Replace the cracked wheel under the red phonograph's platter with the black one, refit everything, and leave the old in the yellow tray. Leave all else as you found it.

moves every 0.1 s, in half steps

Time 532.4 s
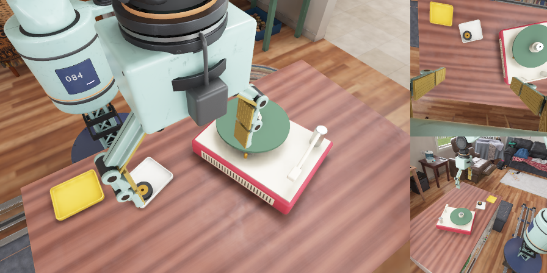C553 R493588300500600500585500552176e430442379

R500500500500500500460
R502500503500506500460
R506500510500514500460
R516500523500528500460
R524502537500544500460
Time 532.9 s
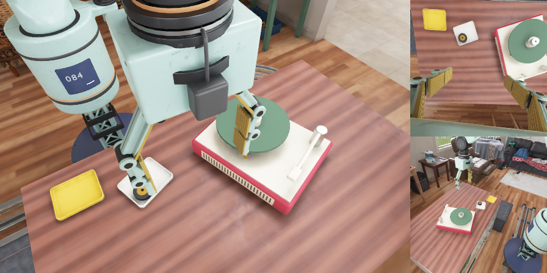C553 R495588303500600500592500539140e431441380

R530504547500560500460
R532504555500570500460
R536504558500574500460
R536504558500574500460
R536506558502572499460
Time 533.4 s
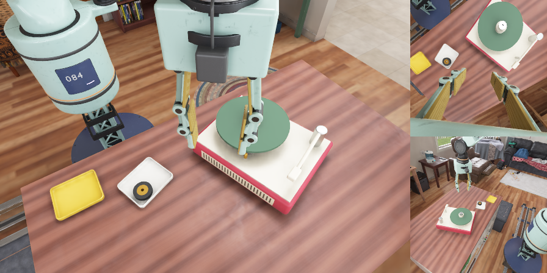C553 R504590318500600499597500476068e435439388

R534504559502574499469
R534504559502574499500
R536504558502574499500
R536504558502574499500
R536506558502574499500
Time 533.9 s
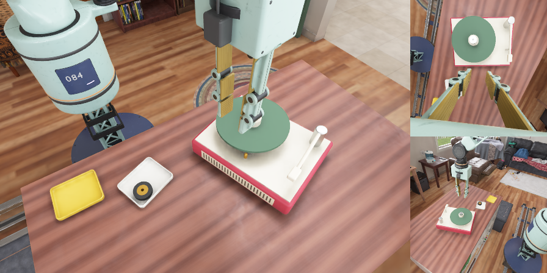C553 R513591333499600499560500420044e440438396

R536508558502576499500
R536512558502574499500
R535514561502574499500
R534520559502574499500
R535526556501572497500
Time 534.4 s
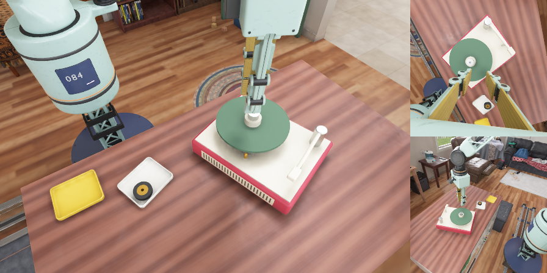C553 R522595349499600499497499400044e446438403

R531538549501564497500
R524544542502552499500
R517542525502534499500
R507534512502514499500
R501520502501504497500
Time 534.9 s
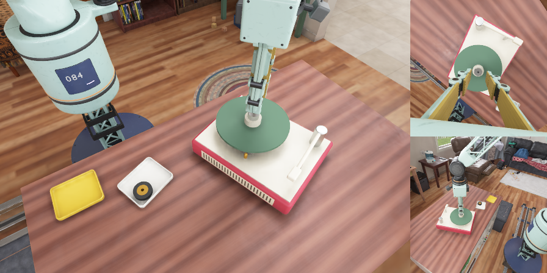C553 R527605356499600500464499407044e453442404

hold
hold
hold
R499510503
R499522505
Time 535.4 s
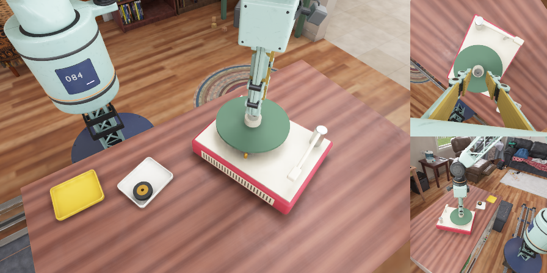C553 R527606356500600500464500407044e453442404

R500536504
R500540500
R500538500
R500530500
R500516500500500500500
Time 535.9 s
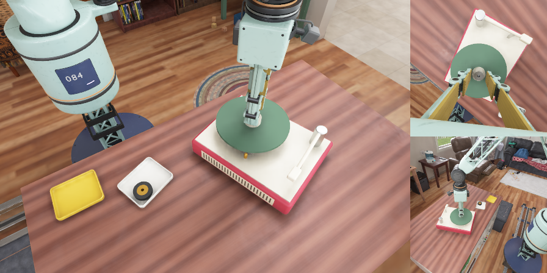C553 R527615357500600500464500407044e457446402

hold
hold
R498500501500500500476
hold
hold
hold
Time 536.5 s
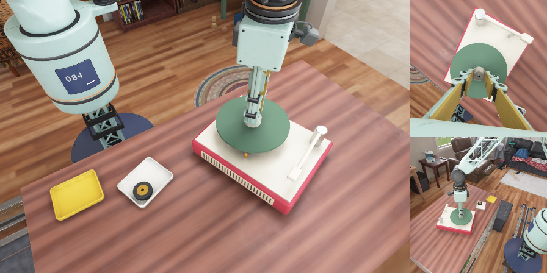C553 R527616356500600500464500407035e457446401

hold
hold
hold
R500500500500500500492
hold
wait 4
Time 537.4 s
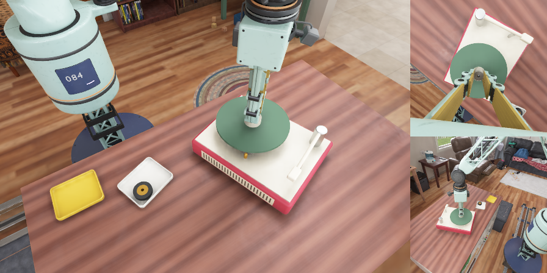C553 R527616357500600500464500407025e458446401

R500500500500484500500
R500500500500466500500
R500500500500444500500
R500500500500426500500
R500500500500418500500
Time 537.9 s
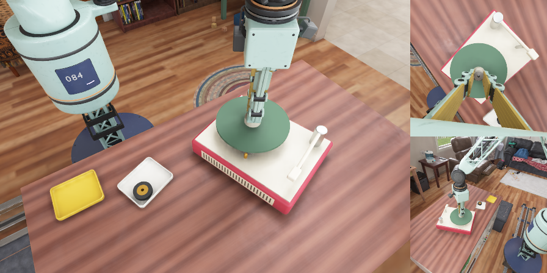C553 R527616356500600500501500400025e457446401

R500500500500416500500
R500500500500416500500
R500500500500416500500
R500500500500416500500
R501500502500416500504
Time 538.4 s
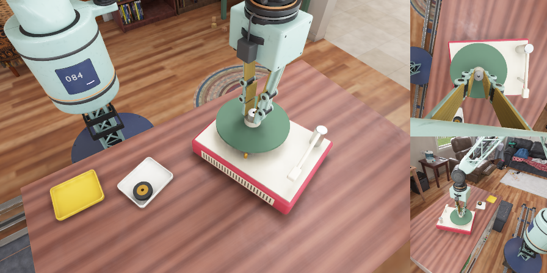C553 R527615356500600500570500429025e457446401

R501500502500416500500
R501500502500416500500
R500500500500418500500
R500500500500416500500
R501500502501416502500
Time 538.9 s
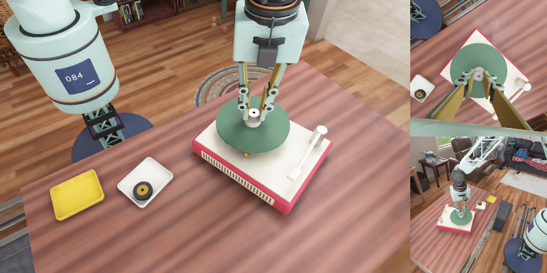C553 R527615356500600500600500497025e457446401

R501500502500416500500
R499500503500418500500
R498500501500418500500
R498500501500416500500
R498500501500416500500
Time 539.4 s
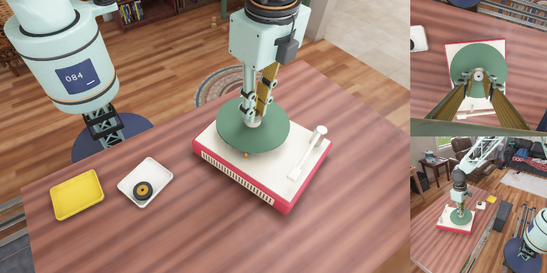C553 R527615356500600500575500567025e457446401

R498500501500416500500
R498500501500416500500
R498500501500416500500
R498500501500416500500
R498500501500416500500
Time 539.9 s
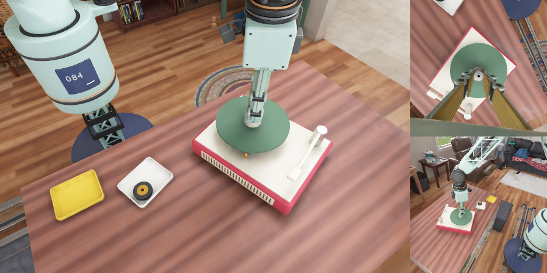C553 R527615356500600500507500600025e457446401

R498500501498416501500
R498500501500416500500
R498500501500418500500
R500500500498418501500
R500500500498416501500
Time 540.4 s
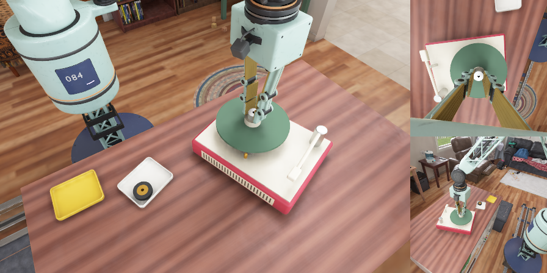C553 R527615357500600500436500577025e457446401

R499500498500416500500
R499500498500416500500
R499500498498416501500
R500500500498416501500
R500500500500416500500
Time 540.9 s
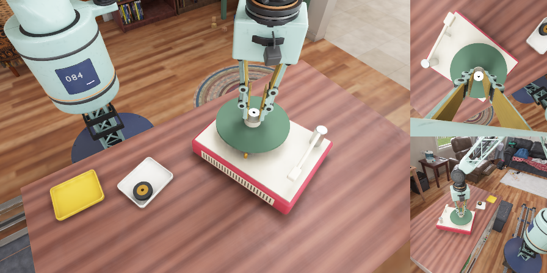C553 R527615357500600500401500512025e458446401

R500500500500416500500
R499500498500416500500
R500500500500416500500
R500500500500428500500
R500500500500444500500
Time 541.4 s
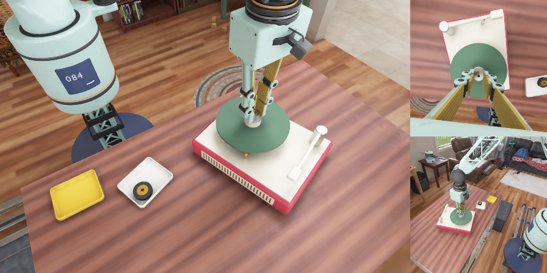C553 R527615357500600500419500441025e458446401

R500500500500464500500
hold
hold
R500500500500504500510
R500500500500516500500
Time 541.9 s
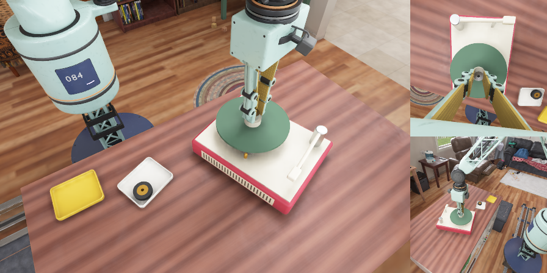C553 R527615357500600500429500430025e457446401

R500500500500532500500
R500500500500556500500
R500500500500574500500
R500500500500582500500
R500500500500584500500
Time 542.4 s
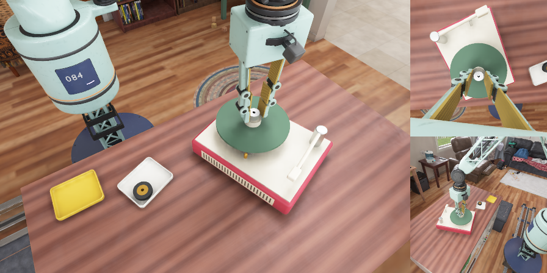C553 R527615357500600500406500467036e457446401

R500500500500584500500
R500500500500584500500
R500500500500584500500
R500500500500584500500
R500500500500584500500
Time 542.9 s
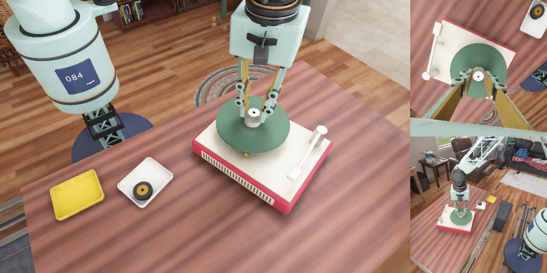C553 R527615357500600500409500542036e457446401

R500500500500582500500
R500500500500582500500
R500500500500584500500
R500500500500584500500
R500500500500584500500
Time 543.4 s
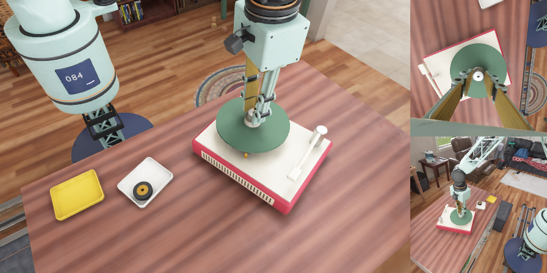C553 R527615357500600500471500596036e457446401

R500500500500584500500
R500500500500584500500
R500500500500582500500
R500500500500582500500
R500500500500584500500
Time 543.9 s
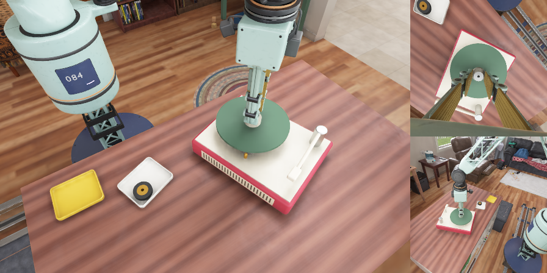C553 R527615357500600500545500589036e457446401

R500500500500584500500
R500500500500582500500
R500500500500582500500
R500500500500584500500
R500500500500584500500
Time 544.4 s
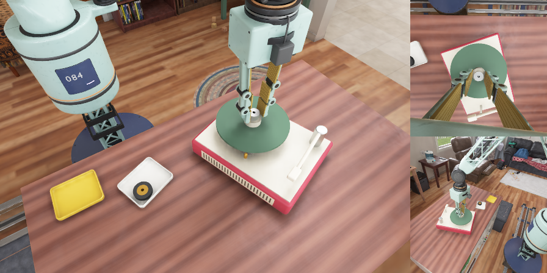C553 R527615357500600500594500534036e457446402

R500500500500584500500
R500500500502584499500
R500500500502584499500
R500500500500584500500
R500500500500582500500
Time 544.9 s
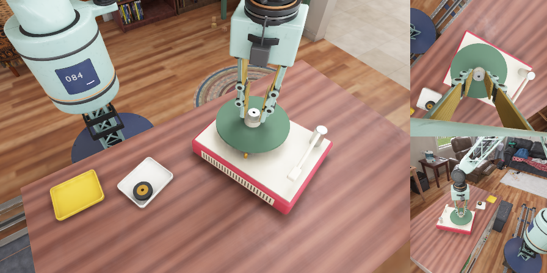C553 R527615357500600500591500459036e457446401

R500500500500584500500
R499500498500584500500
R500500500500584500500
R500500500500582500500
R500500500500582500500
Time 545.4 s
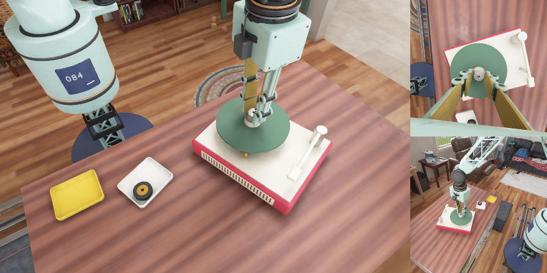C553 R527615356500600500537500407036e457446401

R500500500500584500500
R500500500500584500500
R500500500500574500500
R500500500500556500486
R500500500500526500500
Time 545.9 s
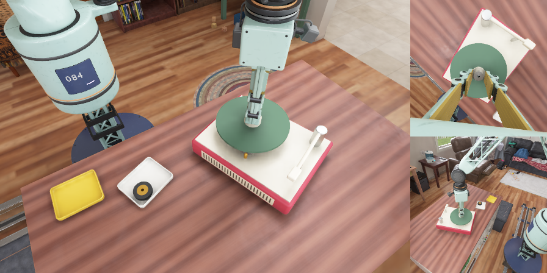C553 R527615356500600500471500404036e457446401

R500500500500490500500
R500500500500456500500
R500500500500432500500
R500500500500420500500
R500500500500416500492
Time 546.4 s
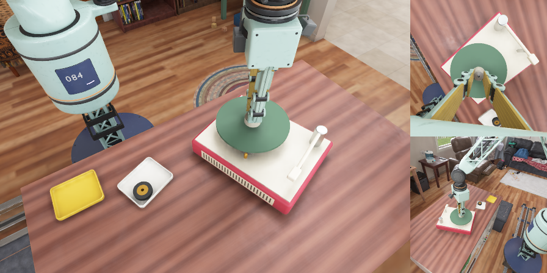C553 R527615356500600500509500400027e457446401

R500500500500416500500
R500500500500416500500
R500500500500416500500
R500500500500416500500
R500500500500416500500
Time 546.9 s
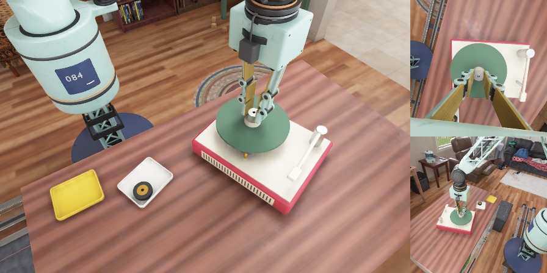C553 R527615356500600500576500435027e457446401

R500500500500416500500
R500500500500416500500
R500500500500416500500
R501500502500416500500
R500500500500416500500
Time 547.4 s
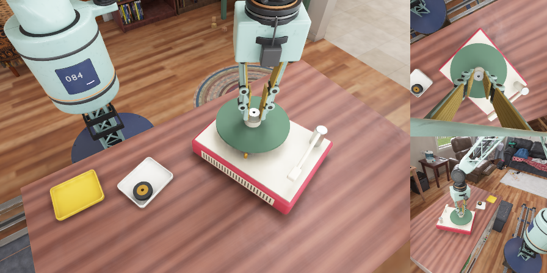C553 R527615356500600500600500506027e457446401

R500500500500416500500
R498500501500416500500
R498500501500416500500
R498500501500418500500
R498500501500418500500
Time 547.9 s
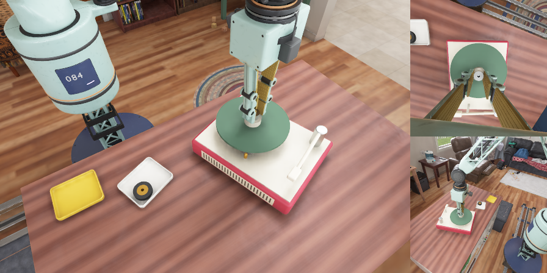C553 R527615356500600500568500573027e457446401

R498500501500416500500
R498500501500416500500
R498500501500416500500
R498500501500418500500
R498500501500416500500
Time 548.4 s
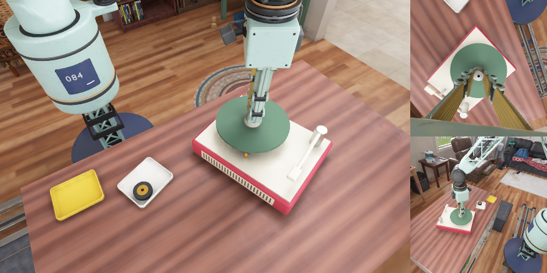C553 R527615356500600500506500600027e457446401

R498500501500416500500
R498500501500416500500
R498500501500416500500
R500500500500416500500
R500500500500418500500
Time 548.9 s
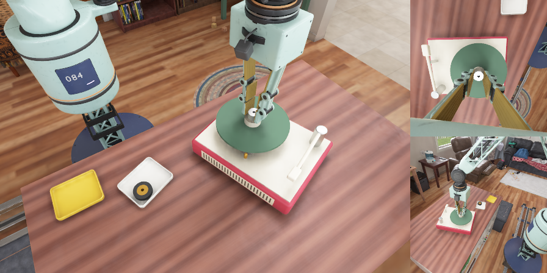C553 R527615357500600500435500576027e457446401

R500500500500418500500
R500500500500416500500
R500498500500416500500
R500498500500416500500
R500498500500416500500
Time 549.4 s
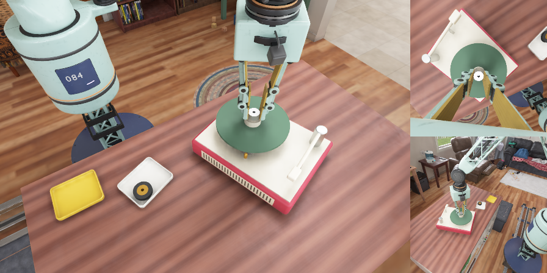C553 R527615357500600500400500510027e457446401

R500498500500418500500
R500496500500416500500
R500496500500420500500
R500496500500436500500
R500496500500456500500
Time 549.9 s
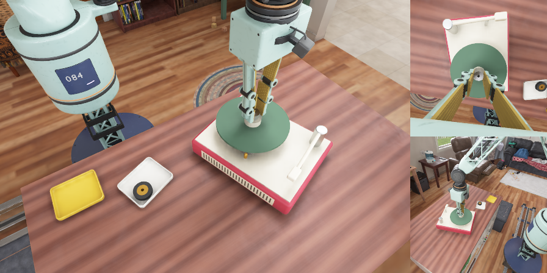C553 R527615357500600500423500437027e457446401

R500496500500478500500
hold
hold
R500500500500500500500
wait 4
R500498500500516500510
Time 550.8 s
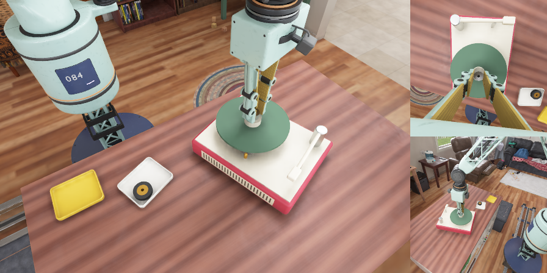C553 R527615357500600500429500429027e457446401

R500496500500534500509
R500496500500556500500
R500498500500574500500
R500500500500582500500
R500500500500584500500
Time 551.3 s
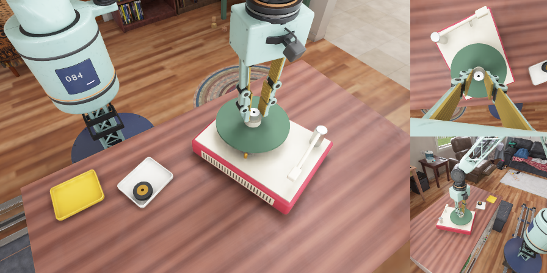C553 R527614357500600500403500475036e457446401

R500500500500584500500
R500502500500584500500
R500500500500584500500
R500500500500584500500
R500500500500582500500
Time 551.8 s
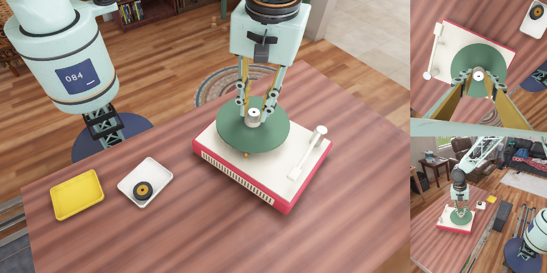C553 R527614356500600500409500542036e457446401

R500500500500582500500
R500500500500584500500
R500500500500584500500
R500502500500584500500
R500500500500584500500
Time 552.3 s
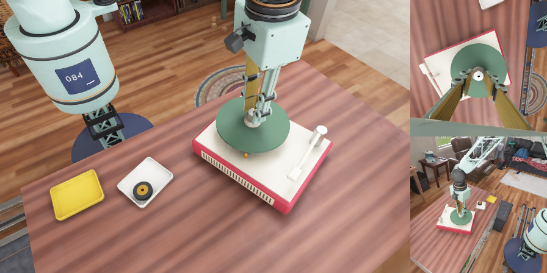C553 R527615356500600500471500596036e457446401

R500500500500584500500
R500500500500584500500
R500500500500584500500
R500500500500582500500
R500500500500582500500
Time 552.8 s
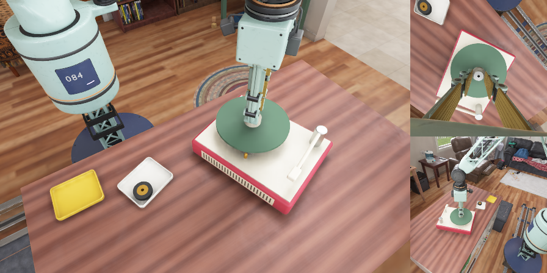C553 R527615356500600500545500589036e457446402

R500502500500584500500
R500500500500584500500
R500500500500584500500
R500500500500584500500
R500502500500584500500
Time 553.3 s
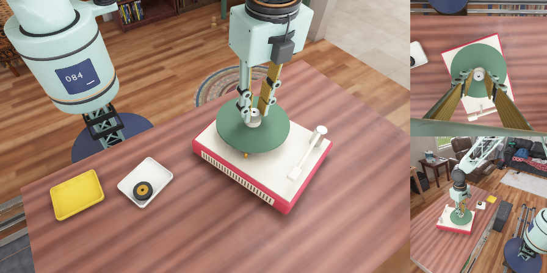C553 R527615356500600500594500533036e457446402

R500500500500584500500
R500500500502584499500
R500500500502582499500
R500500500500582500500
R500500500500584500500
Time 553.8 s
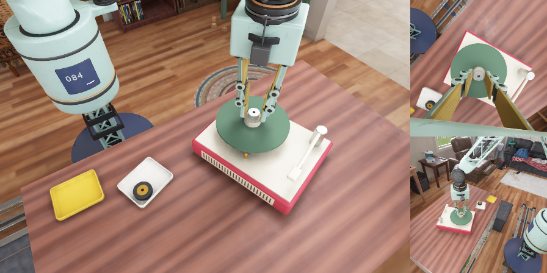C553 R527615356500600500594500466036e457446401

R500500500500584500500
R500500500500584500500
R500500500500584500500
R500500500500582500500
R500502500500582500500
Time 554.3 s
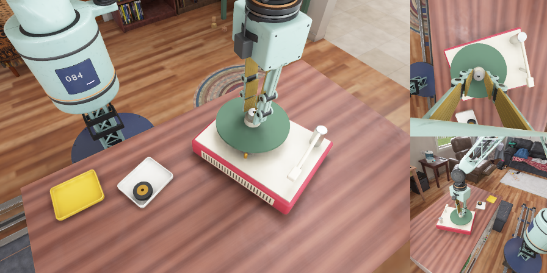C553 R527615356500600500537500407036e457446401

R500502500500584500500
R500500500500584500500
R500500500500574500500
R500500500500558500486
R500500500500526500500
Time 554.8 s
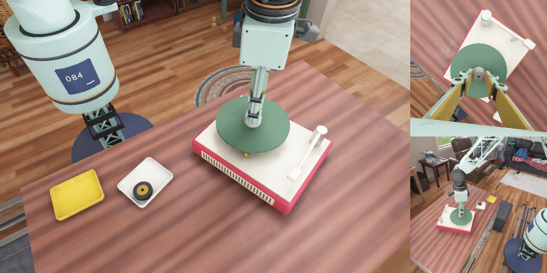C553 R527615356500600500470500405036e457446401

R500500500500490500500
R500500500500456500500
R500500500500430500492
R500500500500418500500
R500500500500416500500
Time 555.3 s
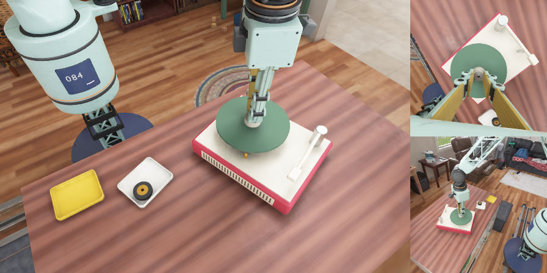C553 R527615356500600500510500401026e457446401

R500500500500416500504
R500500500500416500500
R500500500500418500500
R500500500500416500500
R500500500500416500500
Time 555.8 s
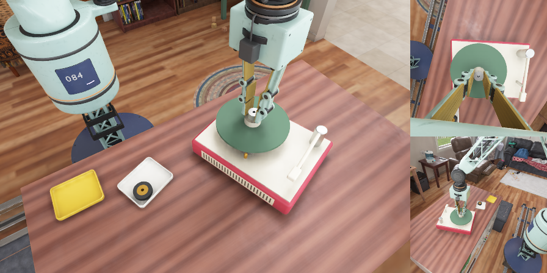C553 R527615356500600500576500435026e457446401

R500500500500416500500
R500500500500418500500
R500500500500416500500
R500500500500416500500
R500500500500418500500
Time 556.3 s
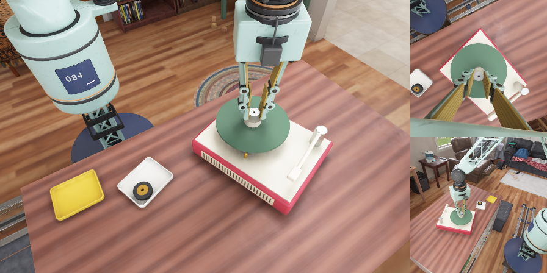C553 R527615356500600500600500506026e457446401

R500500500500418500500
R500500500500416500500
R500500500500416500500
R500500500500416500500
R500500500500416500500
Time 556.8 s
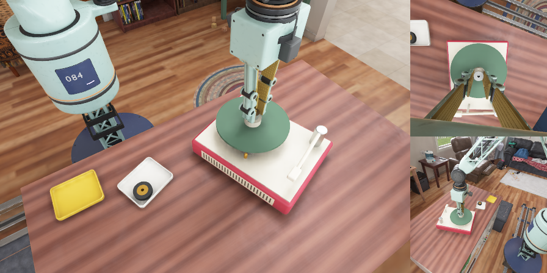C553 R527615356500600500568500574026e457446402

R500500500500416500500
R500500500500416500500
R500500500500416500500
R500500500500418500500
R500500500500416500500
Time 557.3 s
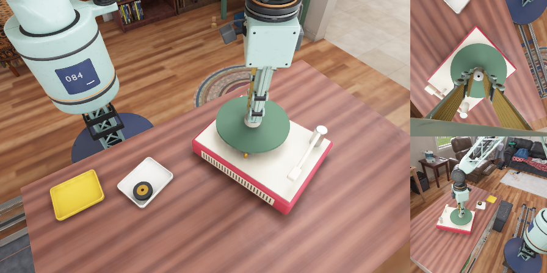C553 R527615356500600500498500600026e457446402

R500500500500416500500
R500500500500416500500
R500500500501418502500
R500500500500416500500
R500500500500416500500
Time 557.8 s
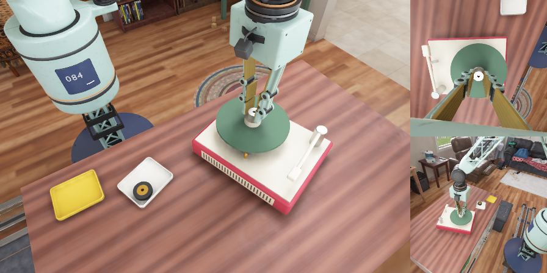C553 R527615356500600500429501571026e457446402

R500498500501416502500
R500498500500416500500
R500498500500416500500
R500498500500416500500
R500496500500416500500
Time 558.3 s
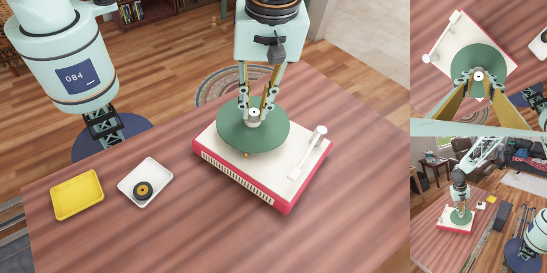C553 R527615356500600500400500502026e457446401

R500496500500418500500
R500496500500416500500
R500498500500422500500
R500500500500436500500
R500498500500456500500
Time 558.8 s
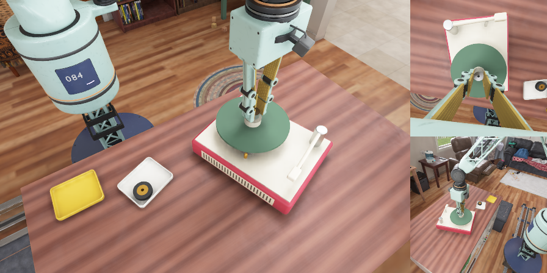C553 R527614356500600500423500437026e457446402

R500498500500478500500
R500500500500492500500
hold
hold
R498488501
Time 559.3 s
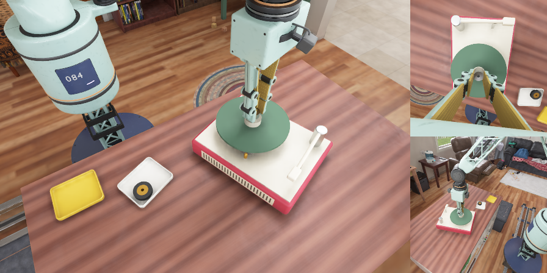C553 R527614356500600500430500429026e457446402

R496478498500502500500
R489468488500512500500
R478466471500524500500
R461472449501540502500
R446480432501554502500
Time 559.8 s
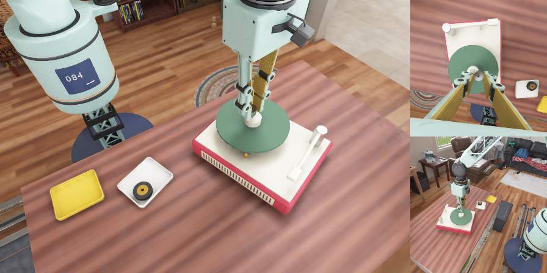C553 R522607351500600500419500442026e451442401

R438490421500564500500
R435496415498566501500
R436512417498564501500
R441532423499560503500
R448556435497554502500
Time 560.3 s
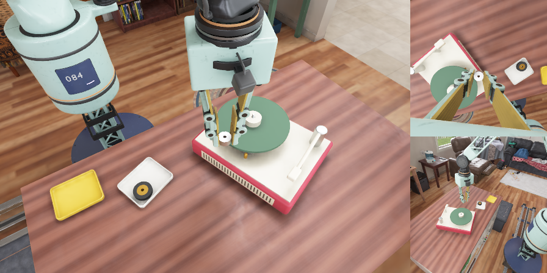C553 R506608330501600502400501496026e443443388

R457576446497544502500
R468592461497532502500
R477600472497522502500
R488602484496512500500
R493596492496508500500
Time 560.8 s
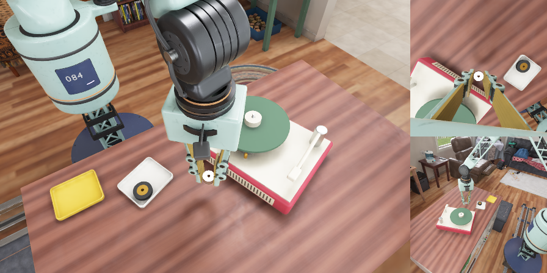C553 R498629320500600502403500523026e447456374

R496578498
R498558501
R500536500
R500522500
R500510500
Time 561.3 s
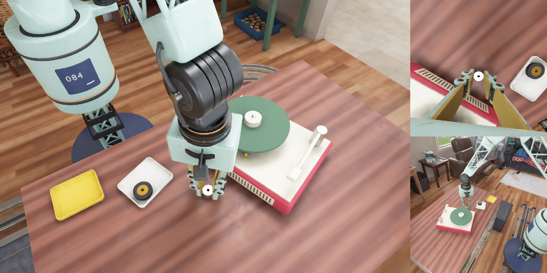C553 R497645319500600500403500525026e452464369

hold
hold
R503500501500500500510
hold
R500500500
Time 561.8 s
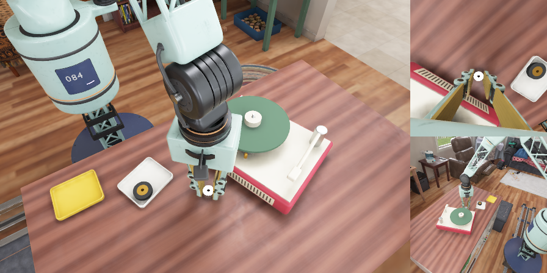C553 R498646320500600500403500525032e452464369

hold
R500494500
R500482500
R501458502
R501430502
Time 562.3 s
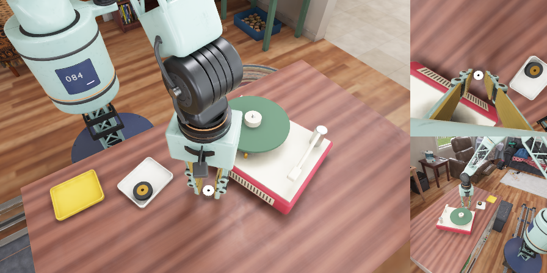C553 R498642320500600500403500525037e450461370

R505408509
R513396515
R524398530501500502521
R535406544
R547428561
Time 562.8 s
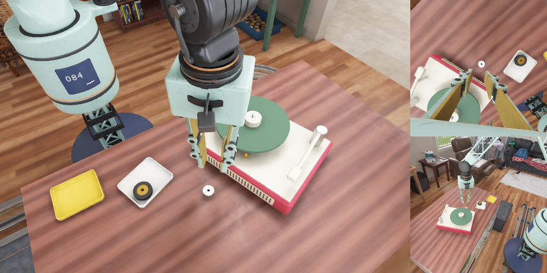C553 R502617325501600499403501525037e444447384

R559452574
R568474585503500501500
R571490591
R568502585
R564508578
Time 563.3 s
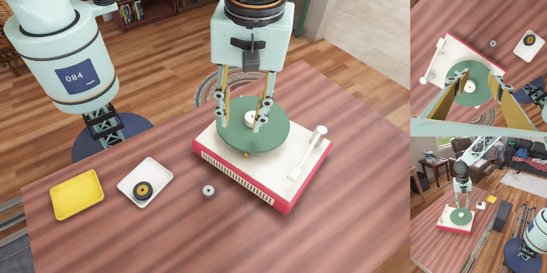C553 R519609346500600499403500525058e451443398

R551508563
R534508543
R519508524
hold
hold
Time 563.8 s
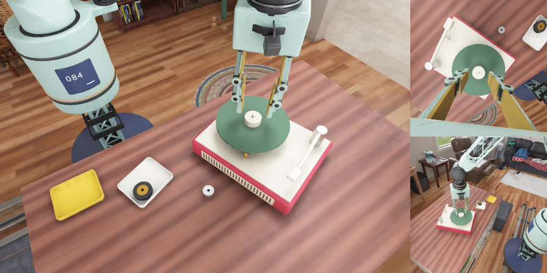C553 R527611357499600499403500525058e456444403

hold
hold
R500508500
R500518500
R500530500
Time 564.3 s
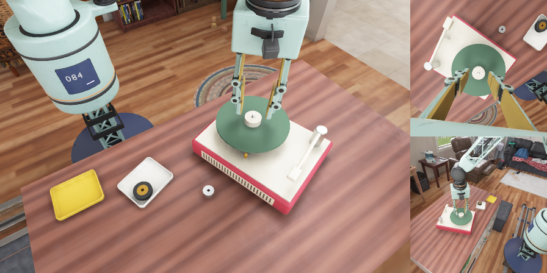C553 R527613356500600500403500525058e456445402

R500534500
R500532500
R500526500
hold
R498504501
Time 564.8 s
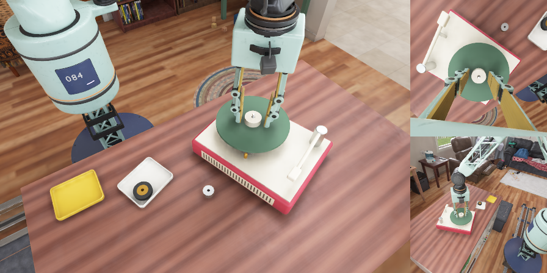C553 R527620356500600500403500525058e459449400

hold
R500500500500500500478
hold
hold
hold
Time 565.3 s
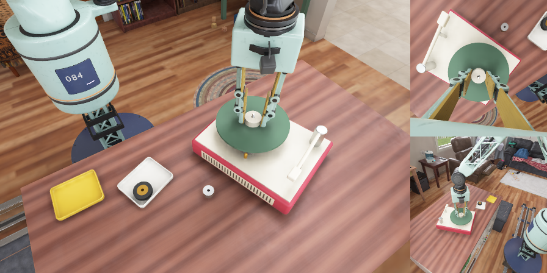C553 R527620356500600500403500525041e459448400

hold
hold
R500500500500500500491
hold
hold
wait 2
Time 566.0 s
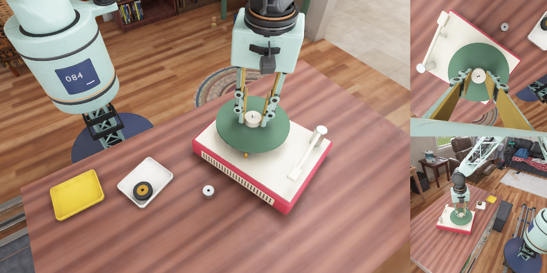C553 R527620356500600500403500525041e459448400

R500488500
R500474500
R500454500
R500438500
R500432500
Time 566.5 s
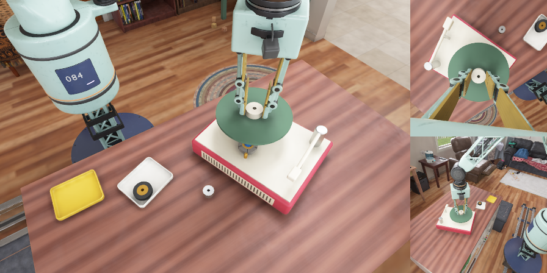C553 R527610356500600500403500525041e456445402

R501432502
R506444506
R516454512
R536464530
R556472548
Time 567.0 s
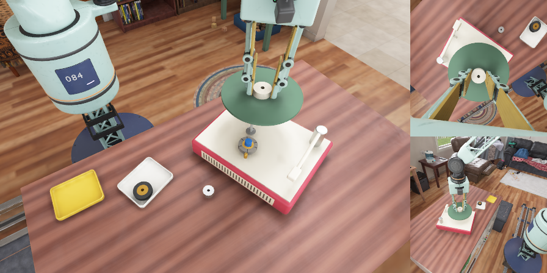C553 R532598361500600500403500525041e452439407

R573480566
R579488572
R582494573
R582500573
R581512571
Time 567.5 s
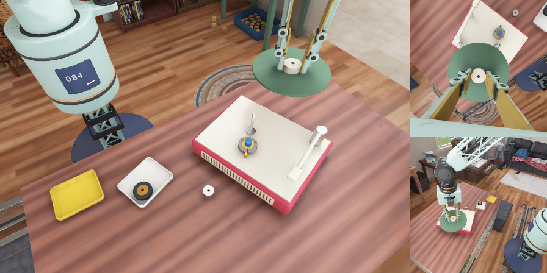C553 R550596378499600499403499525041e463444417

R576528571
R569548564
R561568553
R546586540
R534596531
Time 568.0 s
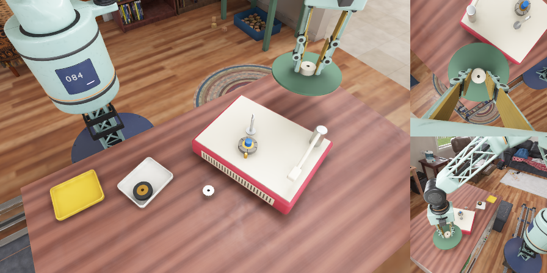C553 R568613394498600500403499525041e478455423

R523600519
R513598511
R505582504
R501560502
R498536501
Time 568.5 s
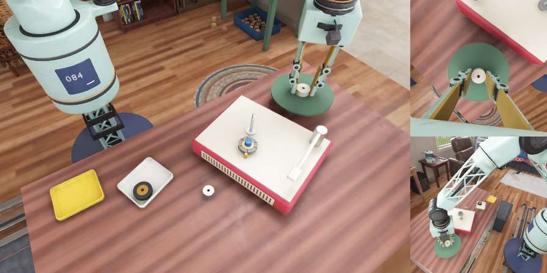C553 R571634396500600500403500525041e489468422

R499520498
R497508499
hold
hold
R500502500500500500510
R500502500500500500509
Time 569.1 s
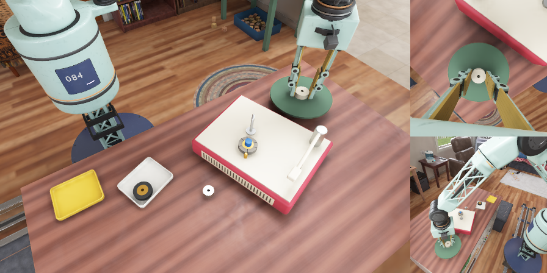C553 R571636396500600500403500525042e490469422

hold
R500500500
R500494500
R500482500
R499460498
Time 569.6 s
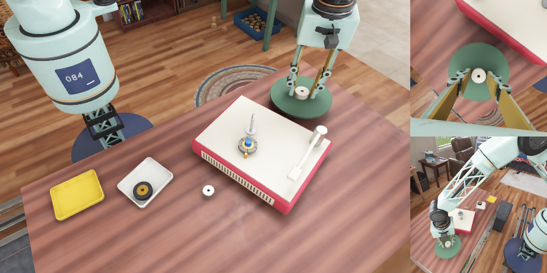C553 R571635396500600500403500525050e489468422

R498436497
R493416492
R484408484
R474418471501500502483
R462440458
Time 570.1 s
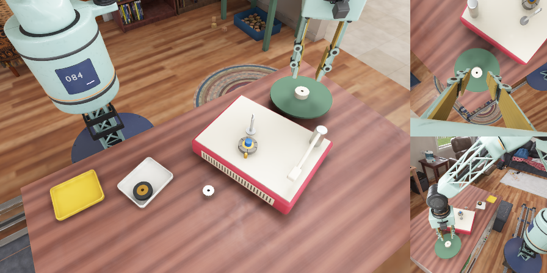C553 R567614393501600500403501525050e479457423

R451468443
R439488431
R432498422
R429500421
R428498419
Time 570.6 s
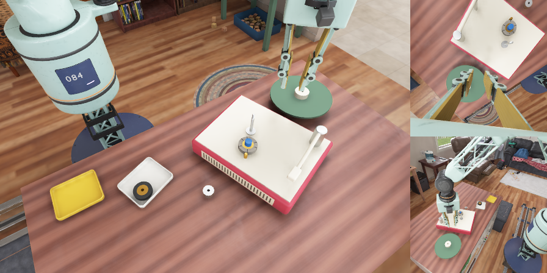C553 R554610377501600501403501525033e469450413

R428500419
R427502418
R428500419
R429502421
R432510426
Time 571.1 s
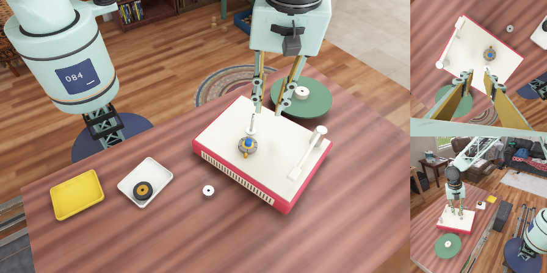C553 R533610354501600501403501525033e458447401

R442522436
R459540452
R477546472
R490540490497500502500
R496524498
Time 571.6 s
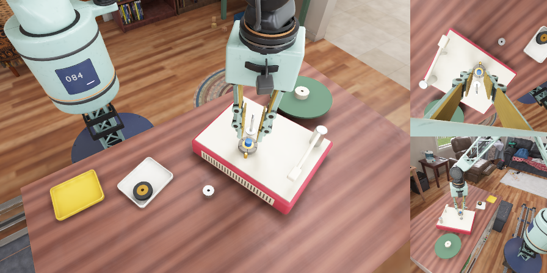C553 R523619343500600501403500525033e457451392

hold
hold
hold
hold
R500514500
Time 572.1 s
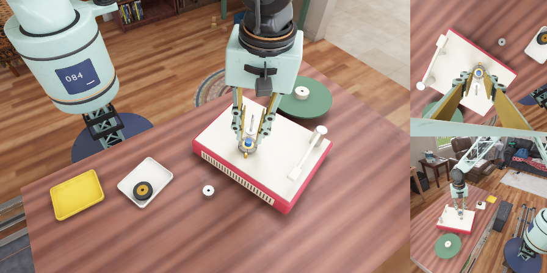C553 R523620343500600500403500525033e457451392

R500524500
R500532500
R500528500
R498518501
hold
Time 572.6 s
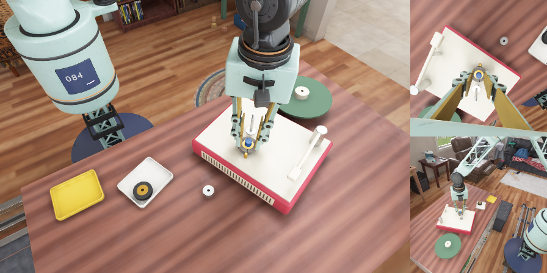C553 R523627343500600500403500525033e460454391

hold
R502498499500500500477
hold
R500500500
hold
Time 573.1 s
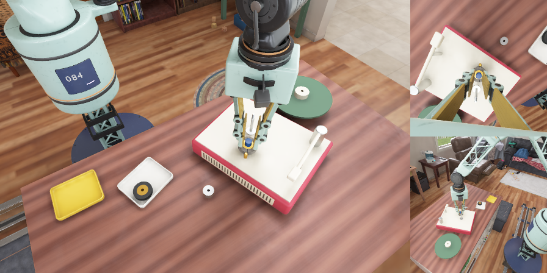C553 R523627343500600500403500525017e460454391

hold
hold
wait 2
R500494500
R500488500
R500480500
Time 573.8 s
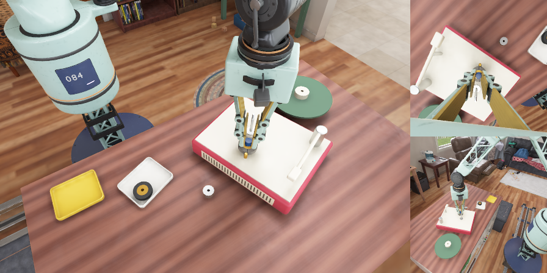C553 R523625343500600500403500525016e460454391

R500476500
R500482500
R500484500
R500490500
hold
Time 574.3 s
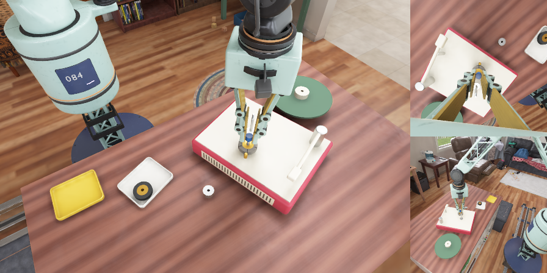C553 R523621343500600500403500525016e458451392

hold
R494492501
R482486506
R459486512
R440494516
R436510517
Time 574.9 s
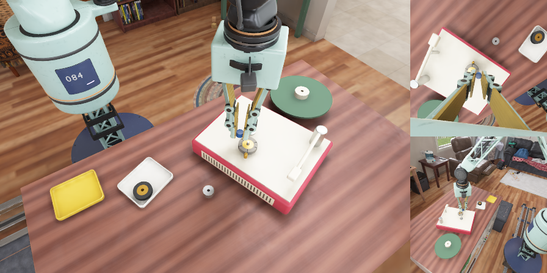C553 R516619345501600499403501525016e453447394

R445526516
R464546509
R478552506
R492544502
R498530501
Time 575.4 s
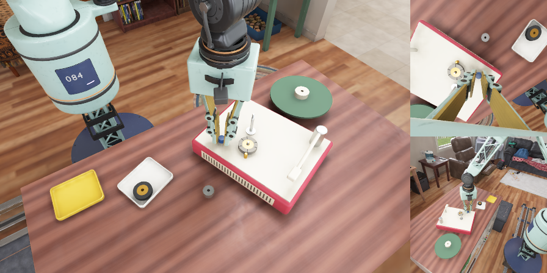C553 R507630348500600500403500525016e453449391

hold
R500504500
hold
hold
R500502500500500500510
R500502500500500500509
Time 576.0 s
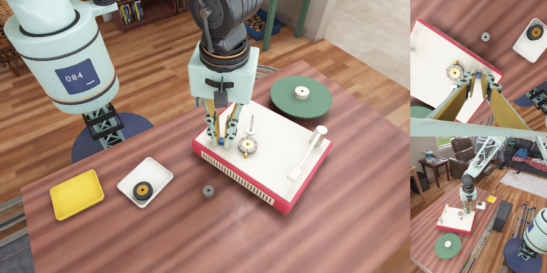C553 R507631348500600500403500525016e454450390

hold
R500500500
R500496500
R500488500
R500478500
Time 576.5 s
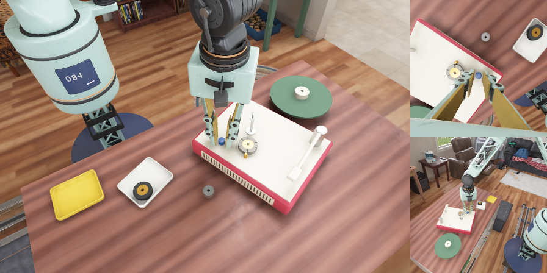C553 R507630348500600500403500525025e453449390

R504460500
R514450496
R530458492
R546478487500502500536
R560494484
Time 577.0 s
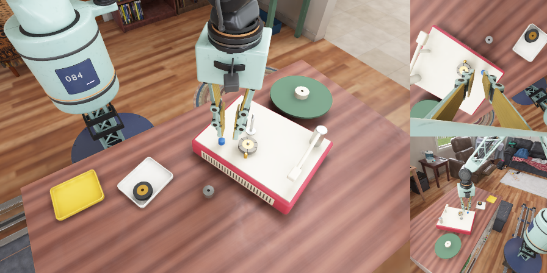C553 R512620346500600500403500526025e452446394

R563502482500502500500
R551508484
R532512491
hold
R504504500
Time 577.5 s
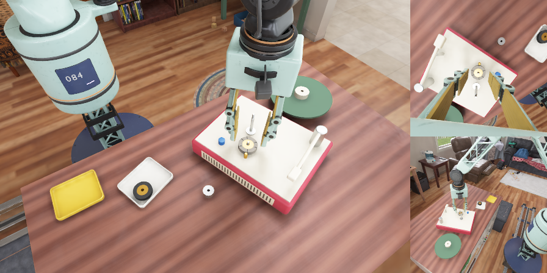C553 R523622343499600500404499527061e458452392

hold
hold
R499506498
R499514498
R500526500
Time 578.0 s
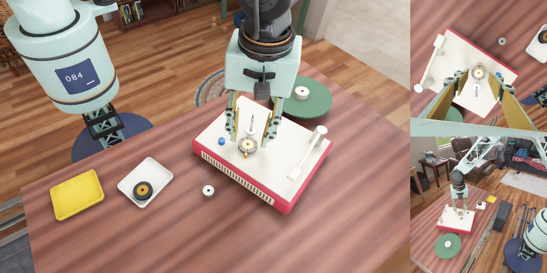C553 R523623343500600500404500527061e458452392

R500532500
R500530500
R500522500
hold
R498502501
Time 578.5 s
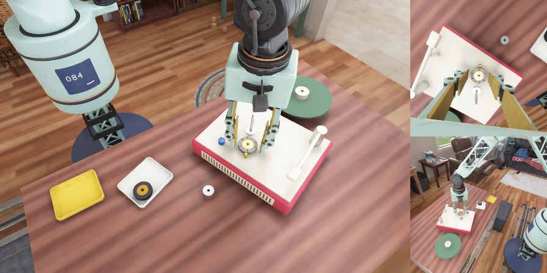C553 R523629343500600500404500527061e461456390

R500500500
R500500500500500500483
hold
hold
hold
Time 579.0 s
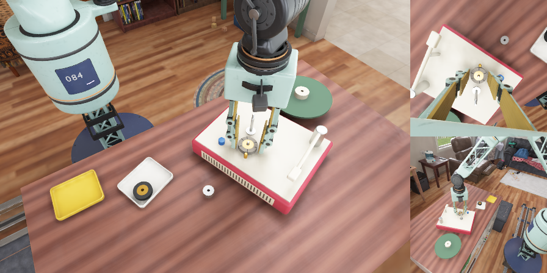C553 R523629343500600500404500526048e461456390

hold
hold
R500500500500500500496
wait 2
R500490500
R500476500
R500462500
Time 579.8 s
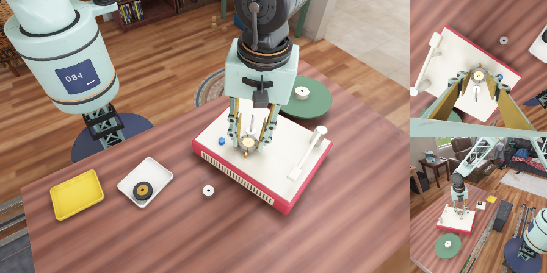C553 R523626343500600500404500526047e460454390

R497458499
R479462496501498502500
R457466490501496502500
R428474484502494499500
R406480478500492500500
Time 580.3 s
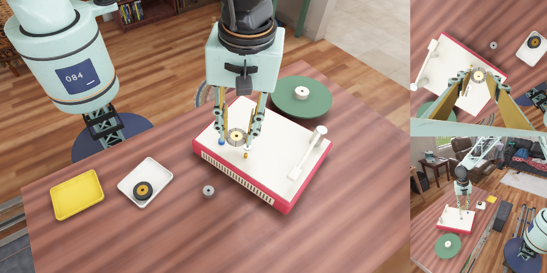C553 R512617341501600500403501523047e452447392

R394486476501490502500
R393492474501490502500
R391500475500490504500
R391500475500490504500
R391500475500490504500
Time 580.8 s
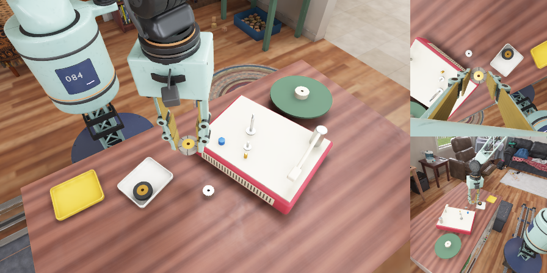C553 R484616334502600500401502514047e435439388

R390500474500490504500
R391500475500490504500
R391500475500490504500
R391500475499490503500
R390500474499490503500
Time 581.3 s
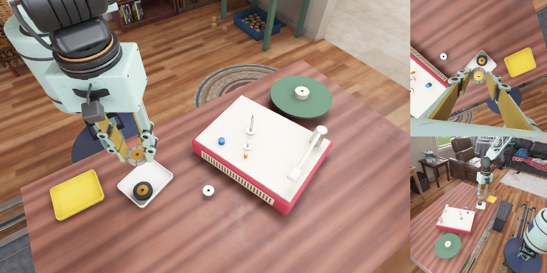C553 R456616328502600501400502505047e419434383

R391500475499490505500
R390504474499488505500
R391510475500488504500
R393520474499490503500
R401538477500492504500
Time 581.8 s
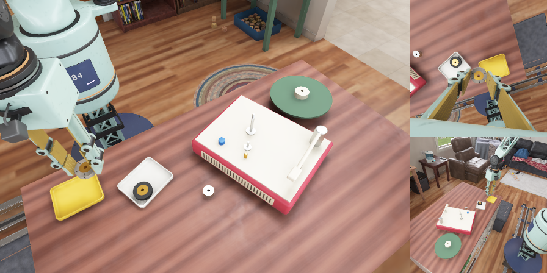C553 R427619321502600501400502495047e403432377

R414554479499492505500
R435570484499494505500
R457576490498496504500
R481562495
R494540497
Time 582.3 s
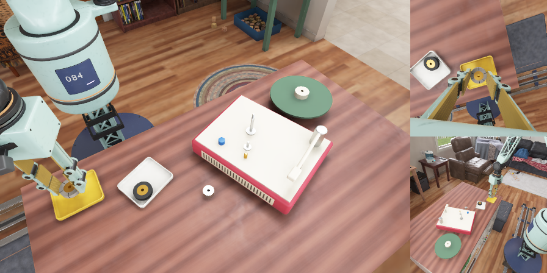C553 R415635318501600501400501491047e399441362

R500518500
hold
hold
hold
R498508504
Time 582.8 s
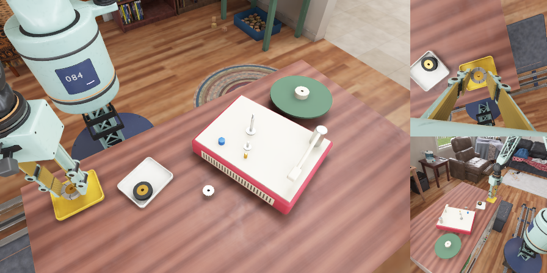C553 R415637318500600500400500491047e400443361

R494516506
R494528506
R498534504
R500532500
R500520500
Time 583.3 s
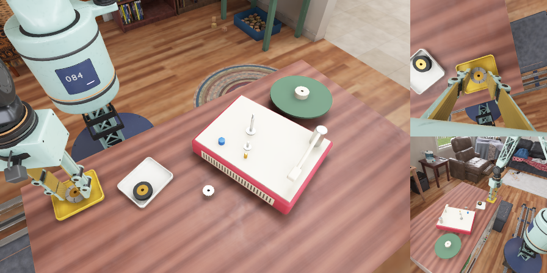C553 R414644319500600500400500491047e401447356

R500508500
R500502500
hold
hold
R500500500500500500510
R500500500500500500509
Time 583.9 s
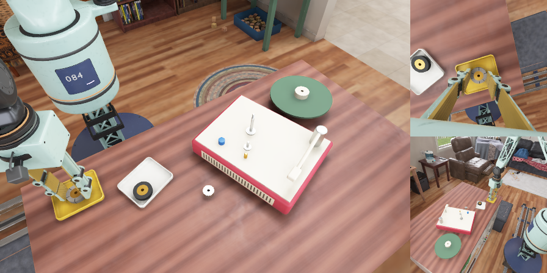C553 R414645319500600500400500491047e402448355

hold
hold
hold
hold
R500494500
R500484500
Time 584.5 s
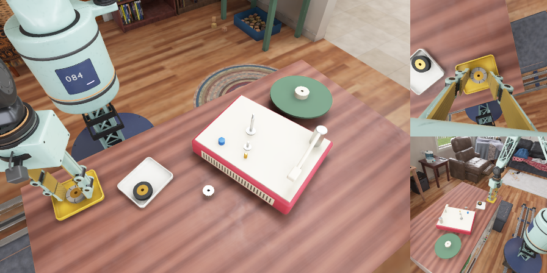C553 R414644319500600500400500491056e402448355

R504474500
R513466502
R533466504
R558470508500498500500
R583480512
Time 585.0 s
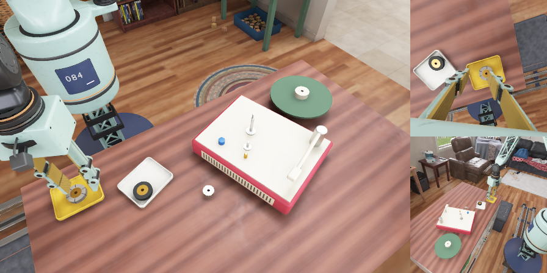C553 R423636321500600500400500490056e404443362

R596490514
R600496513502498499500
R602502512
R595508512501498497500
R585514511
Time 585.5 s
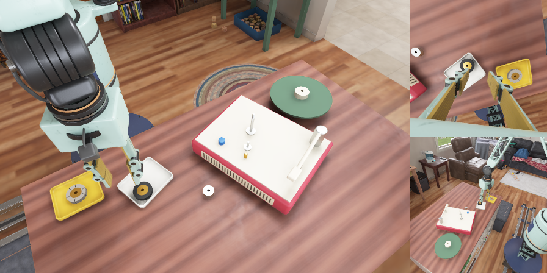C553 R448636324498600500401498489056e421445368

R563518509
R538518506
R515516503500498496500
hold
hold
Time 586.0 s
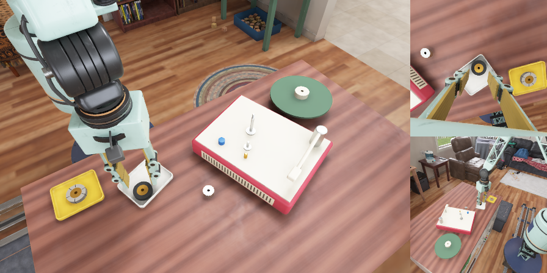C553 R455639325500600500401500488056e427448368

hold
R500500500
R500502500
R501510502
R504520502
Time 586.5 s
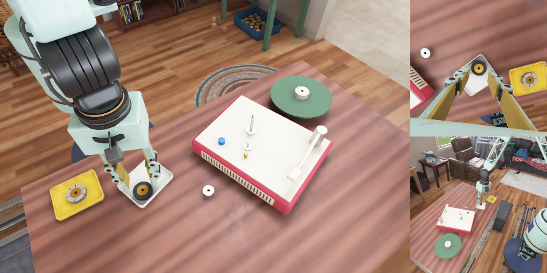C553 R455640325500600500401500488056e427449367

R504526502
R500524500
R499516498
R500506500500500500500
hold
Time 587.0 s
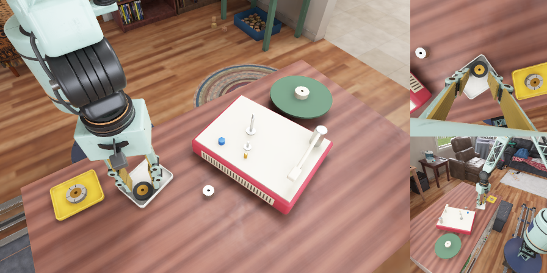C553 R456645325500600500401500488056e429452365

R500498500500500500488
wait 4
R500500500500500500497
hold
hold
R501500502500496500500
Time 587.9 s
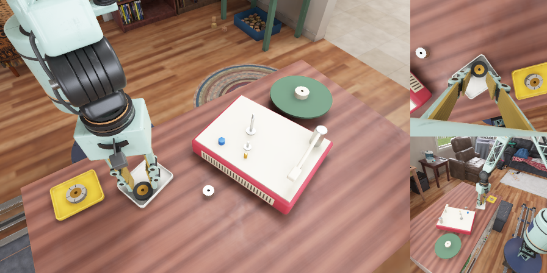C553 R456644325500600500401500488046e429452365

R500500504500494500500
R500498507500488500500
R499498510500482500500
R500498512500478500500
R500500512500478500500
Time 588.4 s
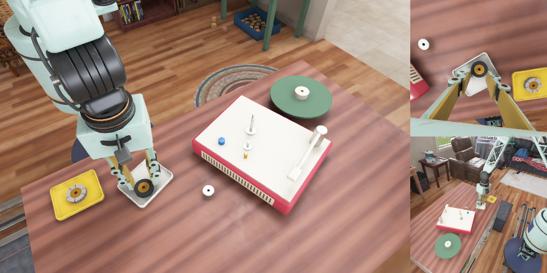C553 R456644327500600500403500476046e429451366

R500502507500484500500
R500502504500492500500
R501500502500496500500
hold
R500500500
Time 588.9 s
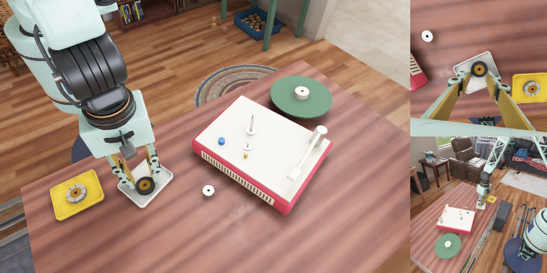C553 R456644328500600500405500468046e430451366

hold
R500500500500500500510
hold
hold
hold
hold
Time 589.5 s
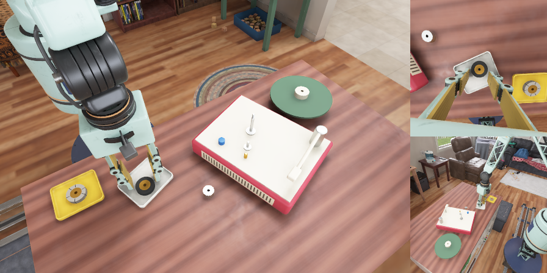C553 R456644328500600500405500468056e430451366

R502500492
R504500486
R506500483
R505500485
hold
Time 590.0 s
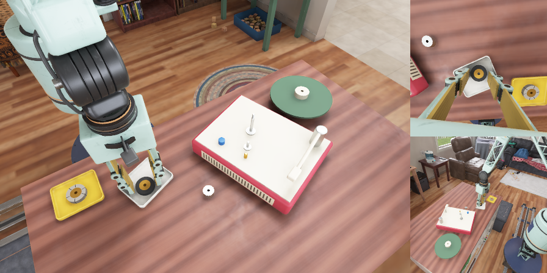C553 R457644325500600500405500468056e430452365

R500500496500500500500
hold
R502500499500500500488
hold
R500500500
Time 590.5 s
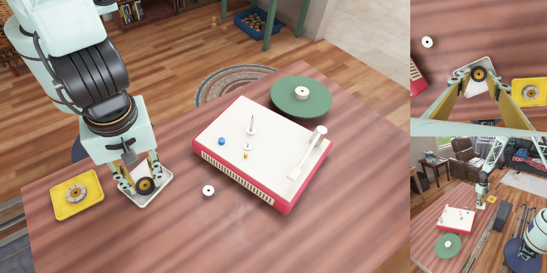C553 R457644325500600500405500468047e430452365

hold
hold
R500500500500500500496
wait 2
R500488500
R500474500
R503448501
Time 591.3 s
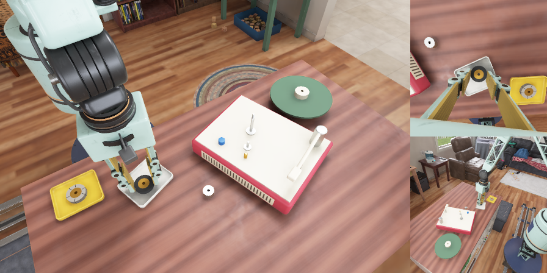C553 R457642325500600500405500468047e429450366

R508428502500502500500
R520414507500506500500
R534416510501510502500
R553438516503512501500
R568462521503516501500
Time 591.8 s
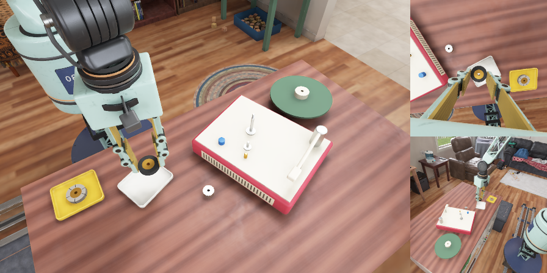C553 R465621327500600500403500475047e425439379

R586486524502520499500
R598496529500524500500
R605500529499526498500
R605502529501526497500
R605502529501526497500
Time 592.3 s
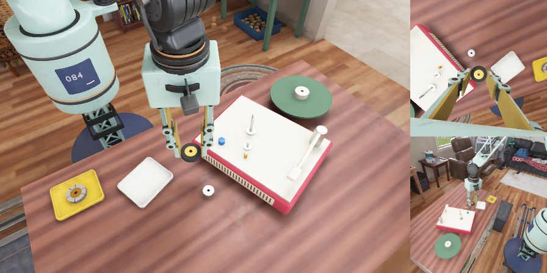C553 R491620335498600500400498497047e439442386

R605500529502526496500
R604500532500526496500
R603500530500526496500
R595502528500524496500
R585506523500520496500
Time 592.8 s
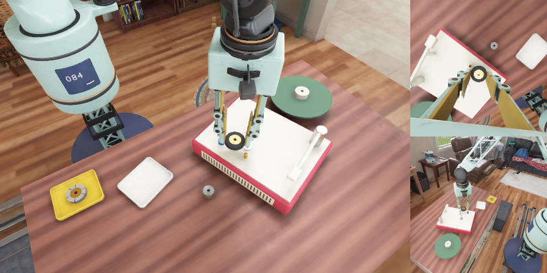C553 R517621342498600500402498521047e454449391

R558508517500514496500
R536508509500508496500
R514506504
R503502501501502497500
R499500498
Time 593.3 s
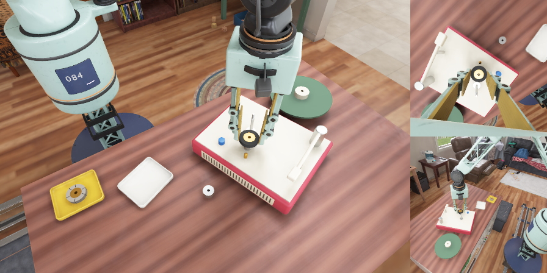C553 R524622344500600500403500526047e458452393

hold
hold
R500504500
R500510500
R500516500
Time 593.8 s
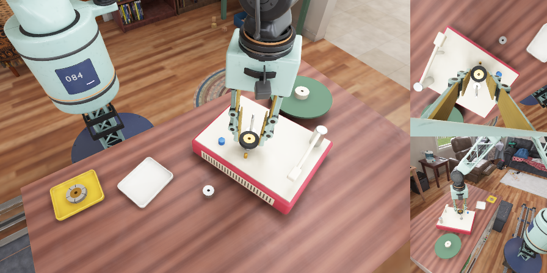C553 R524623344500600500403500526047e459452392

R498516501
R500518500
R500520500
R500522500
R500518500
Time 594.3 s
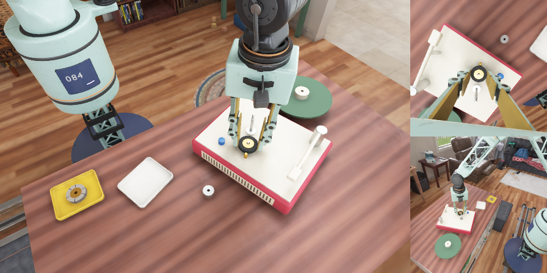C553 R524629344500600500403500526047e461455391

hold
R500502500
hold
hold
R500502500500500500510
hold
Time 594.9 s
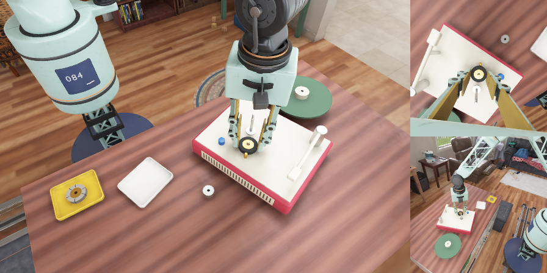C553 R524629344500600500403500526048e461455390

hold
hold
R500492500
R500482500
R498470501
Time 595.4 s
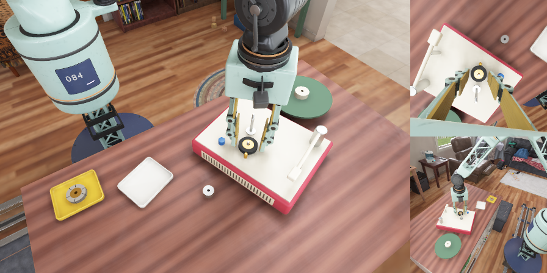C553 R524628344500600500403500526057e461455391

R494462501
R477468504
R454480508
R435494512502500499476
R430502515
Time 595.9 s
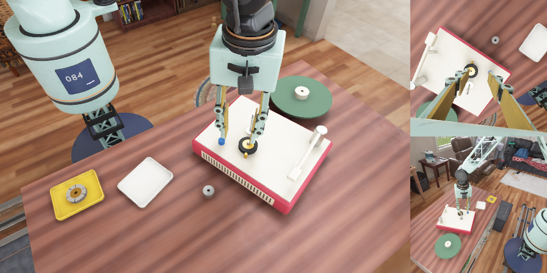C553 R515621346501600499403501526057e453447393

R443510513501500502500
R465518507
R487518501
hold
hold
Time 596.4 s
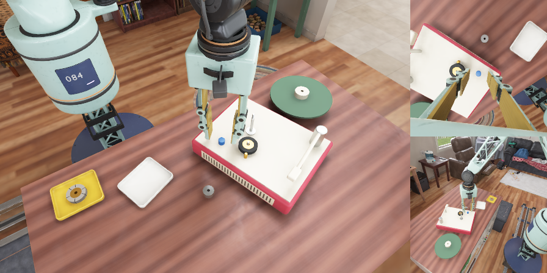C553 R507625347500600500403500526047e451446392

hold
hold
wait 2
R500512500
R499524503
R501530502
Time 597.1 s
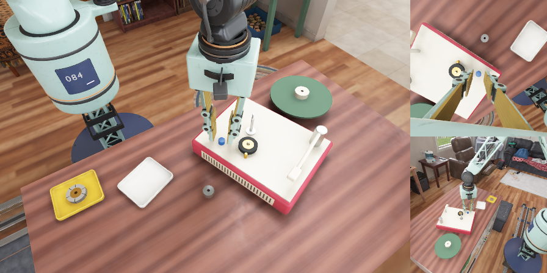C553 R507626348500600500403500526033e452447392

R500526500
R500516500
hold
hold
R500500500500500500477
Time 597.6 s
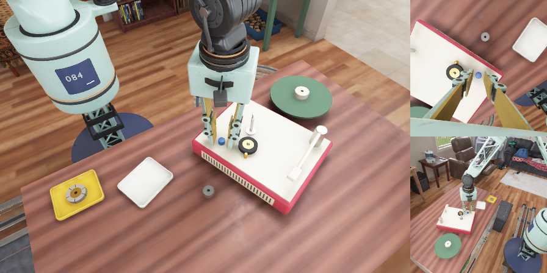C553 R507630348500600500403500526033e454449390

hold
hold
hold
hold
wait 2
R500500500500500500490
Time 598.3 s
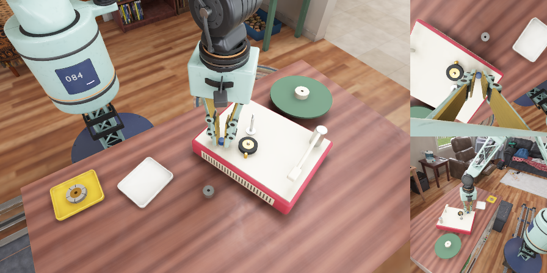C553 R507631348500600500403500526016e454449390

hold
hold
hold
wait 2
R500486500
R503472498
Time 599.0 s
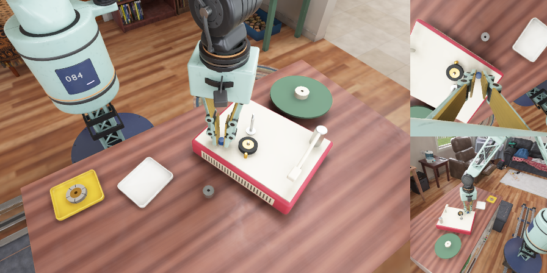C553 R507630348500600500403500526015e453449391

R518456494
R536456491
R560470484
R574490480
R563506482
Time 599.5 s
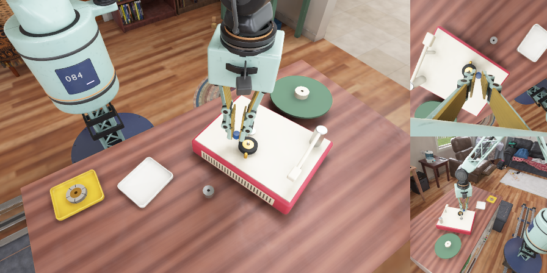C553 R518621345499600500403499526015e455449393

R541510490
R518508494
hold
hold
hold
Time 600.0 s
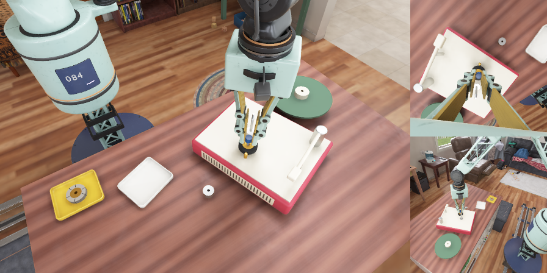C553 R523623343500600500403500526015e458452392

R501506502
R501512502
R500518500
R500518500
R500518500
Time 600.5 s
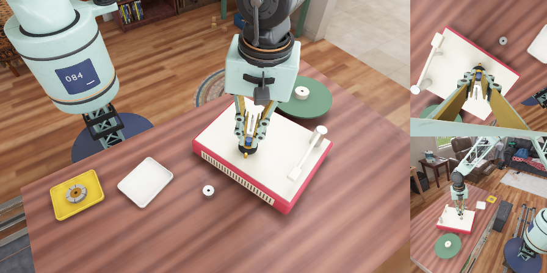C553 R523626343500600500403500526015e460454391

R500518500
R500518500
R500524500
R500530500
R500534500
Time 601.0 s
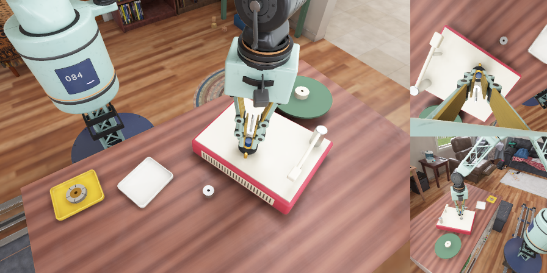C553 R523627343500600500403500526015e460454390

R500536500
hold
hold
R500526500
R500516500
R500506500
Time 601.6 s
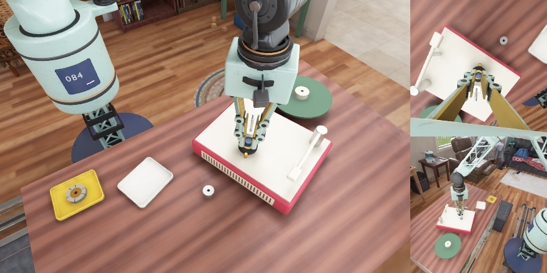C553 R523627343500600500403500526015e460454390

R500498500
R500496500
hold
hold
R500500500
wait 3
R500500500500500500510
hold
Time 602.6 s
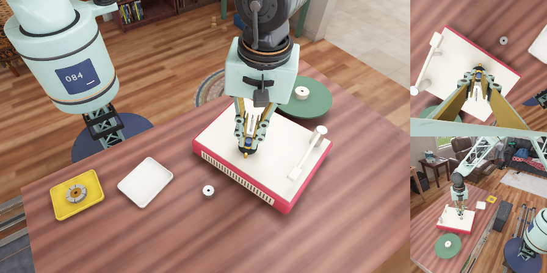C553 R523627343500600500403500526016e460454391

hold
hold
R500496500
R500482500
R501464502
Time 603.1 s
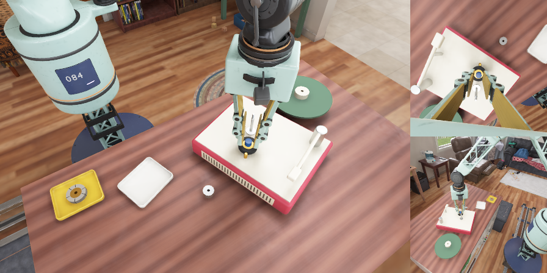C553 R523624343500600500403500526026e459453391

R504444507500498500500
R515434517500496500500
R530440531500494500500
R543458547501490502532
R558480564501486502500
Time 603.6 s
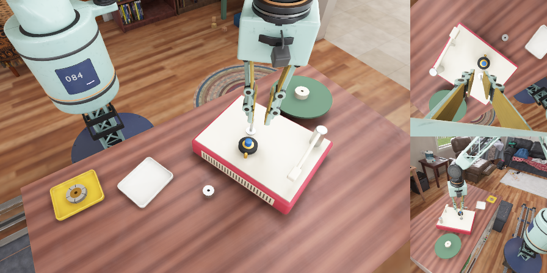C553 R529611349500600500402500522026e456447399

R567494576500482500500
R575500581500480500500
R574500580502482499500
R574500580502482499500
R574500580502482499500
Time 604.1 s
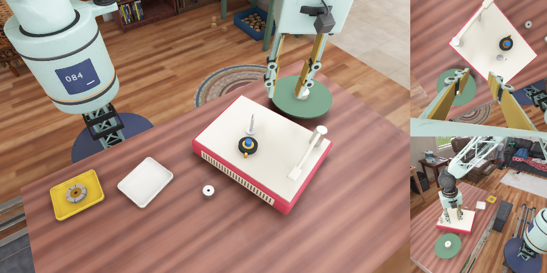C553 R549610372499600499400499504058e467449411

R572500581502482499500
R571504579502482496500
R566506575502482496500
R560516567501484497500
R550538554502488499500
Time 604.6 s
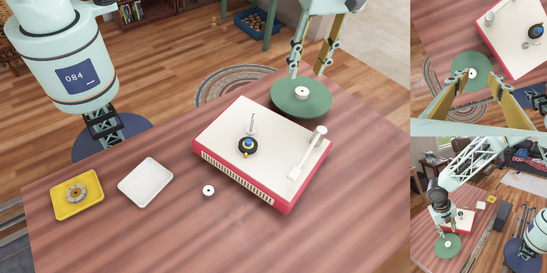C553 R566612391499600499401499488058e477455422

R537560541503492498500
R525574523502494496500
R512572514
R504556507
R500532500501500497500
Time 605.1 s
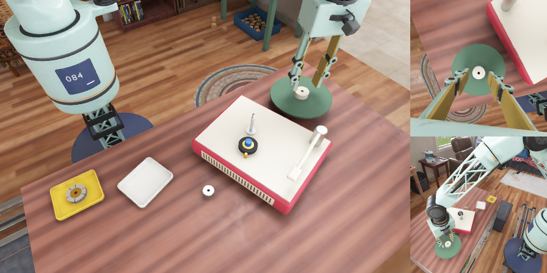C553 R571628396499600500401499485058e487465423

R499512498
hold
hold
hold
R500506500
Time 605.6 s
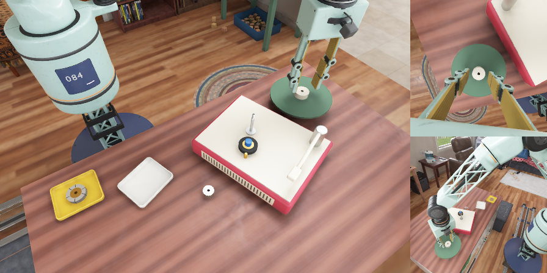C553 R571629396500600500401500485058e487466423

R498514501
R498524501
R500528500
R500526500
R500518500
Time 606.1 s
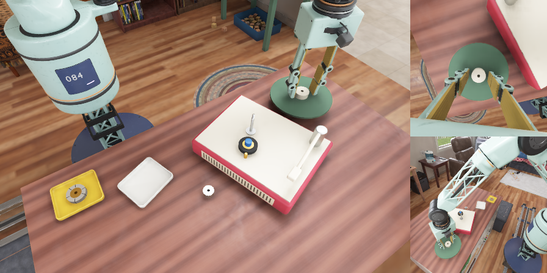C553 R571635396500600500401500485058e489469422

R500508500
R500504500
R500502500500500500478
R500500500
hold
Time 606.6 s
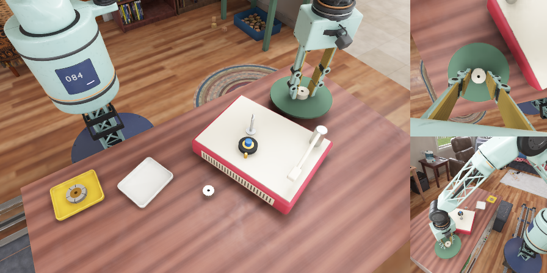C553 R571636396500600500401500485041e490469422

hold
hold
hold
R500500500500500500492
hold
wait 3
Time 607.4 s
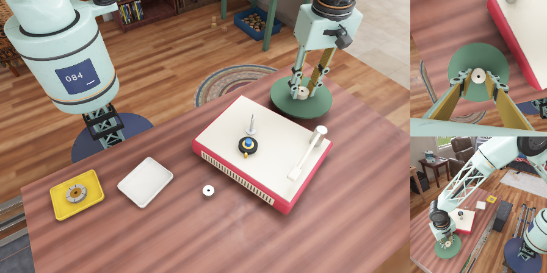C553 R571636396500600500401500485040e490469422

R500488500
R500472500
R498442501
R496418498
R494396494
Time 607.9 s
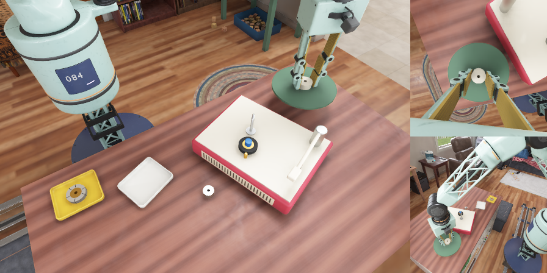C553 R570626396500600500401500485040e486464423

R490390490
R480394482
R472406472
R462432462
R452460456
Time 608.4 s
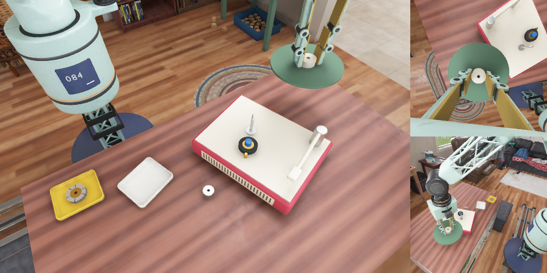C553 R563601389501600500401501485040e472450423

R440484445
R427494434
R421496428
R418498427
R418496427
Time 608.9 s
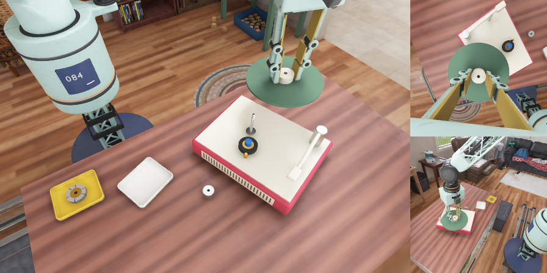C553 R544600372501600501401501485040e461443414

R418498427
R426498432
R435500440
R454504460
R473506477
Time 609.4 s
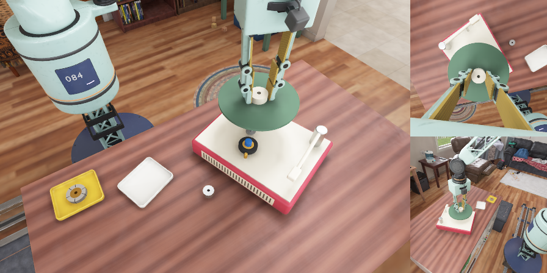C553 R527601357501600501401501485040e451440406

R490504490
hold
hold
hold
R500504500
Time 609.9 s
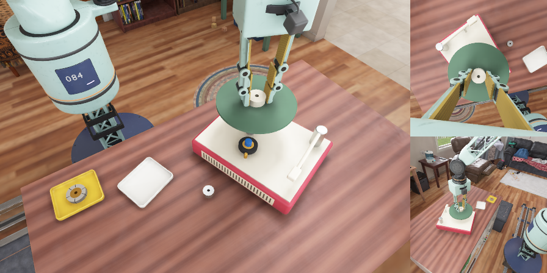C553 R527602357500600500401500485040e452440405

R499512498
R499518498
R500520500
R498526501
R498532501
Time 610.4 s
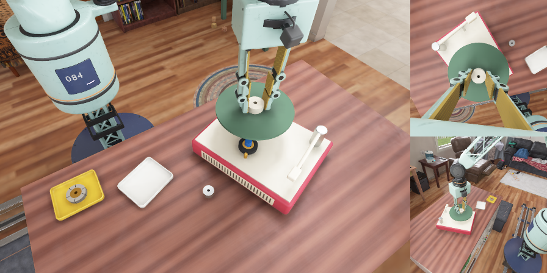C553 R527608356500600500401500485040e454443403

R500538500
R500540500
R500536500
R500528500
R500522500
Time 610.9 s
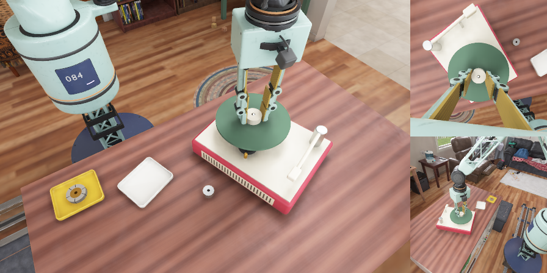C553 R527618356500600500401500485040e458447401

R500518500
hold
hold
R500502500500500500510
hold
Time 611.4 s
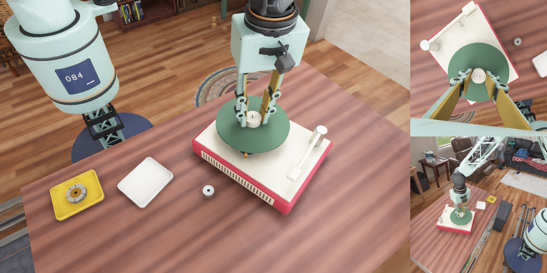C553 R527620356500600500401500485040e459449400

hold
hold
R498498501
R500488500
R500474500
R499458498
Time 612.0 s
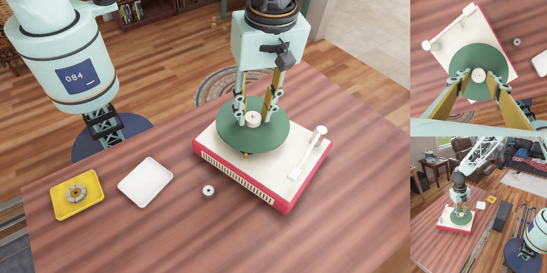C553 R527618356500600500401500485050e458447401

R493452492500498500500
R477458472500492500500
R459468450500486500494
R444480428500480500500
R436488417501478502500
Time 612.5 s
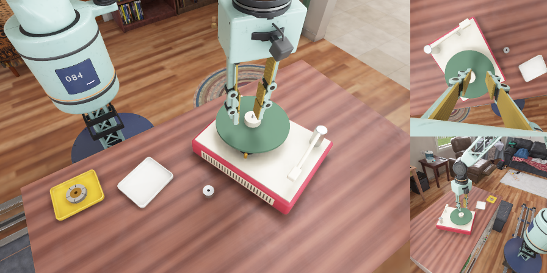C553 R519608347501600500403500475044e450442398

R431500413501476502500
R432512415500476500500
R435534420498478501500
R442558427498480501500
R456584444497484502500
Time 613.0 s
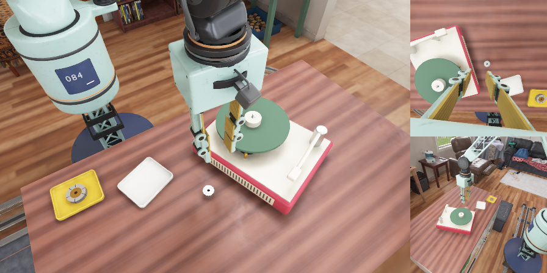C553 R502614326501600501410501456044e442446384

R470596460497490502500
R482600478497494502500
R491592489
R496566498
R500542500
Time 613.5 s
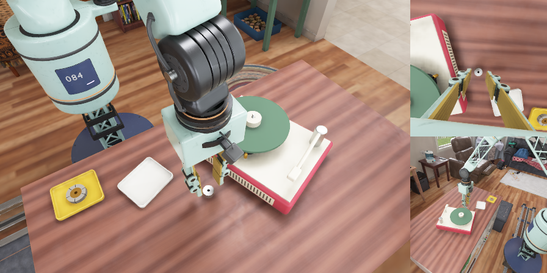C553 R497637319500600501413500451044e448459372

R498518501
R500506500
hold
hold
R503506501
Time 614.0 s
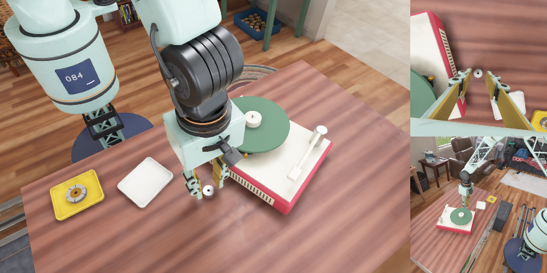C553 R497639319500600500413500451044e449460371

R503514501
R503524501
R500528500
R500524500
R500518500
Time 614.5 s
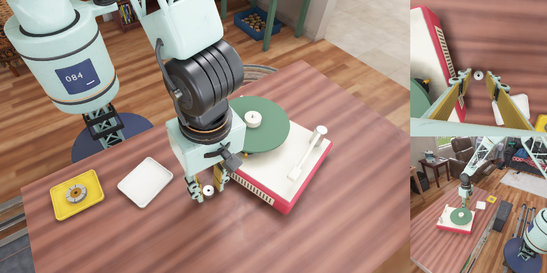C553 R498644319500600500413500451044e451463369

R500508500
hold
R500500500
R500500500500500500478
hold
hold
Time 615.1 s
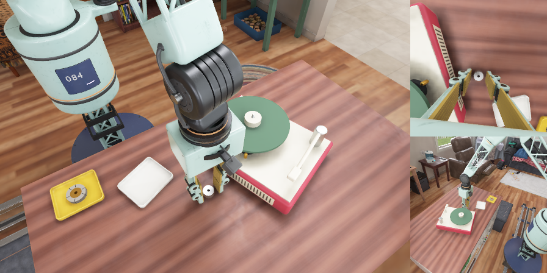C553 R498646319500600500413500451038e452464369

hold
hold
hold
R500500500500500500494
hold
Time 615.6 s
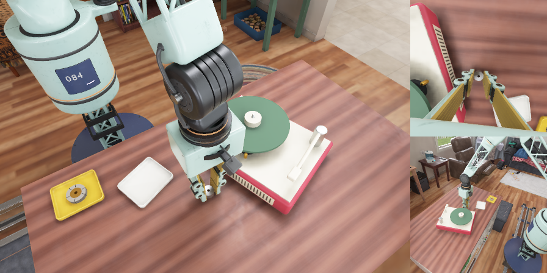C553 R498646319500600500413500451026e452464369

hold
R500488500
R500470500
R502440503
R506418506500498500500
R511402515500496500500
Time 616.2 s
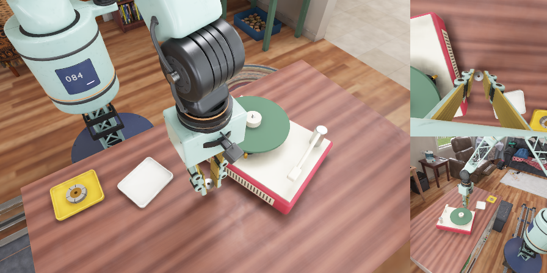C553 R498635320501600499413500451026e448457373

R518396522501496502500
R528402537501492502500
R541412550503488501500
R555436567503486501500
R565462580503484501500
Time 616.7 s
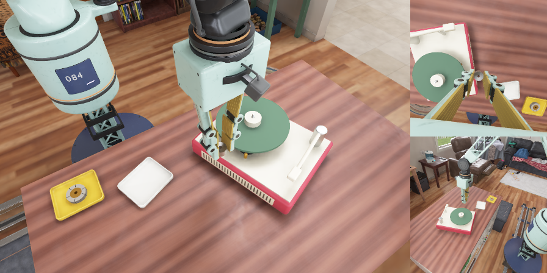C553 R507611331501600499417500444026e444444389

R569486587501482502500
R567498588503480501500
R565506585502482499500
R559510574503484498500
R543514554503488498500
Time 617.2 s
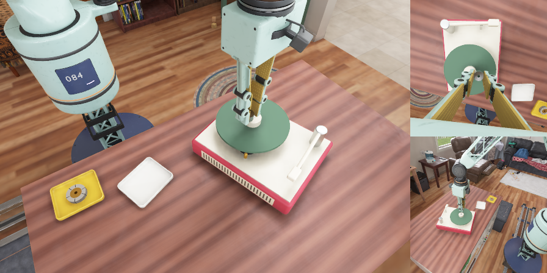C553 R522610351499600499426498433026e454444401

R524514530
R510510513
hold
hold
hold
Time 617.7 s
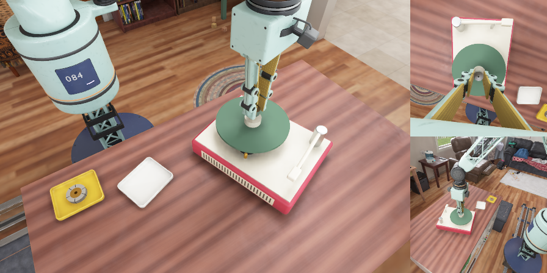C553 R527612357500600500429500430026e456445402

hold
R500504500
R500508500
R500512500
R500512500
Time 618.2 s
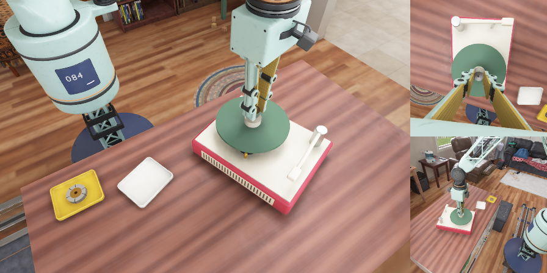C553 R527613357500600500429500430026e457445402

R500512500
R500510500
R500506500
hold
hold
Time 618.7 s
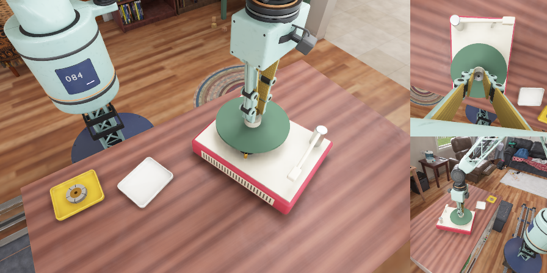C553 R527615356500600500429500430026e457446401

R500504500500514500500
R500504500500532500500
R500504500500556500500
R500504500500574500500
R500504500500584500500
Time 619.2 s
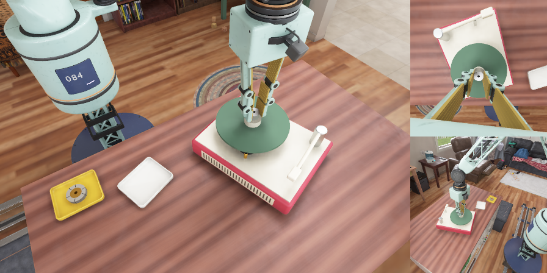C553 R527615356500600500406500467026e457446401

R500504500500584500500
R500504500500584500500
R500504500500586500500
R500506500500586500500
R500506500500584500500
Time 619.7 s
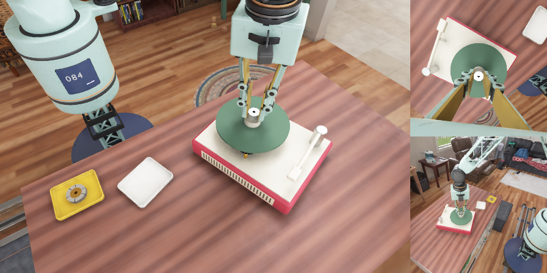C553 R527615356500600500406500534026e457446401

R500504500500584500500
R500504500500586500500
R500504500500586500500
R500504500500584500500
R500504500500586500500
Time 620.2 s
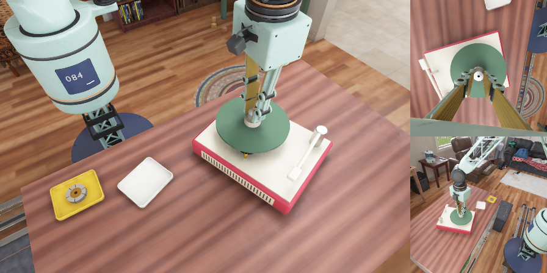C553 R527615356500600500463500593026e457446401

R500504500500586500500
R500506500500586500500
R500506500500584500500
R500506500500584500500
R500506500500586500500
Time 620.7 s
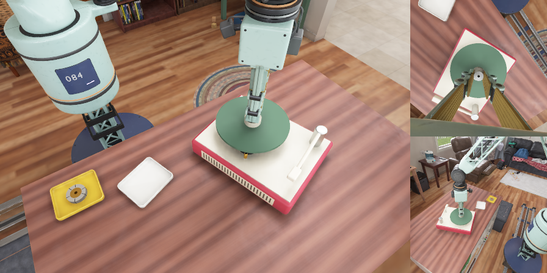C553 R527615356500600500537500593026e457446401

R500504500500586500500
R500504500500584500500
R500504500500584500500
R500504500500584500500
R500504500500584500500
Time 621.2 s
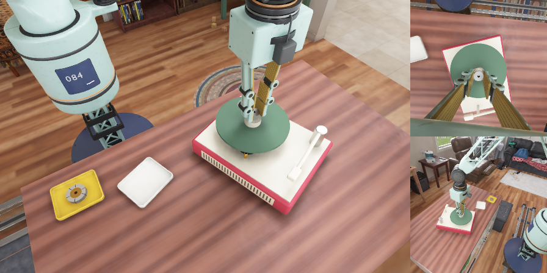C553 R527615356500600500591500541026e457446401

R500504500500584500500
R500504500500586500500
R500504500500586500500
R500504500500586500500
R500502500500584500500
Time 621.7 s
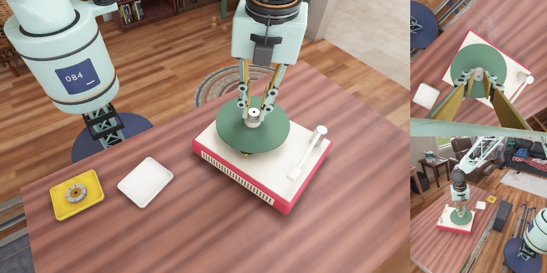C553 R527615356500600500594500466026e457446401

R500502500500584500500
R500502500500584500500
R500502500500584500500
R500502500500584500500
R500502500500584500500
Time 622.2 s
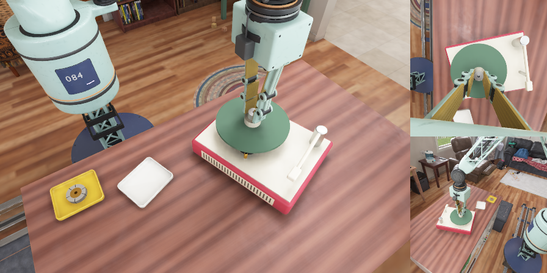C553 R527615356500600500551500414026e457446401

R500502500500584500500
R500502500500584500500
R500502500500584500500
R500500500500572500500
R500500500500556500500
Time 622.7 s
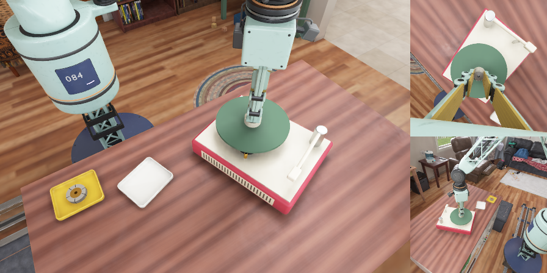C553 R527615356500600500475500403026e457446401

R500500500500536500500
hold
hold
R500500500500498500510
R500500500500486500500
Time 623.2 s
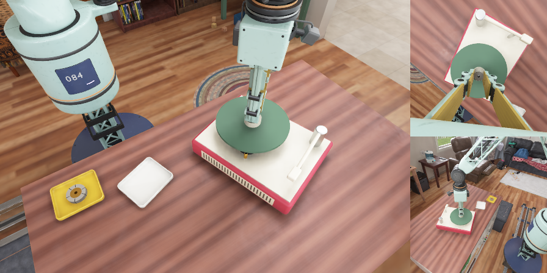C553 R527615356500600500466500406026e457446401

R500500500500468500500
R500500500500444500500
R500500500500426500500
R500500500500418500500
R500500500500416500500
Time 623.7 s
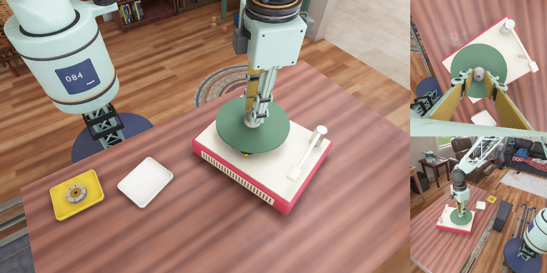C553 R527615356500600500523500403036e457446401

R500500500500416500500
R500500500500416500500
R500500500500416500500
R500500500500416500500
R500500500500416500500
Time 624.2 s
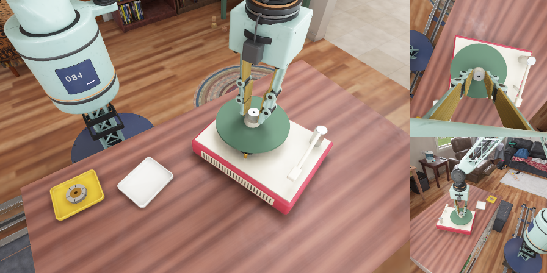C553 R527615356500600500584500446036e457446401

R500500500500416500500
R500500500500416500500
R500500500500418500500
R500500500500418500500
R500500500500416500500
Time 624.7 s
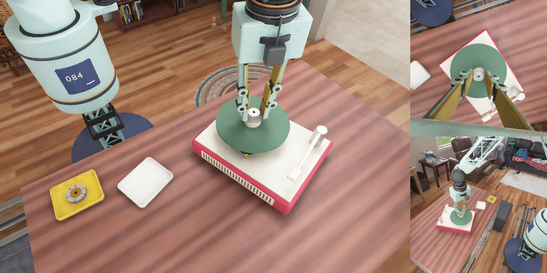C553 R527615357500600500598500520036e457446402

R500500500500416500500
R500500500500418500500
R500500500500416500500
R500502500500416500500
R499502498500416500500
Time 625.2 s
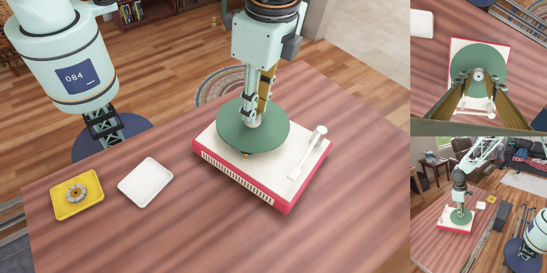C553 R527615357500600500557500582036e457446401

R499500498500416500500
R500498500500416500500
R501500502500418500500
R500500500500418500500
R500500500500416500500
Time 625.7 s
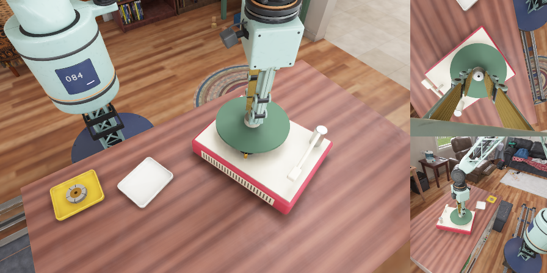C553 R527615356500600500485500599036e457446401

R500500500500416500500
R500500500500416500500
R500500500500416500500
R500500500500418500500
R500500500500416500500
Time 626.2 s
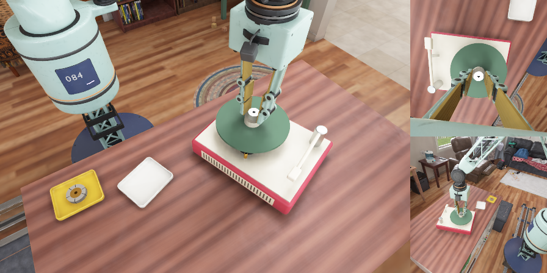C553 R527615356500600500425500566036e457446401

R500500500500416500500
R500500500500418500500
R500500500500418500500
R500500500500416500500
R500500500499416498500
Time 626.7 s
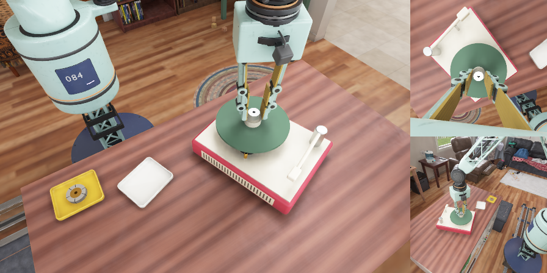C553 R527615356500600500401500488036e457446401

R500500500500418500500
R500500500500418500500
R500500500500426500500
R500500500500442500486
R500500500500474500500
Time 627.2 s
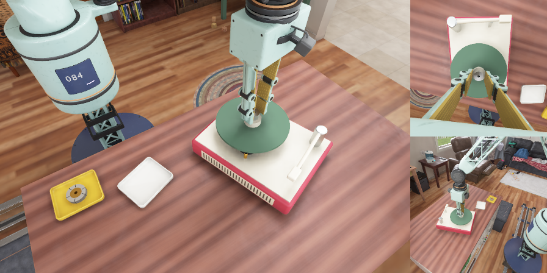C553 R527615356500600500425500434036e457446401

R500500500500510500500
R498500501500544500500
R500500500500570500500
R500500500500582500492
R500500500500584500500
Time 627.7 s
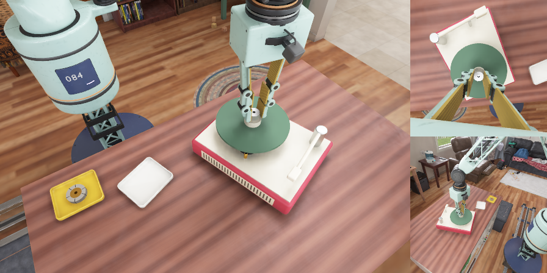C553 R527615356500600500403500476027e457446401

R500500500500584500500
R500500500500584500500
R500500500500584500500
R500500500500582500500
R500500500500582500500
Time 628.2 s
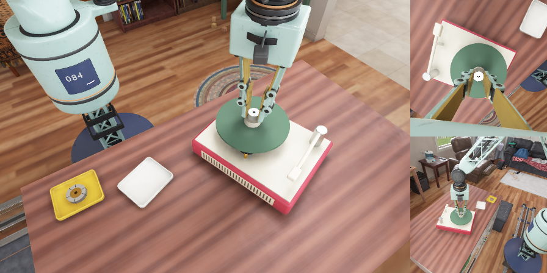C553 R527615356500600500410500543027e457446401

R500500500500584500500
R500500500500584500500
R500500500500584500500
R500500500500584500500
R500500500500584500500
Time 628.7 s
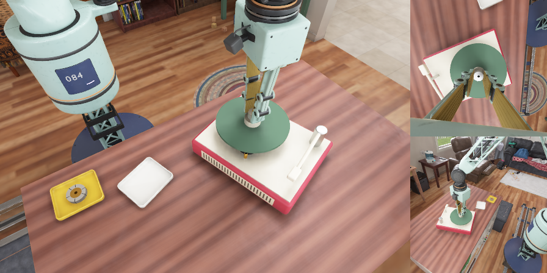C553 R527615356500600500472500596027e457446401

R500500500500584500500
R500500500500584500500
R500500500500584500500
R500500500500582500500
R500500500500582500500
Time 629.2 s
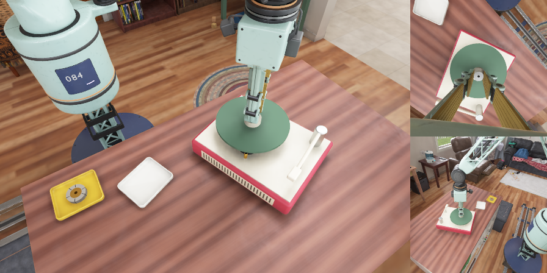C553 R527615357500600500546500589027e457446401

R500500500500584500500
R500500500500584500500
R500500500500584500500
R500500500500584500500
R500500500500584500500
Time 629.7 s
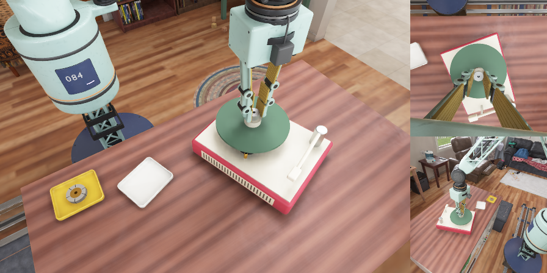C553 R527615357500600500595500532027e457446401

R499500498500584500500
R499500498500584500500
R499500498500582500500
R500500500500584500500
R500500500500584500500
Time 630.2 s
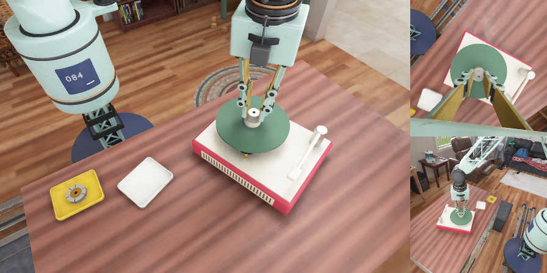C553 R527615357500600500593500464027e457446401

R499500498500584500500
R499500498500584500500
R499500498500584500500
R500500500500582500500
R499500498500582500500
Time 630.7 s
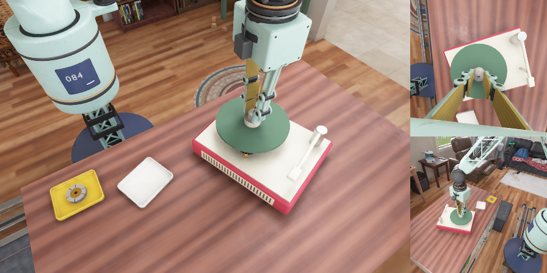C553 R527615357500600500536500407027e457446401

R499500498500584500500
R499500498500584500500
R500500500500580500500
R500500500500564500500
R500500500500544500500
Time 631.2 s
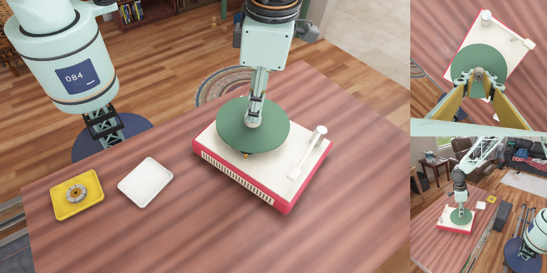C553 R527615356500600500470500405027e457446401

R499500498500522500500
R499500498500508500500
hold
hold
R500500500500484500510
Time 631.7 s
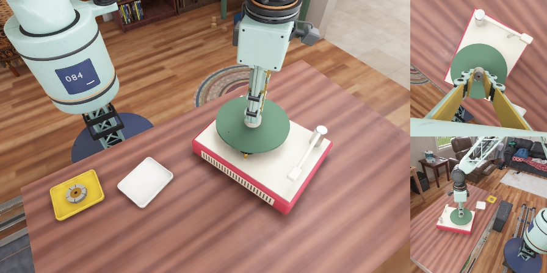C553 R527615356500600500464500407027e457446401

R500500500500466500509
R500500500500442500500
R500500500500426500500
R498500501500418500500
R500500500500416500500
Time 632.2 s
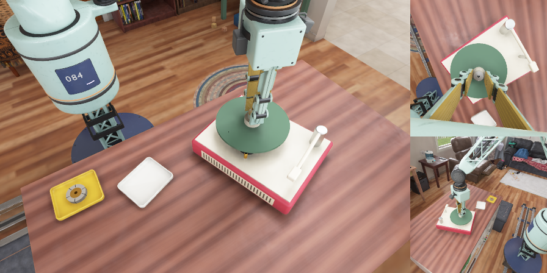C553 R527615356500600500523500403036e457446401

R500500500500416500500
R500500500500416500500
R500500500500416500500
R500500500500416500500
R500500500500416500500
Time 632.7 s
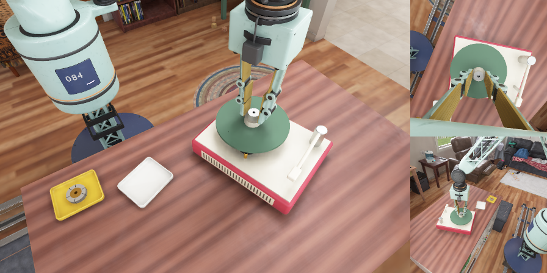C553 R527615356500600500584500446036e457446401

R500500500500416500500
R500500500500416500500
R500500500500416500500
R500500500500418500500
R500500500500416500500
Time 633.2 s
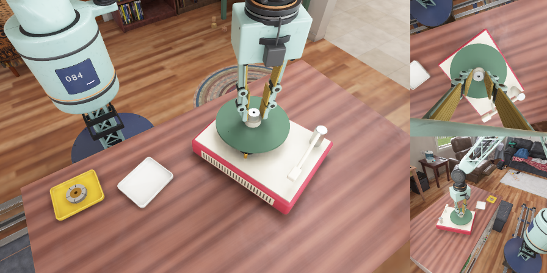C553 R527615356500600500598500519036e457446401

R500500500500416500500
R500500500500416500500
R500500500500418500500
R500500500500416500500
R500500500500416500500
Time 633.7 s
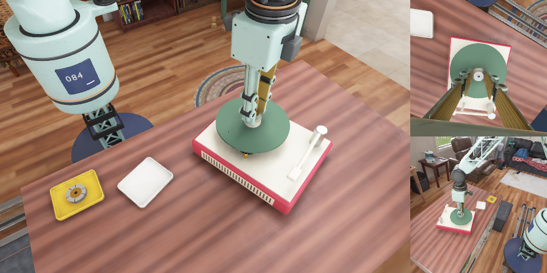C553 R527615356500600500557500582036e457446401

R500500500500416500500
R500500500500418500500
R500500500500416500500
R500500500500416500500
R500502500500418500500
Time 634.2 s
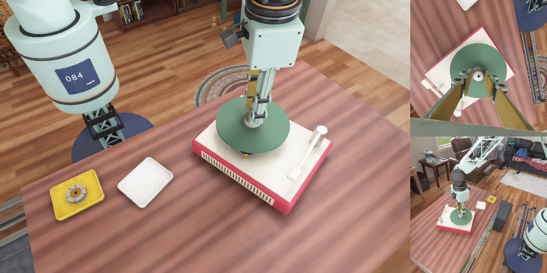C553 R527615356500600500484500599036e457446401

R500500500500418500500
R500500500500416500500
R500500500500416500500
R500500500500416500500
R500500500500416500500
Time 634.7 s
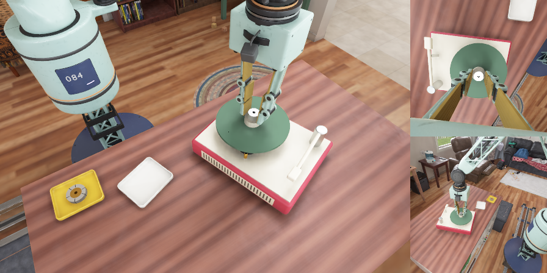C553 R527615356500600500420500560036e458446401

R500500500500418500500
R500500500500418500500
R500500500500416500500
R500500500499416498500
R500500500500416500500
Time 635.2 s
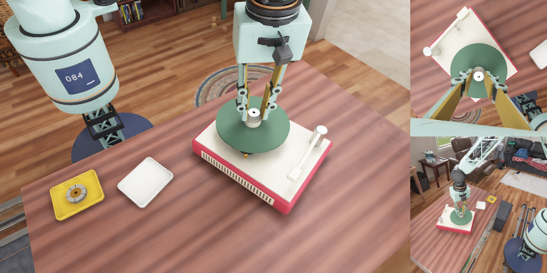C553 R527615356500600500401500489036e458446401

R500500500500416500500
R500500500500418500500
R499500498500428500500
R500500500500442500500
R500500500500464500500
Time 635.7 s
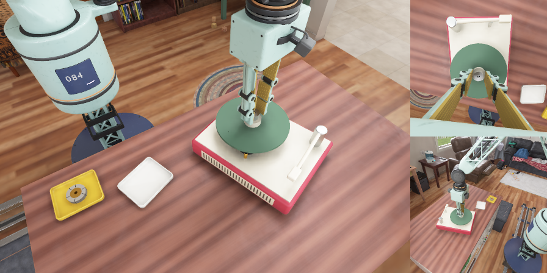C553 R527615356500600500427500431036e457446401

hold
R500500500500498500500
R500500500500500500486
R500500500
hold
hold
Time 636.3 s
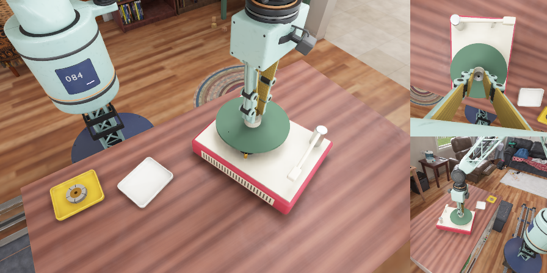C553 R527615356500600500430500429026e457446401

hold
hold
R500500500500500500495
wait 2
R500500500500516500500
R500500500500534500500
R500500500500558500500
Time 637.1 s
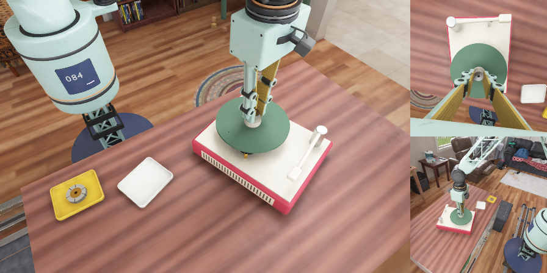C553 R527615356500600500422500438026e457446401

R500500500500574500500
R500500500500582500500
R500502500500582500500
R500502500500582500500
R500502500500566500500
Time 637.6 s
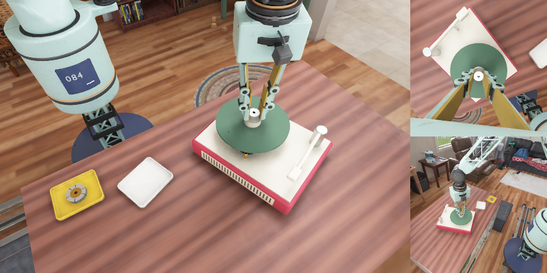C553 R527615356500600500400500505026e458446401

R500500500500544500500
R500500500500530500500
R500500500500528500500
R500500500500528500500
R500500500500528500500
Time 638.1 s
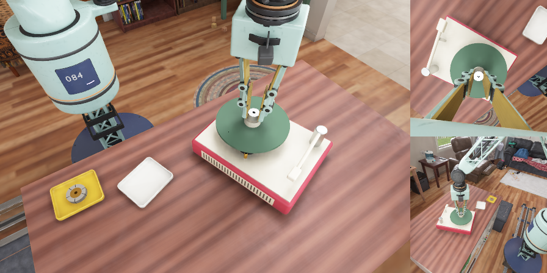C553 R527615356500600500407500537026e458446401

R500502500500528500500
R500502500500534500500
R500500500500552500500
R500500500500572500500
R500500500500570500500
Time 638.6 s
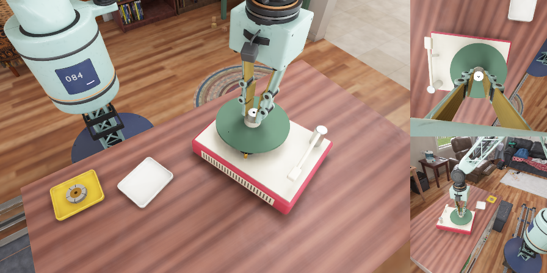C553 R527615356500600500430500572026e458446401

R500500500500550500500
R500500500500534500500
R500500500500528500500
R500500500500526500500
R500500500500526500500
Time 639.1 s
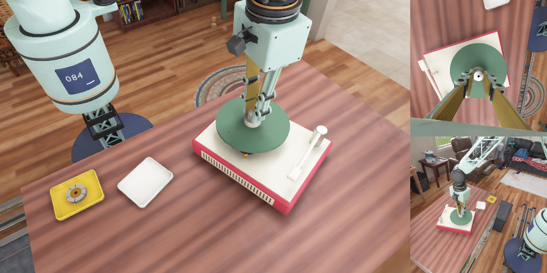C553 R527615356500600500459500591026e458446401

R500500500500528500500
R500500500500530500500
R500500500500544500500
R500502500500564500500
R500502500500580500500
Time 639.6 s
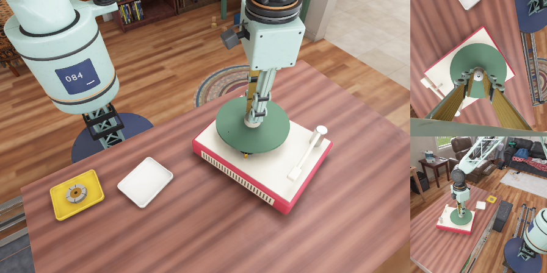C553 R527615356500600500489500599026e457446401

R500502500500584500500
R500500500500584500500
R500500500500584500500
R500500500500584500500
R500500500500584500500
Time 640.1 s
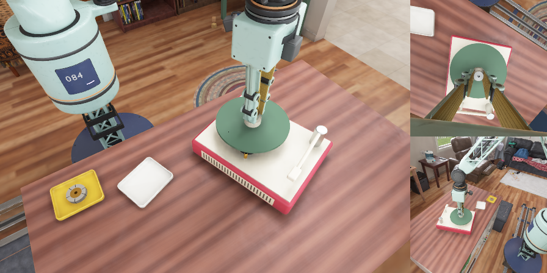C553 R527615356500600500567500575026e457446401

R500502500500582500500
R500502500500582500500
R500502500500584500500
R500502500500584500500
R500502500500584500500
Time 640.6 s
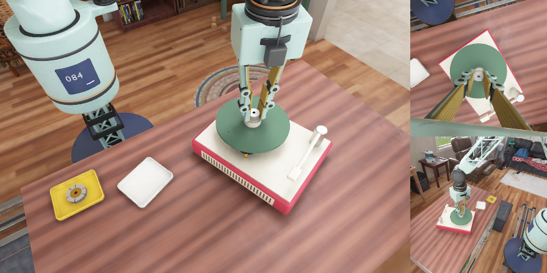C553 R527615356500600500600500508026e457446401

R500502500500584500500
R500502500500584500500
R500500500500584500500
R500500500500584500500
R500502500500582500500
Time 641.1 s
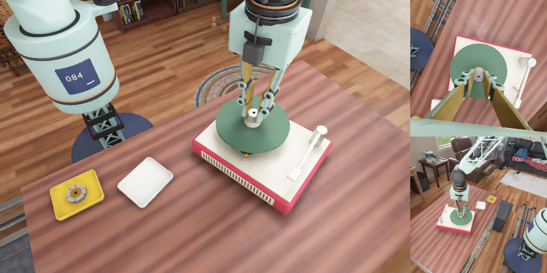C553 R527615356500600500577500437026e457446401

R500502500500572500500
R500500500500550500500
R500500500500534500500
R500500500500528500500
R500500500500528500500
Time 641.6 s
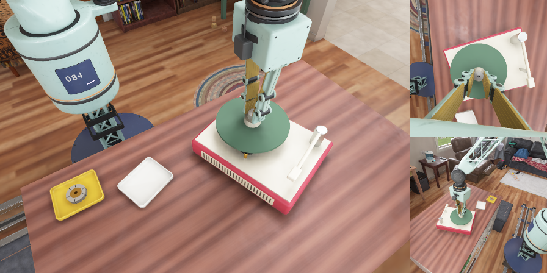C553 R527615356500600500542500409026e457446401

R500502500500530500500
R500502500500530500500
R500502500500528500500
R500500500500500500504
R500500500500490500500
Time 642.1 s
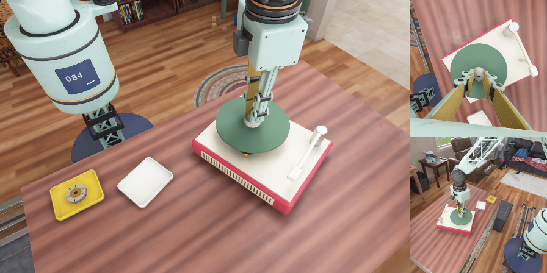C553 R527615356500600500525500403026e458446401

hold
hold
hold
R500500500500522500500
R500500500500546500500
R500500500500498500500
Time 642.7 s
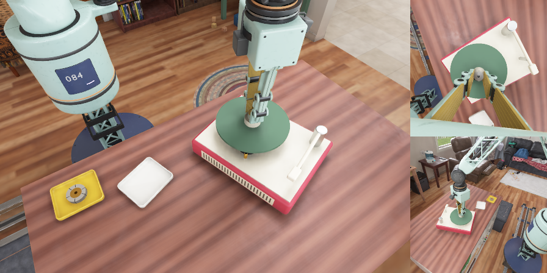C553 R527615356500600500515500401027e458446401

hold
R500500500500484500504
hold
hold
R500500500500500500511
hold
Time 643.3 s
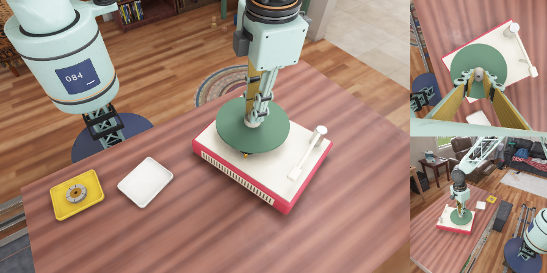C553 R527615356500600500525500403027e458446401

hold
hold
hold
R500492500
R500482500
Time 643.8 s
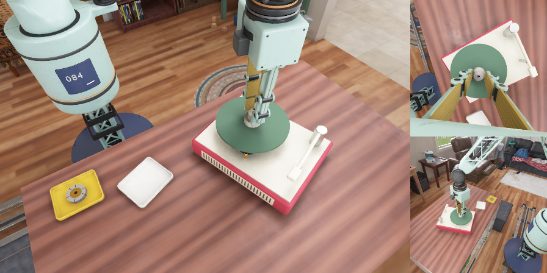C553 R527615356500600500525500403038e457446401

R498458501
R497438502500500500540
R486420508500500500540
R472418519500500500540
R459430529500500500540
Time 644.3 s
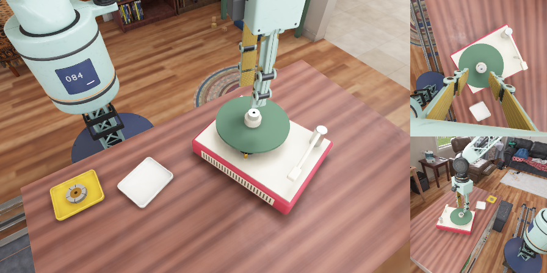C553 R523597359501600499525499403069e448437407

R449446536501500502540
R455468531501500502540
R468482521502500503529
R481494511
hold
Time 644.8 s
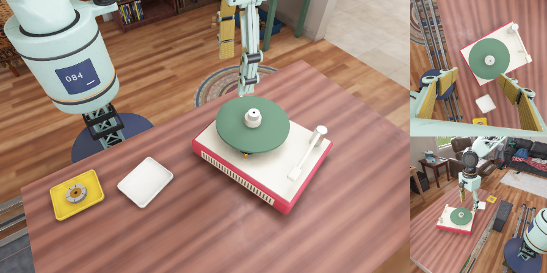C553 R514591365501600499525499403120e438429414

R498500501
hold
hold
hold
hold
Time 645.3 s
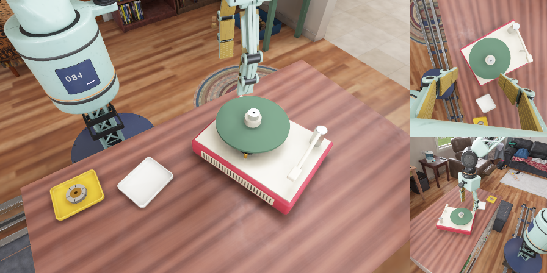C553 R514591365500600500525500403120e439429414

hold
hold
hold
hold
hold
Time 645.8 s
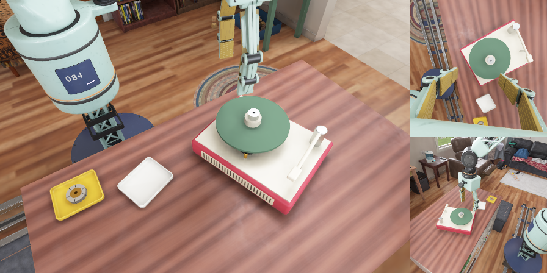C553 R514591365500600500525500403120e439429414

done
